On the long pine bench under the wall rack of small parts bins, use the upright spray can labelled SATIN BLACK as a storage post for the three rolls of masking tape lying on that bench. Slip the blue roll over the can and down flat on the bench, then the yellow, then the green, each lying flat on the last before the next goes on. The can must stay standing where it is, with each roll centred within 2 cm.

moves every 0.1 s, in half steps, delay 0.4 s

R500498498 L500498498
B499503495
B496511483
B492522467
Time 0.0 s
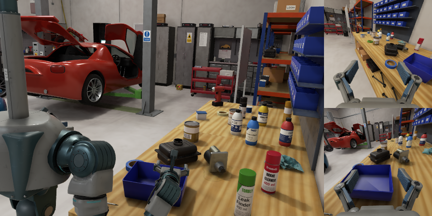C515 R517619489509506599599507490096e466662389 L391610564582506557557495418096e317658480

B489532452
B487540441
B485545433
B485546431
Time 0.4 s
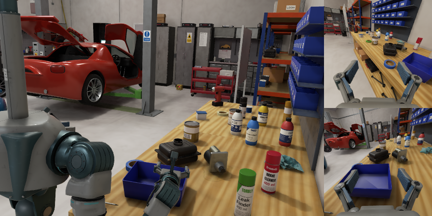C515 R517620483514506599599508485096e458662386 L395610564585507553553496415096e315658484

B486542435
L504496497 B488537441
B490529453
B493519468
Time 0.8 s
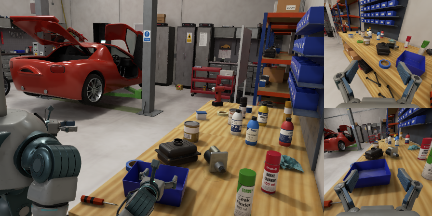C515 R504619467530506595595507469096e437663382 L397610567592506538539495408096e308658498

B496509484
B499505491
B498512484
B496524469
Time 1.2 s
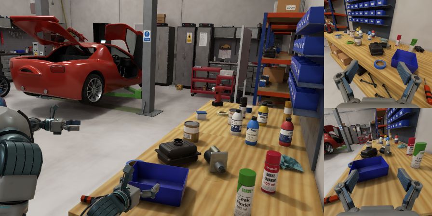C515 R490619453546506588588506453096e407662379 L401610570597506522522495403096e303658519

B495535456
B494544444
B493552435
B493555428
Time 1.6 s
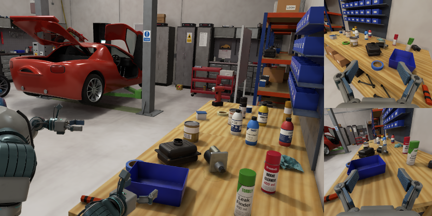C515 R490621446551506586585508449096e399662380 L408609568598507516517496401096e304658525

B493556425
B493555425
B493551430
B494546436
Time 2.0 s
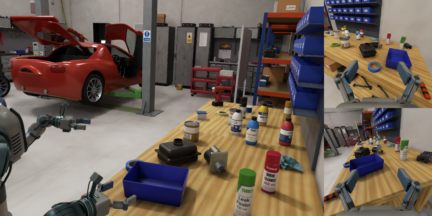C515 R470619440566506575575507434096e370663390 L412610575600506498499495400096e302658550

B495540444
B496533456
B496524469
B498513483
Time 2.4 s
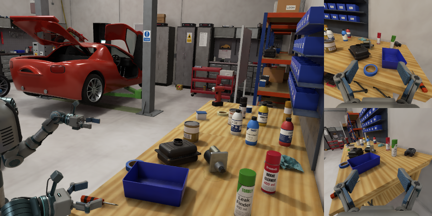C515 R449619434580506559559507419096e341662405 L421610579597506477477495403096e310658576

B500507491
B501513487
B501526474
B503541459
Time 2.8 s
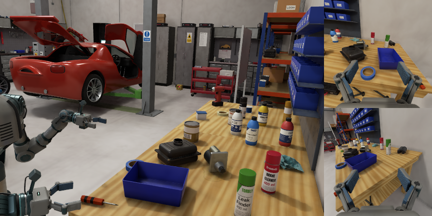C515 R440619434586506551550507414096e329662415 L426610580594506467468495406096e316658588

B504553448
B505560442
B505563438
B505561438
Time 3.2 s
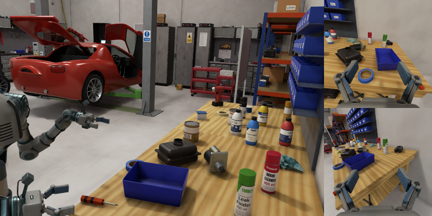C515 R435621430589506544544508411096e322662425 L432609577592507460461496408096e321658599

B505554443
B504545452
B503534463
B502520477
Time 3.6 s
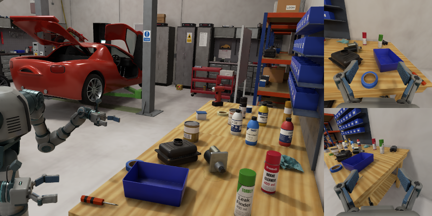C515 R422619443595506530529507405096e312663447 L442610589584506447447495415096e333658620

B501509490
B501509495
B501519492
B503533485
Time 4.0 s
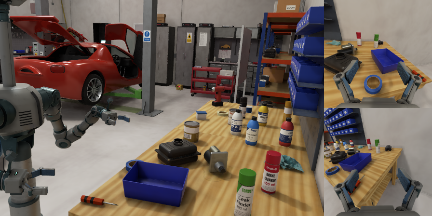C515 R413619451598506516516507401096e302662472 L453610592576506435436494424096e353659639

B504545480
B505555475
B505561472
B506564470
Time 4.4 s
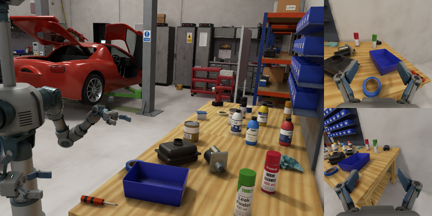C515 R411621450599506514513508401096e303662480 L455609590574507433434496425096e357658645

B506563470
B506559471
B506556472
B505549476
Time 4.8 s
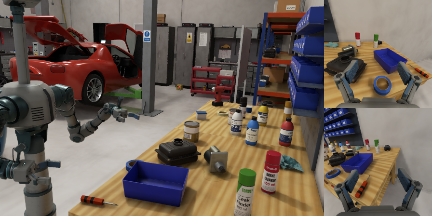C515 R411619470600506507506507400096e305663501 L465610606570507428429495430096e367658663

B504539481
B503529486
B501516492
B500508497
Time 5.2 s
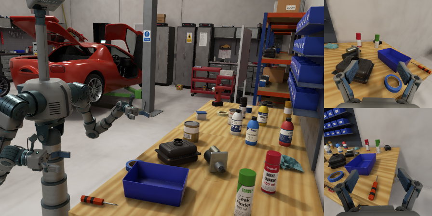C515 R413619490600506497497507400096e309662534 L479610622562506422422495437096e390658688

B500510499
B501521498
B501534497
B501546496
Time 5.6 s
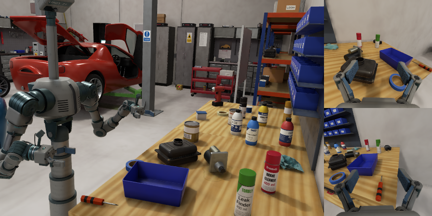C515 R414619496600506494494507400096e311662542 L484610626560506420421495440096e396659694

B501556495
B502562494
B502564493
B502564493
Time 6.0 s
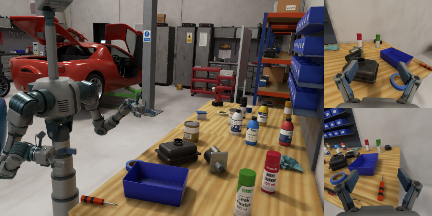C515 R416620503600506494493508401096e316663554 L487609631560507420420496440096e402658706

B502563494
B502560494
B501556494
B501548495
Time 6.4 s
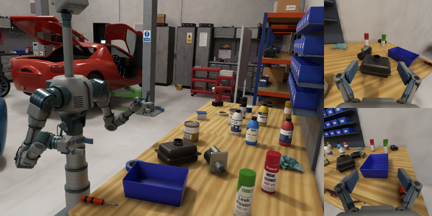C515 R428619531599506492491507401096e327663581 L501610659558506419419495442096e415658731

B501540496
B501529497
B501518498
B500508500
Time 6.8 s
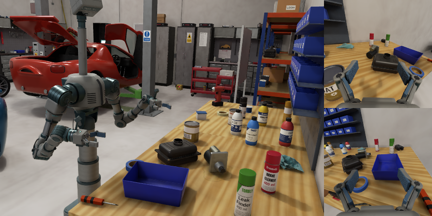C515 R437619552599506490490507401096e337662603 L512610678557506418418495443096e428658751

B500508501
B500518501
B500531502
B500543503
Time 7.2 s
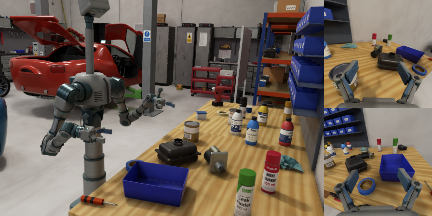C515 R440619560599506489489507401096e340662611 L517610685556506417418495444096e433659758

B500553504
B500560505
B500563505
B500565505
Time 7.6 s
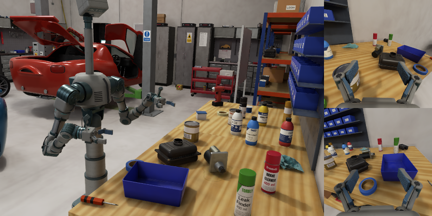C515 R444620566599506490490508401096e346663621 L519609692557507418418496443096e437658769

B500565505
B500562505
B500559505
B500555505
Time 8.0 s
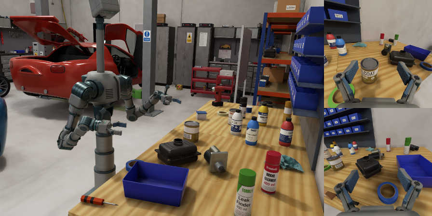C515 R459619595599506492491507401096e359663645 L533610723558506419419495442096e447658795

B500548504
R495498497 B500538503
B500527502
B500516501
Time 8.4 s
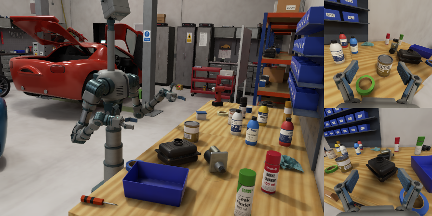C515 R472619619600506493493507401096e370662668 L543610748559506420420495441096e457658818

hold
hold
hold
hold
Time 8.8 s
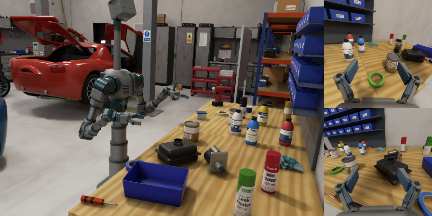C515 R478619632600506494493507400096e376662679 L549610761559506420420495440096e462659830

hold
hold
hold
hold
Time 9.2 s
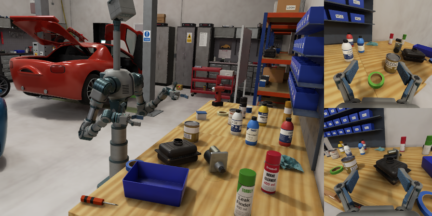C515 R477620629600506494493508401096e375662678 L547609758560507420420496440096e462659829

hold
hold
R494504489501502504500 B500500500
R492510477504506509494
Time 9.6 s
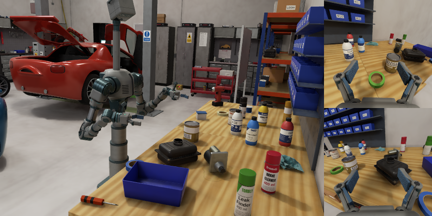C515 R477619631600506494493507400096e376662679 L548610760560507420420495440096e462658830

R487516466505510515500
R485522454508514521490
R481528444509516525500
R480532439509518529495
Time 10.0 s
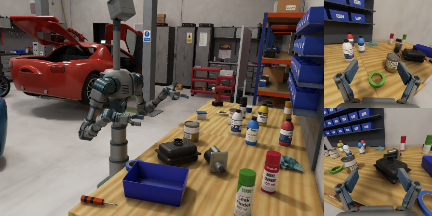C515 R477621629599510492491508401096e376662678 L548610760560507420420495440096e462658830

R478532437509518529500
R478532437509518529496
R480532439509520529500
R480530439509520529495
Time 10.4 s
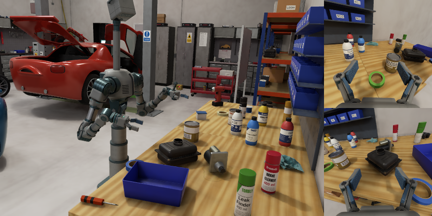C515 R474626619595525484480511403084e375661672 L548610760560507420420495440096e462658830

R478532439510518531500
R479532441509518529496
R478532439507518529500e513480449
R478530439507518529495e517478448
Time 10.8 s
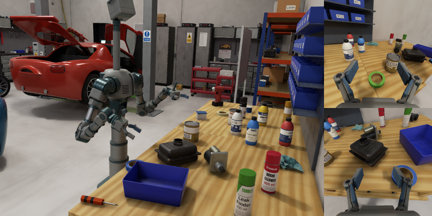C515 R470634605585546474465512407074e376659661 L548610760560507420420495440096e462658830

R479530441510518531500
R479530443509518529497
R480528447509518527500 L498498502
R481524451506516523500
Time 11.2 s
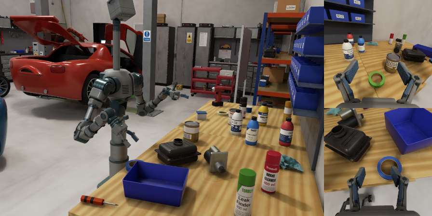C515 R466641592569565467451509413064e378654650 L548610760560507420420495440096e462658830

R487516464505512517500
R492510477505508513500
R494502489
R496498499498502502497
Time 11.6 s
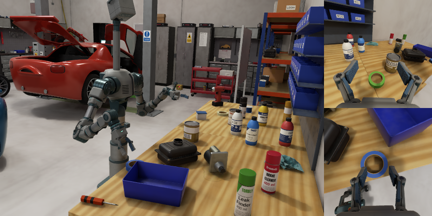C515 R462648579549580465438503421058e380649639 L548610760560507420420495440096e462658830

R499496504498500500497
hold
hold
hold
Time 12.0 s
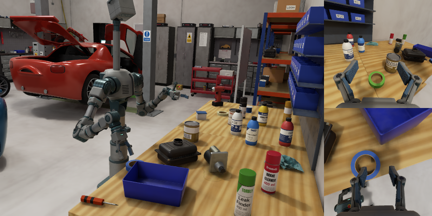C515 R461651574541584465434500425056e382645634 L548610759560507420420495440096e462658830

hold
R498494502
R499492504
R499492504
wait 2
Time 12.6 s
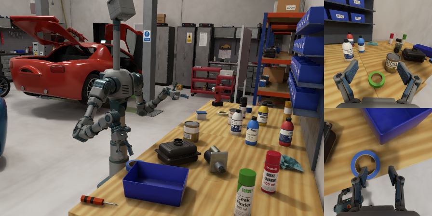C515 R461651574541584465435500424055e382645634 L548610760560507420420495440096e462658830

R502506500
R505518495500500500494
R510532488
R514540485500500500493e514512510
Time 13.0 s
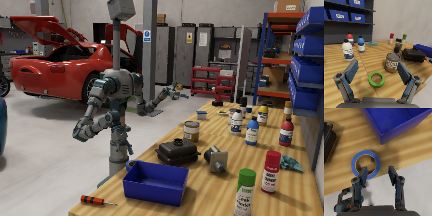C515 R461650575541584465435500424055e382645634 L548610760560507420420495440096e462658830

R512540488
R509536492
R506530497
R502522500
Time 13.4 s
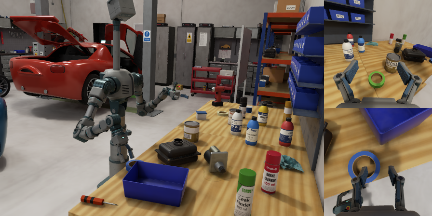C515 R463657572541584465435500424055e384646635 L548610760560507420420495440096e462658830

hold
R498500502
hold
R498496502500500500460
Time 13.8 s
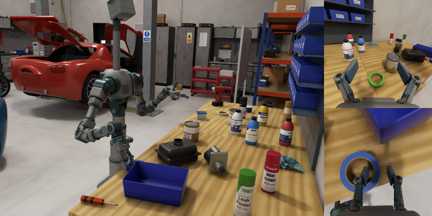C515 R465665570541584465435500424048e385648637 L548610760560507420420495440096e462658830

hold
hold
hold
hold
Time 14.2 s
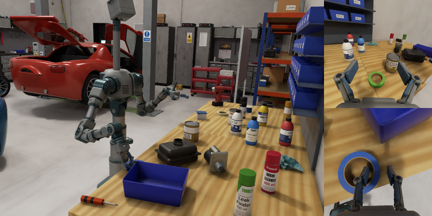C515 R465665570541584465435500424044e384648637 L548610760560507420420495440096e462658830

hold
hold
hold
R500480502 L497500494497502505500
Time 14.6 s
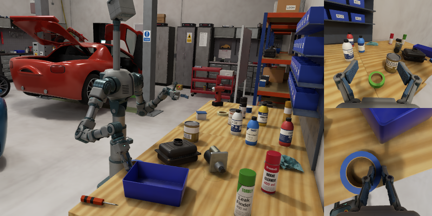C515 R465665570541584465435500424017e384648637 L548610760560507420420495440096e462658830

R501462506 L493504485496504511496
R502446522500496498500 L491510471493506520500
R503440546500488498500 L487514462491508526494
R504450577500482500500e489502508 L486516456487508531500
R507466601500476500500e487510519 L485518454488510533497
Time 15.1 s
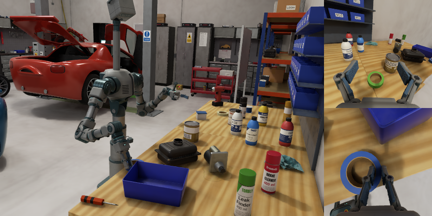C515 R465662570540584465435500424017e385647635 L548610758558508419420491441095e462659829

R508476610500474500500e484512523 L485520452488512533500
R509478612502472500500e485510519 L485520452488510533497
R508476610502472500500e490508514 L485518450488510533500
R510476610502472500500e486498503 L483518450488510533497
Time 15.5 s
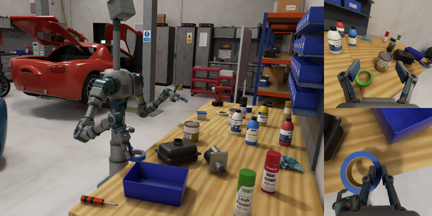C515 R466652585545584469444499417017e382647637 L545614748551513415420469448086e465661823

R519476610502470500500e492488489 L485516450486510533500
R528476609502470500500e494474471 L485518450486512533500
R539474602502468500500e517474460 L485518452488512533497
R551474598502468500500e546486463 L485518452488510533494
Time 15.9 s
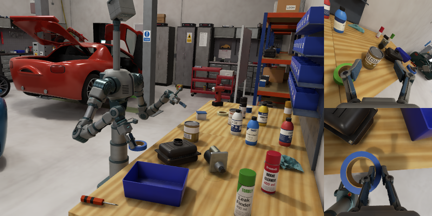C515 R468648608550584478461499408017e378649640 L542619736540516410427446458079e468663815

R564472592502466500500e567480455 L485518450488510535500
R573472584502466500500e578472449 L485518450488510535497
R581472572502468500500 L485516450488510533500
R587474563504470497500 L485516452488510533497
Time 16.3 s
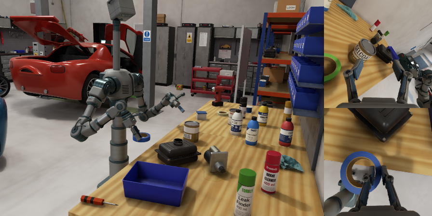C515 R474644627553584488480499402017e379645635 L540623727530516406439428468074e468664809

R596474555502470498500 L483516452488510533500
R599474551502470498500 L483518452486510533497
R600474546502472498500e615492515 L485518452486512533500
R598474545502472498500e608490523 L485516452488510533500
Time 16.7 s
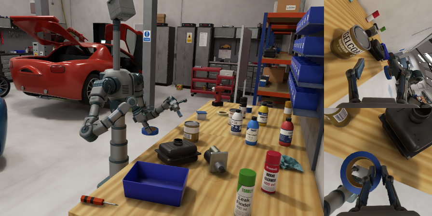C515 R492638644553584502505499400017e402640625 L536628714518513402460410481067e468665798

R593476542502474498500 L484514456489510530500
R584476537500476498500 L486512460489508528496
R565482531500482498500 L488510470492506520500
R543486523502488498500 L490504479494504513500
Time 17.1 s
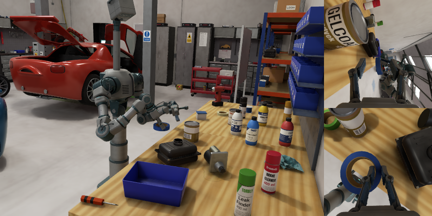C515 R513634654552584514526500403017e426638628 L533632702508506400483402493064e466666790

R521490512502494498500 L495502493497502507500
hold
R501494504
L498496502
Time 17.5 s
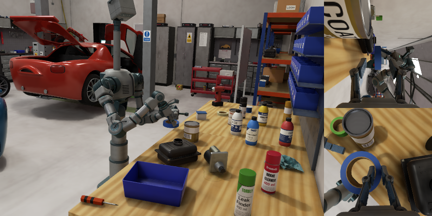C515 R528631660549584521539500408017e440634631 L531635695502500400499400500060e465665784

hold
hold
L499496504
L497494505
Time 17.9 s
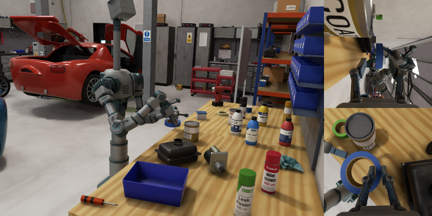C515 R529630660550584522540500408017e441634631 L531635695502500400500400500060e465665784

hold
hold
hold
L490494492
L480490477500500500496
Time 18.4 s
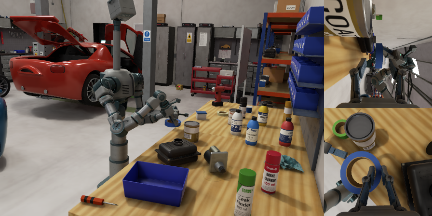C515 R529630660550584522540500408017e441634631 L531635695502500400500400500060e465665784

L473488464
L474488458500500500490e490496467
L480492461e494496467
L488496470e500496476
L495498485e501496486
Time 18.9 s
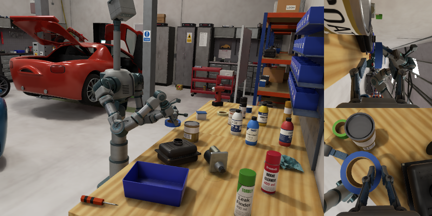C515 R529630660550584522540500408017e441634631 L528634691502500400500400500057e463665782

L498496498
hold
L499498504500500500463
L498498502
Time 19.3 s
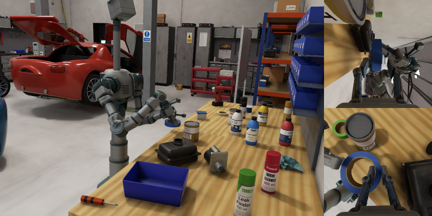C515 R529630660550584522540500408017e441634631 L525633683502500400500400500050e462665776

hold
hold
hold
hold
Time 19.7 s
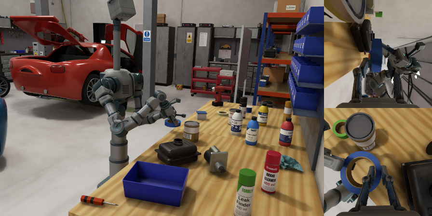C515 R529630660550584522540500408017e441634631 L525633683502500400500400500046e461665776

hold
hold
R498500502498500500528
hold
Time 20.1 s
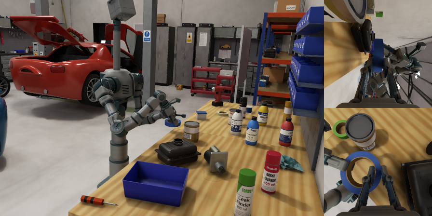C515 R529630660550584522540500408017e441634631 L525633683502501400500400499023e461665776

hold
hold
hold
hold
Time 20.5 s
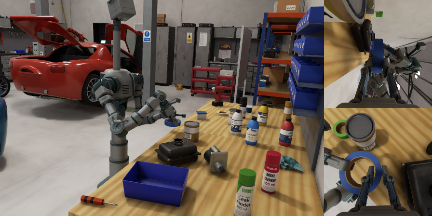C515 R529630660550584522540500408035e441634631 L525633683502500400500400499024e462665776

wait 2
R499488504
R499472504
R495456497e510466476
R485444486e498448458
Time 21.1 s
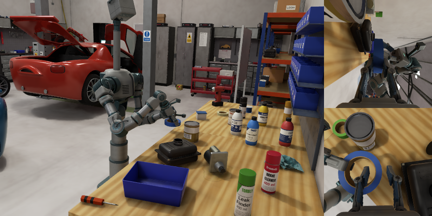C515 R529630660550584522540500408045e441634631 L525633683502500400500400500024e461665776

R469450465500500500504
R448470439 L498496502
R434488421500500500503 L495490507
R432492417 L492474514500498500500
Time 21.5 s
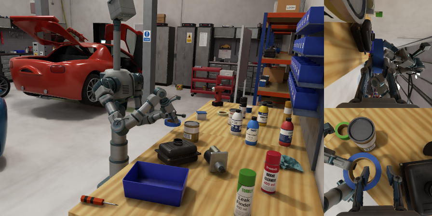C515 R528623659550584521540500408045e442627626 L525633683502500400500400500024e461665776

R434492421 L486454525500494500500
R440492428e432490474 L480434536498492500500
R448492440500498502504e448492483 L483418548498488500500
R461494456 L488408557498486500500
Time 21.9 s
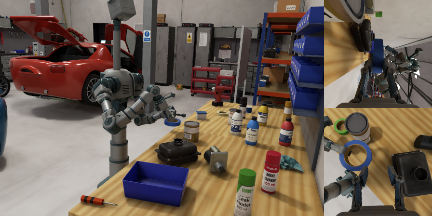C515 R515619643550584521540500408052e428624617 L524631684502501400500400499024e461665777

R479496475 L509412561498480500500
L541424566498474500500
R498498500498502500500 L569444562498470500500
L590462558500468498500
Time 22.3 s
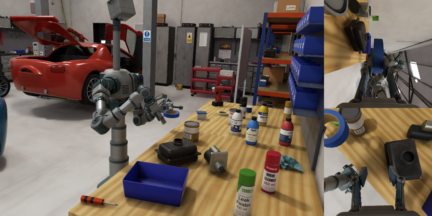C515 R505618629550584522540500409056e415622613 L521615693511501401500400499024e460665777

L598476555500466498500
L601484552498466500500
L599488549498468500500
L594490544500470500500
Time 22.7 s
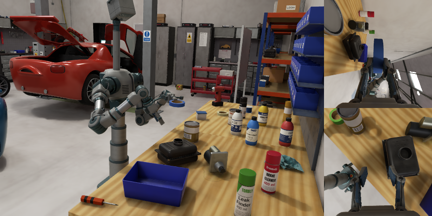C515 R504618627550584522540500408056e414622612 L531604704528501404500400500024e465664776

L578492536500474500500
L556494528500480500500
R499496504 L534494518500488498500
hold
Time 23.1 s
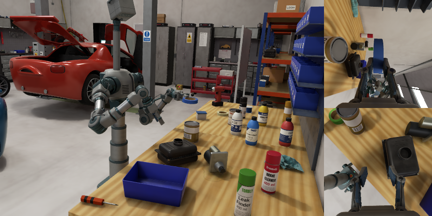C515 R504618627550584521540500408056e414621612 L555601716552500415500400500024e476661775

hold
R498496502
hold
B499504500
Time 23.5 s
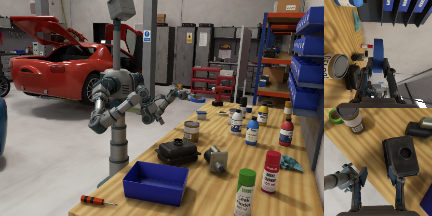C515 R504618628550584521540500408056e414621612 L563600720560500420500400500024e478660774

B498516500
B496532500
B494545499
B492553499
B492553499
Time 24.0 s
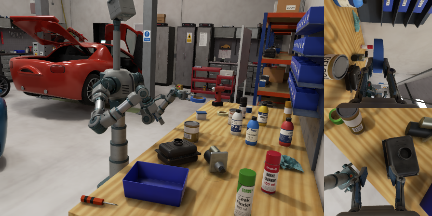C515 R504618628550584522540500408056e415621615 L563600720560500420500400499024e479660776

B493547500
B495533500
B498516500
B499507500
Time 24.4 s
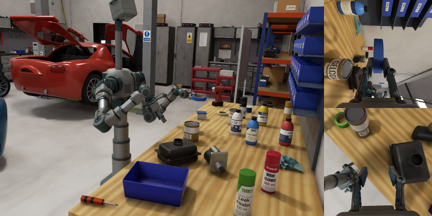C515 R508618643550584522540500408056e420621630 L568600735560500420500400499024e484660792

B499514500
B497530500
B496547500
L514502540 B496556500
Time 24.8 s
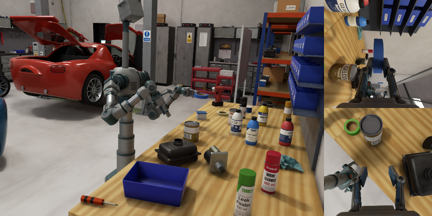C515 R514617664549585520540499408056e422621645 L574601756560499420500400501024e488659806

B496557499
B496548499
B497533500
B499514500
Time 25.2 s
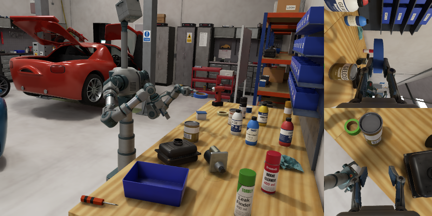C515 R515619668550583523539501408056e429621661 L574599760560501420499400498024e493660823

B500506500
B501514500
B501532500
B501547499
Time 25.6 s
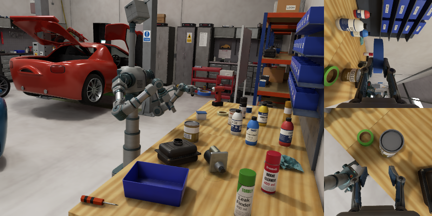C515 R525616696549585520540498408056e433621676 L585601788560499420500400501024e499660837

B501556499
B501556500
B501546500
B501529500
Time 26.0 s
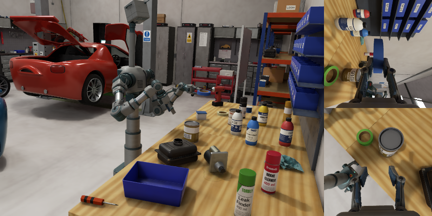C515 R525620693550583523539502408056e438621686 L584599784560501420499400498024e503660846

B501510500
B501506500
B503517500
B506536499
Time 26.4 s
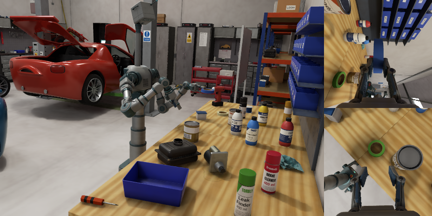C515 R537617720549585520539499408056e447621702 L597601812559500420500400501024e511660864

B508550499
B508557499
B507553500
B506541500
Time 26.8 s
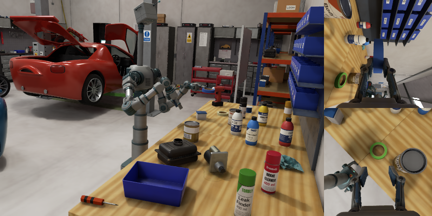C515 R537619719550584522539501408056e450621710 L597599811559501420499400499024e516659870

B504523500
B502507500
B503508500
B507522500
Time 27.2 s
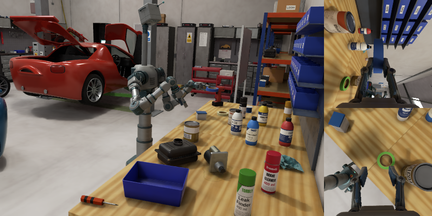C515 R553617745549585520539499408056e464621730 L613601837559500419500400501024e529660892

B511540499
B513552499
B513557500
B512551500
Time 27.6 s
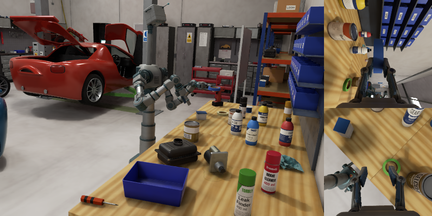C515 R554618746550584521539500408056e465621734 L615600838559500419499400500024e532659894

B509536500
B505518500
B503505500
B505509499
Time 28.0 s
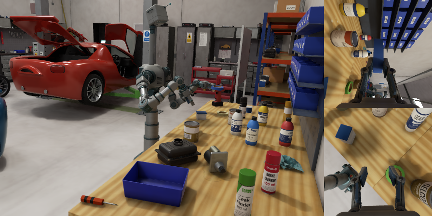C515 R567619760550584522539501408056e479621748 L627600852559500419500400499024e543660909

B509525499
B513543499
B516554499
B517556499
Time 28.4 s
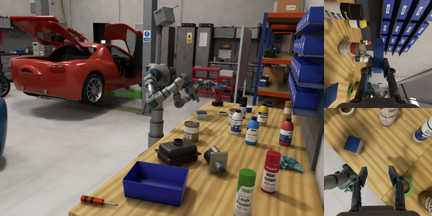C515 R576617775549585520539499408056e483621757 L636601867559499419500400501024e550660917

B515549499
B511535499
B506517500
hold
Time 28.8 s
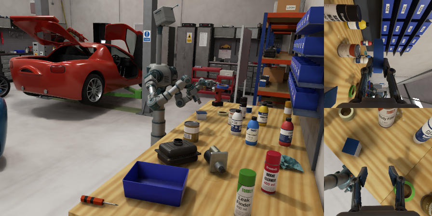C515 R582619778550583522538501408056e495621768 L643600869559501419499400498024e561660929

hold
hold
hold
hold
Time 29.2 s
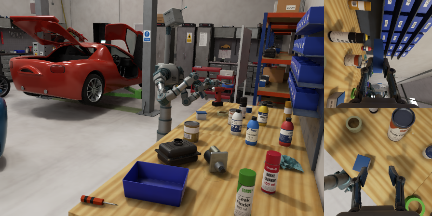C515 R598617800549585519539499408056e505621781 L659601891559499419501400501024e572660941

hold
hold
hold
hold
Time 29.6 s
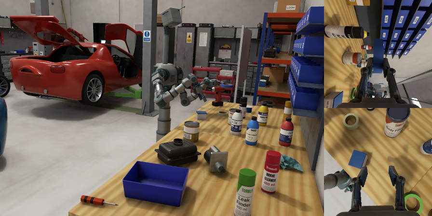C515 R594619791550584521538501408056e504621780 L654600882559500419499400499024e571660940

hold
R495498497 L508500488 B500500500
L525504481500502500500
L544510472500504500500
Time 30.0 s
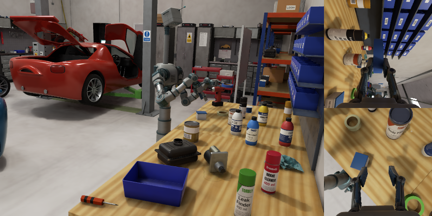C515 R596618796550584520539500408056e506621781 L657600887559500419500400500024e572660942

L560516462500504500500
L570518452500504500500
L573518446500506500500
L577520445500506498500
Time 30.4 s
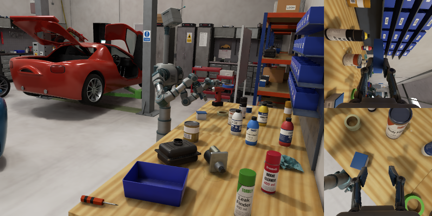C515 R595618795550584521538500408056e505621781 L660601883558500418500400500024e576658940

L577520445500506498500
L572520450500504500500
L563516456500504500500
L547510467
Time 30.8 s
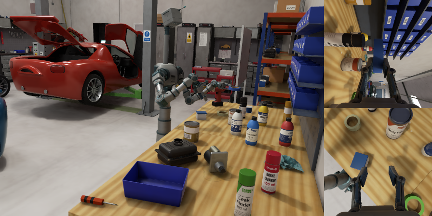C515 R596618795550584521538500408056e505621781 L676606872554500416500400500024e586652937

L530506478500502500500
L513502492
L502498502
hold
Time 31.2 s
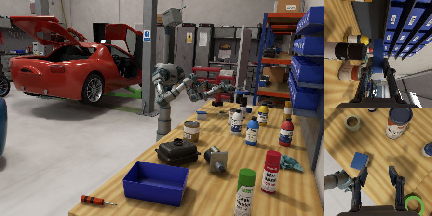C515 R596618795550584521538500408056e505621781 L691610861551500414499400500024e596643934

hold
hold
L498496502
L494502501
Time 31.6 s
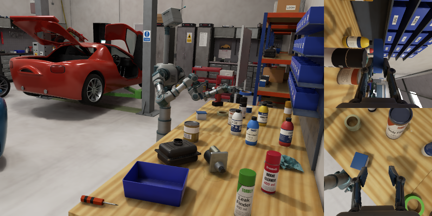C515 R595618795550584521538500408056e505621781 L694611859550500414500400500024e598641934

L487512498
L485522497
L487530496
L491534498
L494538501
L496544503
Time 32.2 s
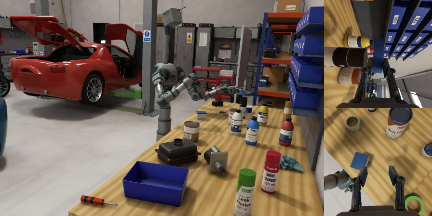C515 R595618795550584521538500408056e505621781 L694613858550500414500400499024e597642934

L498554502e489508498
L498566502e487508496
L496574503
L497578505505500503500
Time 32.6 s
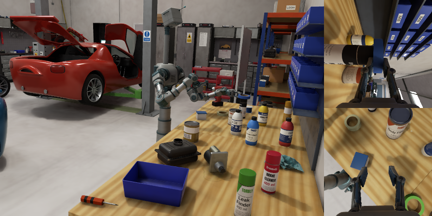C515 R595618795550584521538500408056e505621781 L692622857550500414499400500024e593646934

L499578504509500506500
L499576504514500510500
L496574503518500511500
L496568503518500509500
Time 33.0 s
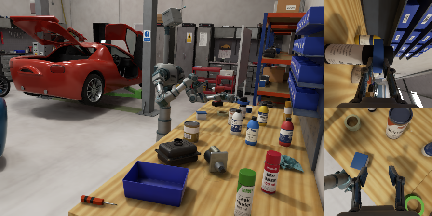C515 R595618795550584521538500408056e505621781 L692635857550500414499400500024e591648934

L498556502513500506500
L498540502507500505500
L496530503505500505500
L498516502505502503515
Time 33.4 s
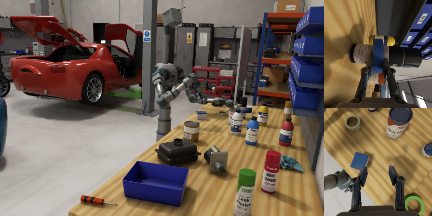C515 R595618795550584521538500408056e505621781 L692652857550512414506401490024e591648936

L498506502
L498498502
hold
L498492502
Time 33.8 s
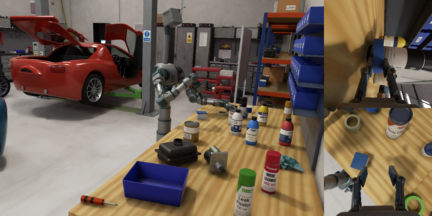C515 R595618795550584521538500408056e505621781 L692662857550518415508402484024e591648937

hold
hold
hold
R508502513 L492496514
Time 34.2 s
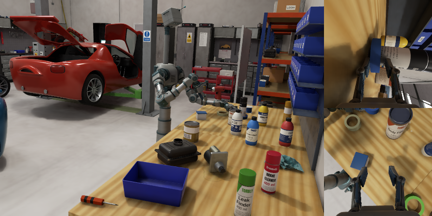C515 R596618795550584521538500408056e505621781 L692663857549519415509402483039e592648937

R521510525500500498500 L486494525e485512507
R536516540 L482492534
R548522552501502496500 L480480536
R558528562 L488456535498500500500
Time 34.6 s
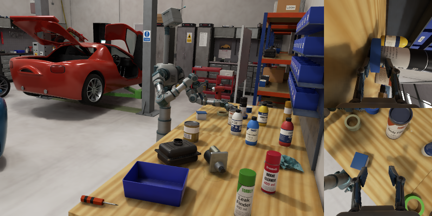C515 R596618796550584521538500408056e506622781 L691663858549519415509402483039e591649938

R563532568501502496500 L498430523498502500500
R565532567501504496500e558530540 L515412505498504498500
R568534569501504496500 L525398493496506499500
R568534569501502494500 L524394489496506499500
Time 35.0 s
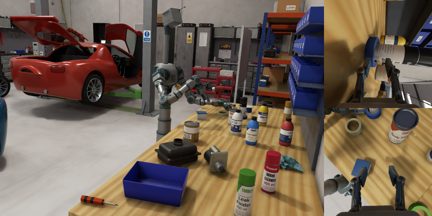C515 R606624806552583521538500407056e514626785 L688658864549519415509402483039e587653942

R566534569501502494500 L517392495496506499500
R563532568501504496500 L496396511496508499500e530476496
R563532568501504496500 L473402527495510497500e516490507
R566534569501502494500 L451418544493512497500e498508523
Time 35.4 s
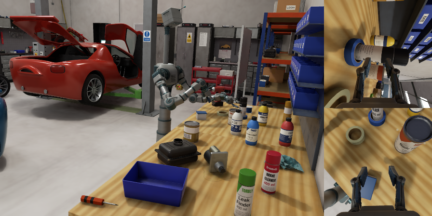C515 R621632820554581521536500407056e526632794 L692638864546517413508401485039e594647941

R566534569501502494500 L435436555491512498500e486522533
R566534569501502496500 L422452563491512498500e475530539
R563532568501504496500 L418462564493512497500e469532540
R558528562501504494500 L416468564493512497500
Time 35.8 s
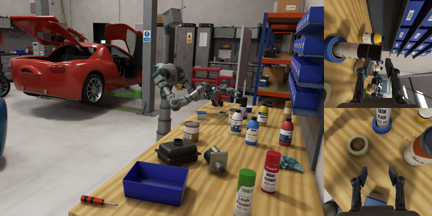C515 R635639834557580521534500406056e537635804 L688618868541514410506401488039e597646943

R551528554 L416470564494512499500
R540520539501502496500 L416468564494512499500
R526512528 L414468563493512497500
R511504514 L412468563493512497500e467518539
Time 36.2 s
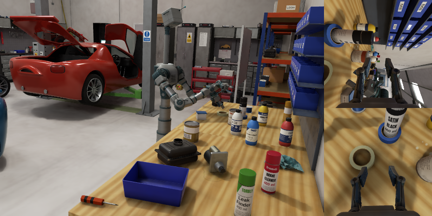C515 R649647848559578520532500405056e547637815 L671610882534509406503400492039e591653952

L416468562493512497500e470516534
L420470560493512497500e472512534
L428474552496512499500e475510531
L444480539496510499500e482506524
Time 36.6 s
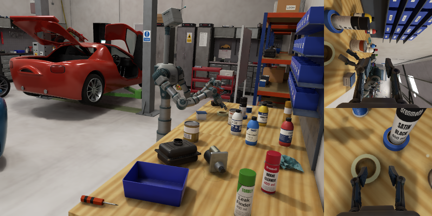C515 R656651855561577520532500405056e551637821 L653604895527505404501400496039e583658962

L460486526
L480490512
L493494503
hold
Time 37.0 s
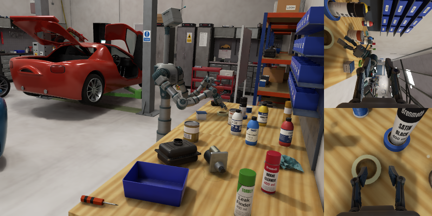C515 R656651855561577520532500405056e551637821 L638599906520501402500400499039e577660968

hold
hold
hold
R497496496 L495496497
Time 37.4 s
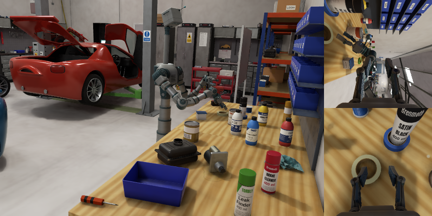C515 R656651855561577520532500405056e551637821 L636598908519500402500400500039e577660970

R495498495
L495498497
hold
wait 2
R504512499500500500496
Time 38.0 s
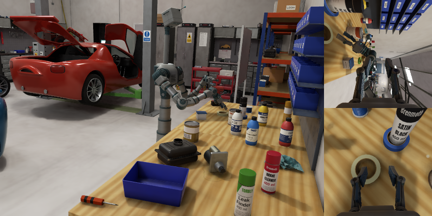C515 R656651854561577520532500405056e551637820 L636598908519500402500400500039e577660970

R508532500500500500492
R513548502
R514554501e500514522
R511548502
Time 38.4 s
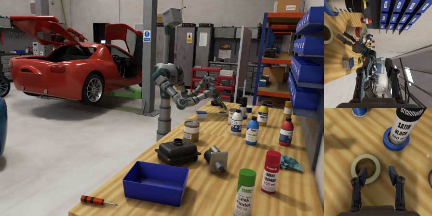C515 R656652854561577520532500405056e550637821 L636598908519500402500400500039e576660970

R505534503
R500516500
L496496499
hold
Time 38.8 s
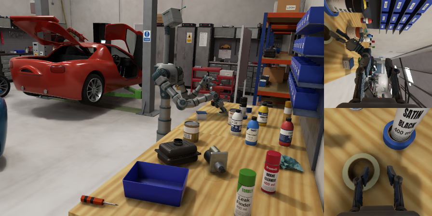C515 R660663855561577520532500405048e550639824 L636598908519500402500400500039e576661970

R496496499500500500460
R498496498500500500460
R498496500500500500460
hold
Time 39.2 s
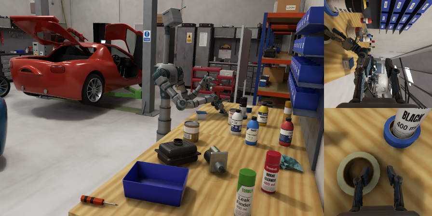C515 R660666855561577520532500405048e550640825 L636598908519500402500400500039e576661970

R498498498
hold
hold
hold
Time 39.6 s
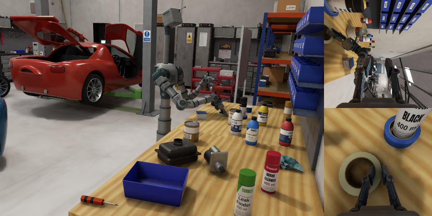C515 R660666855561577520532500405019e550640825 L636598908519500402500400500039e576661970

R498482498 L501502494500496500500
R498462500 L506506487500490500500
R499438504502496500500 L508514480500480500500
R500420510502488500500 L512524475500472500505
R502410520500478500500 L515542473500466498500
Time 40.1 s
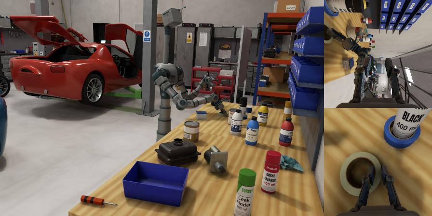C515 R660666855561577520532499405019e550640825 L636598908519500402500400500039e576661969

R506406529500470500500 L517564470500466498509
R508410533502468500500 L517584470500466500500
R506420529502470500500e536456509 L514596475500470500506
R502440522502478498500 L510594478502474500500
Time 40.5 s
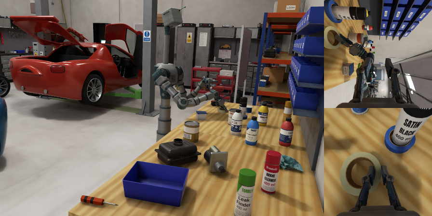C515 R661652857560577524537500407019e555633823 L639603903535500406500400500044e567664964

R501460514500486498500 L509586482502478500503
R500476508500492500500 L507566484500484500500
L504544489500488502500
L501520496
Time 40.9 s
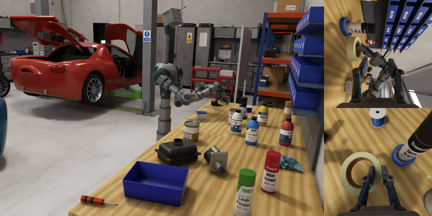C515 R662637863553577535555500417019e561626823 L643619898554499416499400501057e550667957

R498498498
hold
L496496501
L498496498
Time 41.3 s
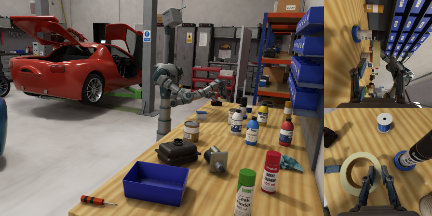C515 R663631865551577539561500421019e564622824 L645635895564500424500400500060e538667952

L497496486
L499494474500500498495
L503494463
L506496458500500500493e516496477
L509496464e519496482
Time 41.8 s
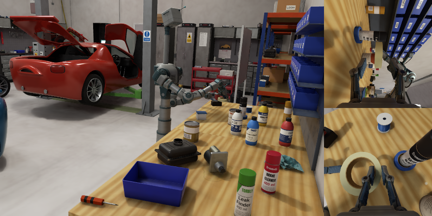C515 R663632865551577539561500420018e564622824 L645635895565500424500400500060e538667952

L509498474e517498485
L504496487e512498490
hold
hold
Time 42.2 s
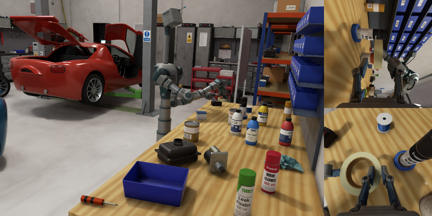C515 R663632864551577539561500420018e564622824 L647635887565500424500400500050e540666947

L496498501500500500462
L498498500
hold
hold
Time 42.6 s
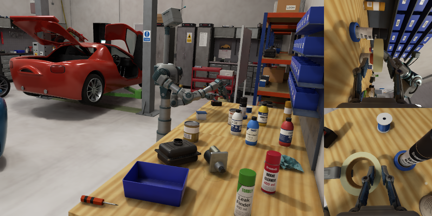C515 R663632865551577539561500420018e564622824 L648635884565500424500400500050e541665945

hold
hold
hold
hold
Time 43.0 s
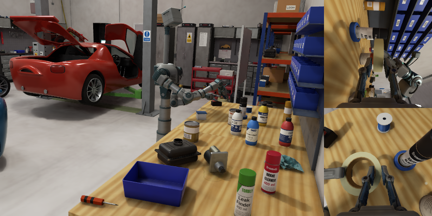C515 R663632864551577539561500420018e564622824 L648635884565500424500400500024e541665945

hold
hold
L498496502
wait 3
R496496499500500500527
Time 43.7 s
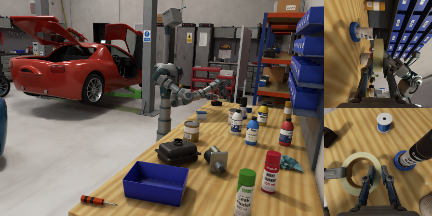C515 R663632864551577539561500420019e564622824 L648635884565500424500400500024e541665946

hold
R498498500
hold
hold
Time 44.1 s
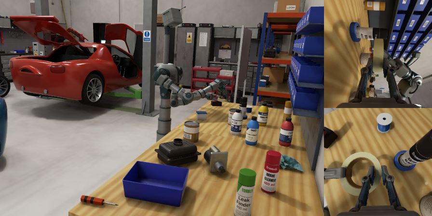C515 R663631865551577539561500420019e564622824 L648635884564500423500400500024e542665946

hold
R496496501
hold
R498488500
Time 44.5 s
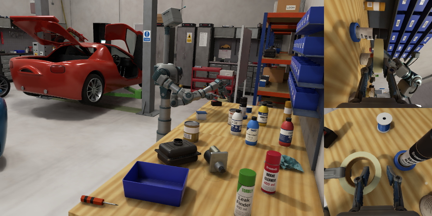C515 R663632864551577539561500420046e564622824 L648635884565500424500400500023e541665946

R498476500
R496458499
R495442493
R487436476500500500505
R475440452
R468448437500500500504 L502490498
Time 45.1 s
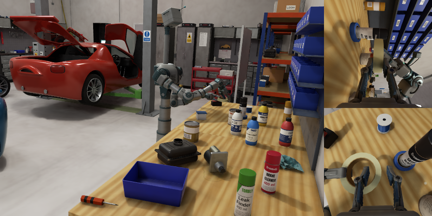C515 R663629865551577539561500420046e565620823 L648635884565500424500400500023e541665946

R467452435e486488466 L510480490500502500500
R472462446 L523464483500506500500
R480472461 L536446477500508498500
R488482478 L545434471500508500500
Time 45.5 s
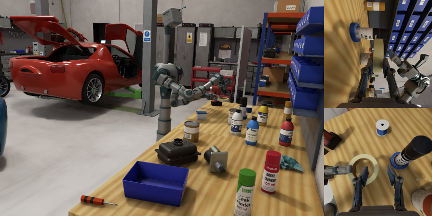C515 R659616857551577538560500420053e564615817 L648635884565500424500400500023e542665945

R495490493 L553428466500510500500
R498496500500500500503 L560432460500510500500
L569442457500508500500
L575460453500506500500
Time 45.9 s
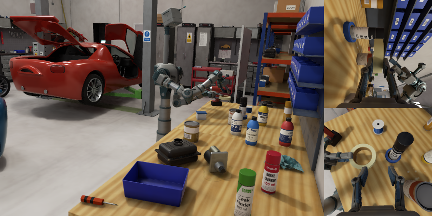C515 R654609847551577539560500420054e562613812 L655626880561500421500400500023e555663940

L580478450500504498500
R496496501 L578492451500502498500
L573502454
L558504463500500500500
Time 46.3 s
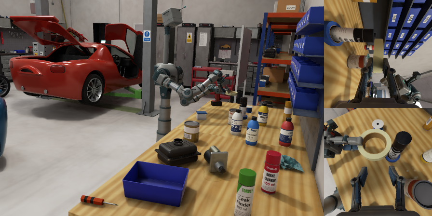C515 R654609846551577539560500420057e562613812 L667615872556500417500400499023e571658935

L542504472
L522502486
L507500495
hold
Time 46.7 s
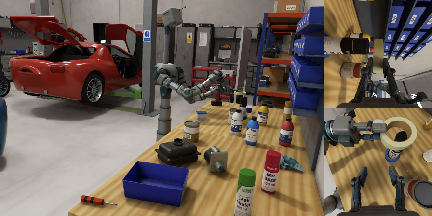C515 R654609846551577539560500420057e562613812 L686613860553500415500400500023e590647930

hold
hold
hold
hold
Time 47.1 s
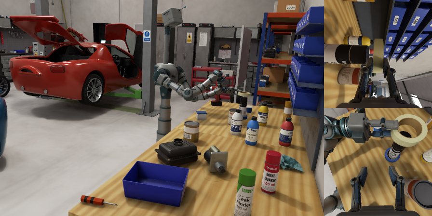C515 R654609846551577539560500420057e562613812 L691613857554500416500400500023e592644930

R499496504
hold
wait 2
L497506496
L497518493
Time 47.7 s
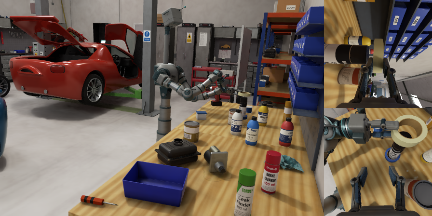C515 R654609846551577539560500420057e562613812 L691614857554500416500400499023e592644930

L497530493
L498534498
L498540502
L496548503
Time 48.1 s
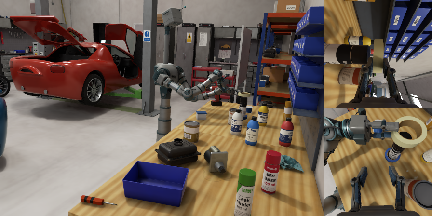C515 R654609846551577539560500420057e562613812 L691616856554500416500400499023e591645930

L496558501
L496568503
L496576503502500502500
L498574502507500505500e498502500
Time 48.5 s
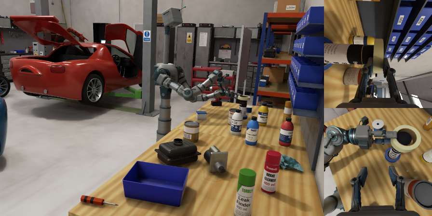C515 R654609846551577539560500420057e562613812 L691624856554500416500400500023e590646931

L496574501514500508500
L496568501516500511500
L496558503516500509500
L496546503512502508500
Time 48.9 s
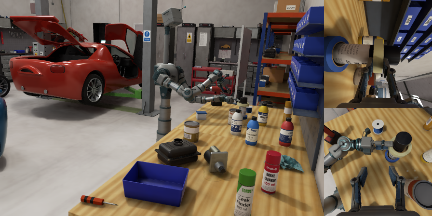C515 R654609846551577539560500420057e562613812 L691639856554502416501400498023e588649933

L496530501
L498518500502500502515
L498504500
L498494500
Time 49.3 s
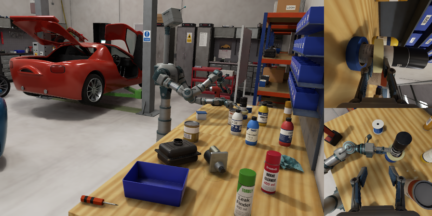C515 R654609846551577539560500420057e562613812 L691655856553515417508401487023e588649934

hold
hold
hold
hold
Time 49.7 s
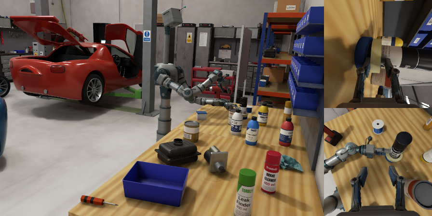C515 R654609847551577539560500420057e562613812 L691658856553517417509401486038e588649934

hold
L496494501
hold
L498494498
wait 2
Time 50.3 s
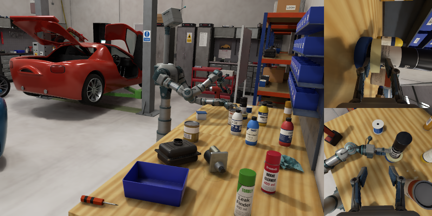C515 R654609847551577539560500420057e562613812 L691658856553517417509401486038e588649934

R486502488500504500500 L490496512
R473508473500508500500 L482494524
R457514453500514500500 L478490533
R444518437500520500500 L476478537
R433522427500524502500e440538460 L474452537500502498500
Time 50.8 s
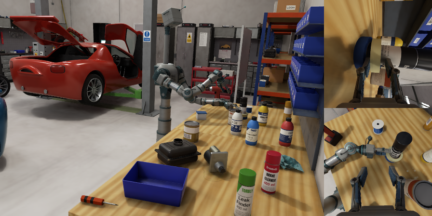C515 R654609846551577539560500420057e561614811 L691657856553517417509401486039e587650935

R430526421500526502500e434536461 L475424531498504498500
R430528419500526502500e428532461 L478406524496506499500
R430526418499526504500e426526463 L481394518496506499500
R428526418499526504500 L476392523496508499500
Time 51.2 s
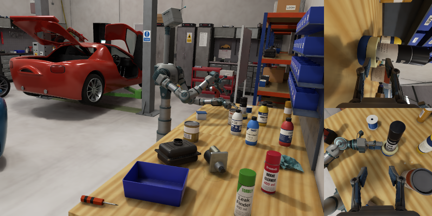C515 R646612837555577533552500414057e553619805 L687656862553517417509401486039e584653938

R428526420500526502500 L467396531496510499500e516494507
R428526420500526502500 L453410543496512499500e509500517
R428526420499526504500 L441418554493514497500e503506528
R428526420499526504500 L432432561491516498500e495512538
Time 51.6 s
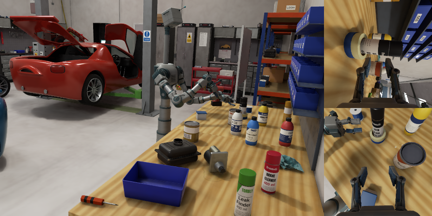C515 R630619817560578521532501405057e533627794 L681635868549514414507401487039e584654941

R430526421498526502500 L427444567491518498500e491514540
R430526421498526502500 L425452569493518497500e488514543
R430526421500526502500 L423456569493518497500
R428526420500526502500 L421458570491518498500
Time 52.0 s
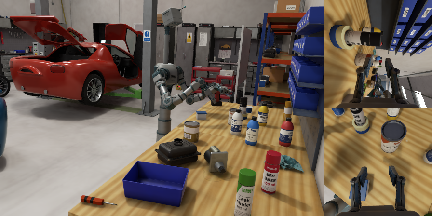C515 R615625799561578509513501401057e514630788 L670616877542511410505401490039e583656947

R428524422498526502500e429498499 L421460570491516498500
R428524422499528504500 L427460567493516497500
R430526421499528504500 L434464561493516497500
R430526419498528502500 L448472548494514499500e492502522
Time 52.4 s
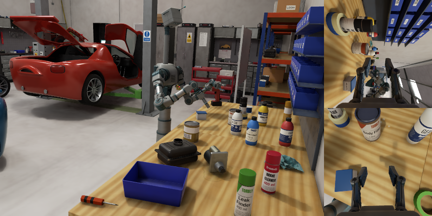C515 R600632781561579498494502400057e495630786 L654607892531506405502400494039e580659957

R428526420498528502500 L464480535496510499500
R428526420498526502500e456504514 L483488517
R428528422500526502500 L495494507
R428528422501528504500
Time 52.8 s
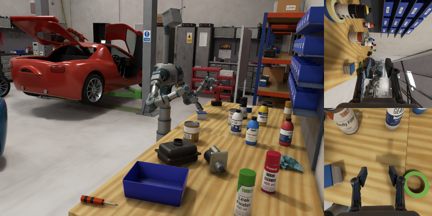C515 R585638764558580485474501403057e480629787 L639600904521501402500400498039e577661965

R428526422499528504500
R433524427498526502500
R439522434498522502500
R452516450498518502500
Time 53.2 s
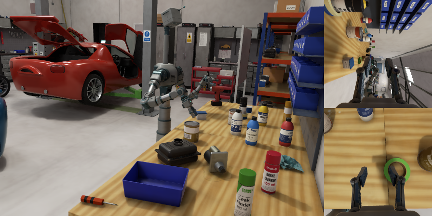C515 R571643748554580476458501409057e473630789 L635598907518500402499400500039e577661966

R467510467498512502500
R483504485500508500500
hold
hold
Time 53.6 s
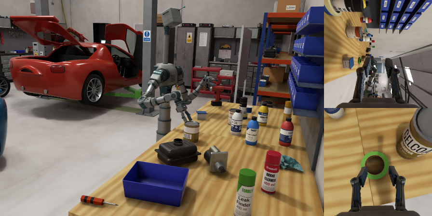C515 R556650730547581466441500419057e467630792 L635598907518500402499400500039e577661966

hold
hold
hold
R501496504 L499500506
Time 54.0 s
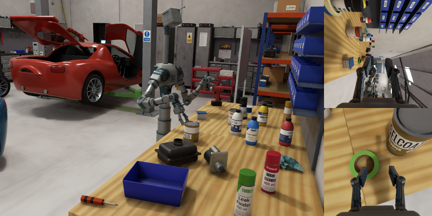C515 R553651727545581464437501422057e466630792 L636598907518500402499400500039e577661966

hold
hold
hold
R506506499500500500497
R511518496500500500492
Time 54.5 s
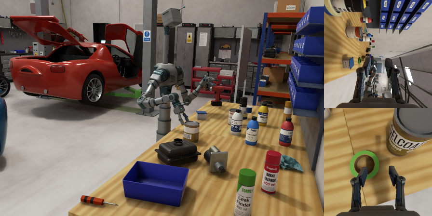C515 R553651727545581464437500422057e466630792 L636598908518500402499400500039e577661966

R519532492e522512500
R522540490e527516501
R519542490498500500500e523514502
R511538494e517512505
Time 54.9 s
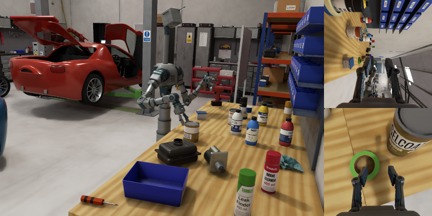C515 R555653726545582464437500422049e467630792 L636598908518500402499400500039e577661966

R506530497e513510504
R504522499e511508502
R500510502e506506501
hold
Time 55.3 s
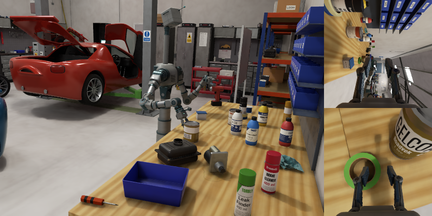C515 R559662724545582464437500422049e471633792 L636598908518500402499400500039e577661966

R498496502
R498496502500500500460
R498496502500500500460
R498496502500500500460
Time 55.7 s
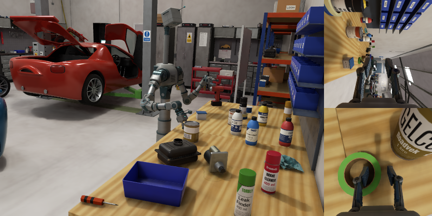C515 R559666723545581463437500422049e473634793 L636598908518500402499400500039e576661966

R498496502500500500467
hold
hold
hold
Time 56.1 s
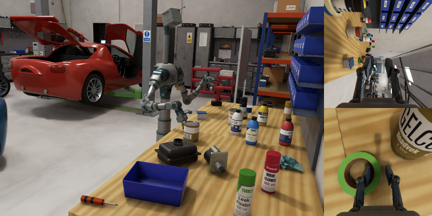C515 R559666723545581463437500422031e473634793 L636598908518500402499400500039e577661966

R501496504
hold
hold
hold
R498480502 L498504488
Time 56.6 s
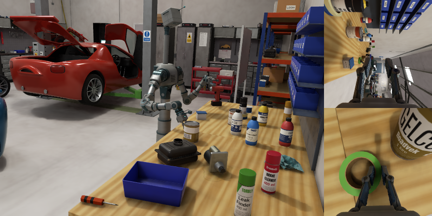C515 R559666723545581463437500422018e473634793 L636598908518500402499400500039e576661966

R501462504 L498514470500502500504
R511444516500496500500 L496524446500506500500
R526436532500494500500 L495532430500508500506
R546446552500490500500 L494540416500508500500e479506451
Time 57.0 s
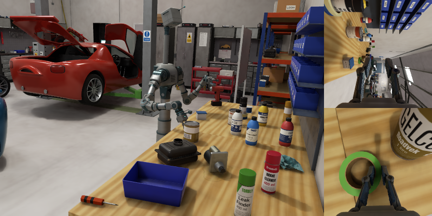C515 R559665723545582463437500422018e473634793 L636599907518500402499400500039e576661965

R562462570500486500500 L493544410500508500503e476504446
R570468579500484498500 L493544406500508500500
R568470579502482498500e540510497 L493544406500508500503
R568470581502482500500e548512497 L493544406500508500500
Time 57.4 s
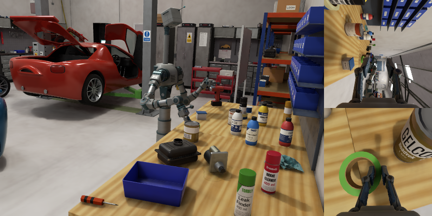C515 R563655728546582465440499420018e473631790 L635604894514500401499400500045e574662960

R570470581502484500500 L495544405500508500503
R570470579500484498500 L495544407500508500500
R568470581500482498500 L493544406500508500500
R566470579502484500500 L493544408502508500500e501484449
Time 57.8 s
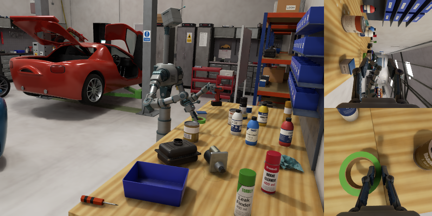C515 R580649746550582471451499413018e482632789 L634616870507500400500400500051e569662947

R568470579502484500500 L493542408502508500505
R570470581502484498500e573510511 L494538412500508500500e518482464
R570470581500482498500e576510514 L493536420500506500500e527484479
R568470581500482500500 L495528442500504500500
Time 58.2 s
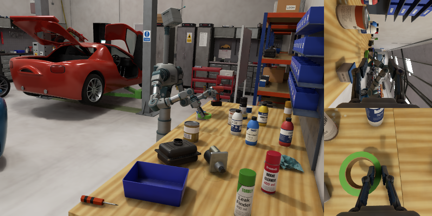C515 R594643763553582477461499408018e495633788 L633626850500500400499400500054e569660938

R566470579500484500500 L497518464500502500500
R561472576502486498500 L499508482
R555474567502488498500
R542480553500490500500
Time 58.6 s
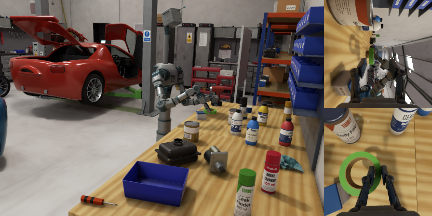C515 R610637779555582484473499404018e511634790 L632634832495500400500400500059e572656932

R527484536500492500500
R512490518
L496496503
R498496502 L496496503500502500500
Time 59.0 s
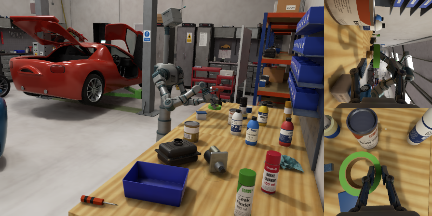C515 R622633793556582489482499402018e524632794 L633635829495500400500400500059e573656930

hold
hold
L491496494e507498503
L480494481500500500497e509498506
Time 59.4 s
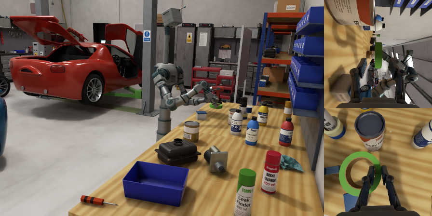C515 R623632795557582490484500401018e526632794 L632635829494500400500400500059e573656930

L476494472e505496495
L475494466500500500494e499494484
L480494467e506492487
L489496474e516492497
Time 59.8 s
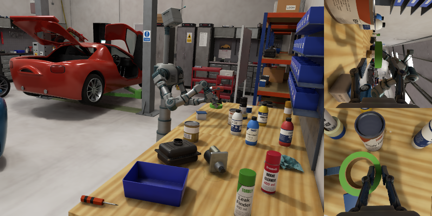C515 R624632795557582490484500401018e526632794 L630635827494500400500400500056e574655931

L494496489e514494501
R499496504 L498496500e508496500
L499496504
L499496504500500500463
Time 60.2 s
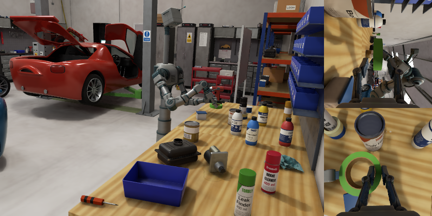C515 R623632795557582490484500401018e526632794 L627635820494500400500400500050e575654929

L498496502
hold
hold
hold
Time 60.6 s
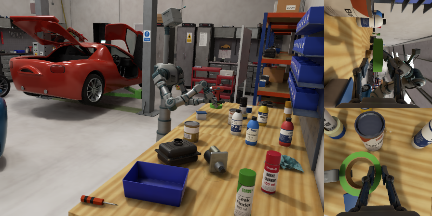C515 R623632795557582490484500401018e526632794 L627635819494500400500400500048e576654930

hold
hold
hold
hold
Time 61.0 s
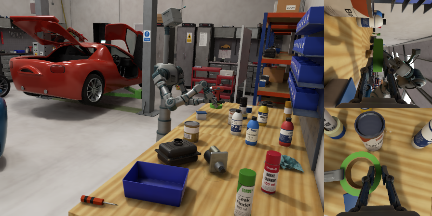C515 R623632795557582490484500401018e526632794 L627635819494501400500400499024e576654930

hold
hold
hold
R499498504500500500527 L498494502
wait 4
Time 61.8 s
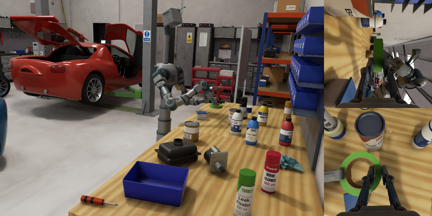C515 R623632795557582491484500401022e526632794 L627635819494501400500400499024e576654930

hold
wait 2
R498488502
R498474502e513494502
R498458500
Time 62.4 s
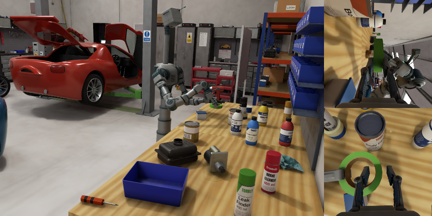C515 R623632795557582491484500401045e526632794 L627634819494500400500400500023e576654930

R498442498e514464479
R488436480500500500505e502452465
R475440454
R468446439500500500508 L500492510498496500500
R468452437 L504486524498492500500
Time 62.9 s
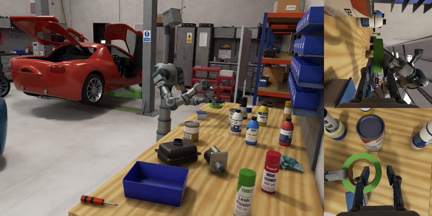C515 R623626795557582491484500401046e529628792 L627635819494500400500400500023e576654930

R474460450 L512478544500486498500
R481468465 L522466565500478498500
R488480482 L533458579498472500500
L544452581498468500500
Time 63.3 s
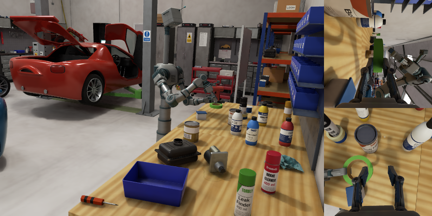C515 R618615784557582490484500401054e525620786 L627634820496500400500400500023e575655931

R498496502500500498503 L558450571500466500500
L577448551498466500500
L591450530498470500500
L600456512500472500500
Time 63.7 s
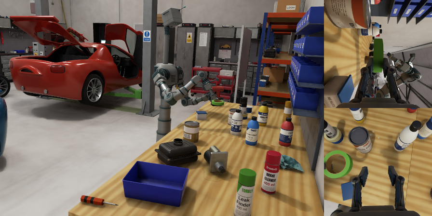C515 R615610777557582491484500401054e523617783 L632627834513500401500400500023e571660939

L603462507500474500500
L600470512500478500500
L600480524500482500500
L599490539500486498500
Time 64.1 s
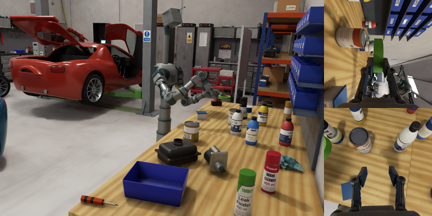C515 R615610777558581491484500401057e523618783 L650617843536500407500400500024e575656934

L592498546500490498500
L584502549498494500500
L567504544500496500500
L549504534500496500500
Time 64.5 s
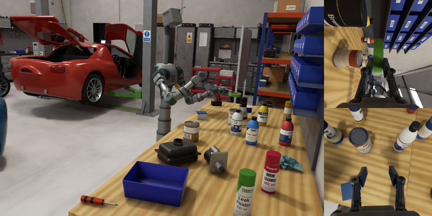C515 R615610777558581491484500401057e523618783 L671612846549500413500400500023e586650932

L526500520
L508496509
L501496504
hold
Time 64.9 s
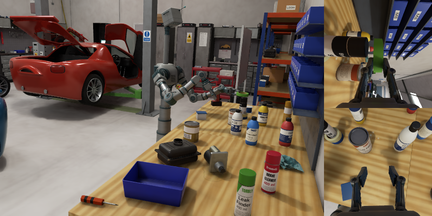C515 R615610777557581491484500401057e523618783 L688614856552500415499400500023e595646937

hold
L498510500
L497524496
L498534498
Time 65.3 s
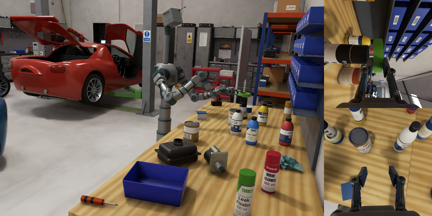C515 R615610777558581491484500401057e523618783 L691614857553500415500400500023e596645937

L498540502
L497550505
L497560505
L498570502
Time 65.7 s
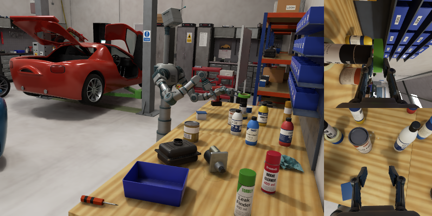C515 R615610777557581491484500401057e523618783 L691619856553500415500400500023e595646937

L498578502502500502500e489506498
L496572503509500506500
L496560503518500511500
L497548505518500511500
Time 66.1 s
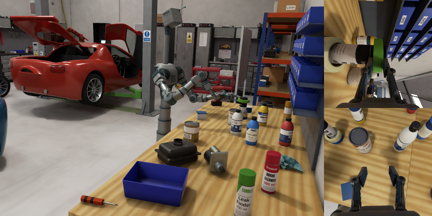C515 R615610777558581491484500401057e523618783 L691632856553500415500400500023e592649939

L499536504514500510500
L498528502509500506500
L498518502504500501515
L496504503500500500500
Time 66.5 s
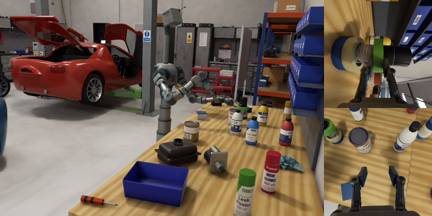C515 R615610777558581491484500401057e523618783 L691646856553512416506401490023e591649940

L496494503
hold
hold
hold
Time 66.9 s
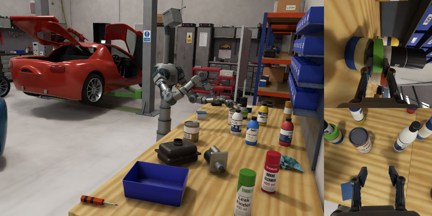C515 R615610777557581491484500401057e523618783 L691652856553517417508401485027e592649940

L492496514
L484494525
L480490534
L480480536
L493458530498500498500
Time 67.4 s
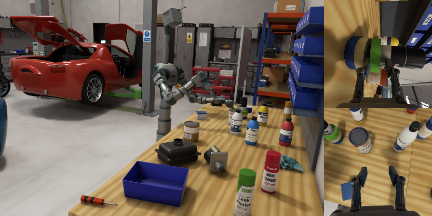C515 R615610777557581491484500401057e523618783 L690651856552517417509401486039e591650941

L510434519495500497500
L529414505493500495500
L536412497491500496500
L507424517489500494500
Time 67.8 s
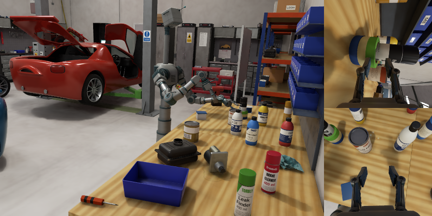C515 R615610777558581491484500401057e523618783 L687648863553517417509401486039e588653945

L468446545488500492500
R497494505 L442474560488500492500
L434494559491500494500
L445504545493500495500
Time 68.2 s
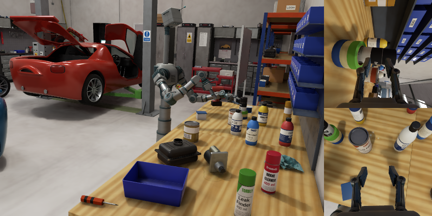C515 R615610777558581491484500401057e523618783 L692631864553510416505401491039e594649944

L463504531
L481502516
hold
hold
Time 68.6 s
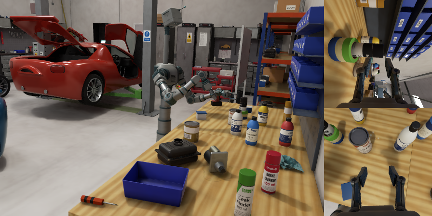C515 R615609777558581491484500401057e523617783 L681627875554502416501400498039e583657953

L498498502498500500500
hold
hold
hold
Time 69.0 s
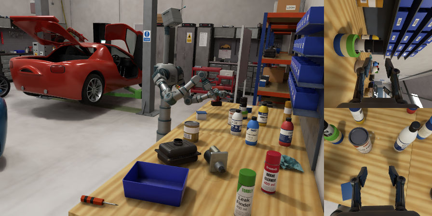C515 R615610777558581491484500401057e523617783 L677628878554501416500400499039e581659954

hold
hold
hold
hold
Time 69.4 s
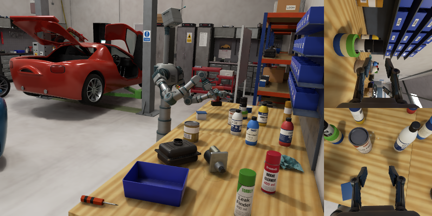C515 R615610777558581491484500401057e523617783 L677628877554500416500400500039e580659954

hold
hold
hold
hold
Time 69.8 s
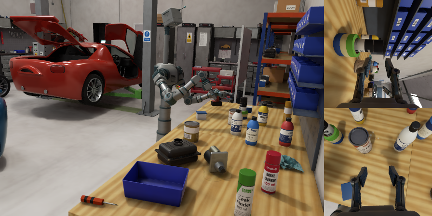C515 R615610777558581491484500401057e523617783 L677628877554500416500400500039e580659954

hold
hold
hold
hold
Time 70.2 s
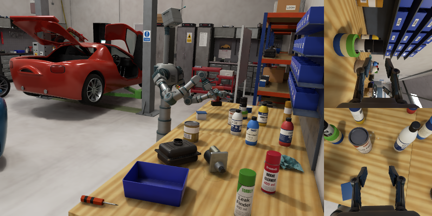C515 R615610777558581491484500401057e523617783 L677628877554500416500400500039e580659954

done
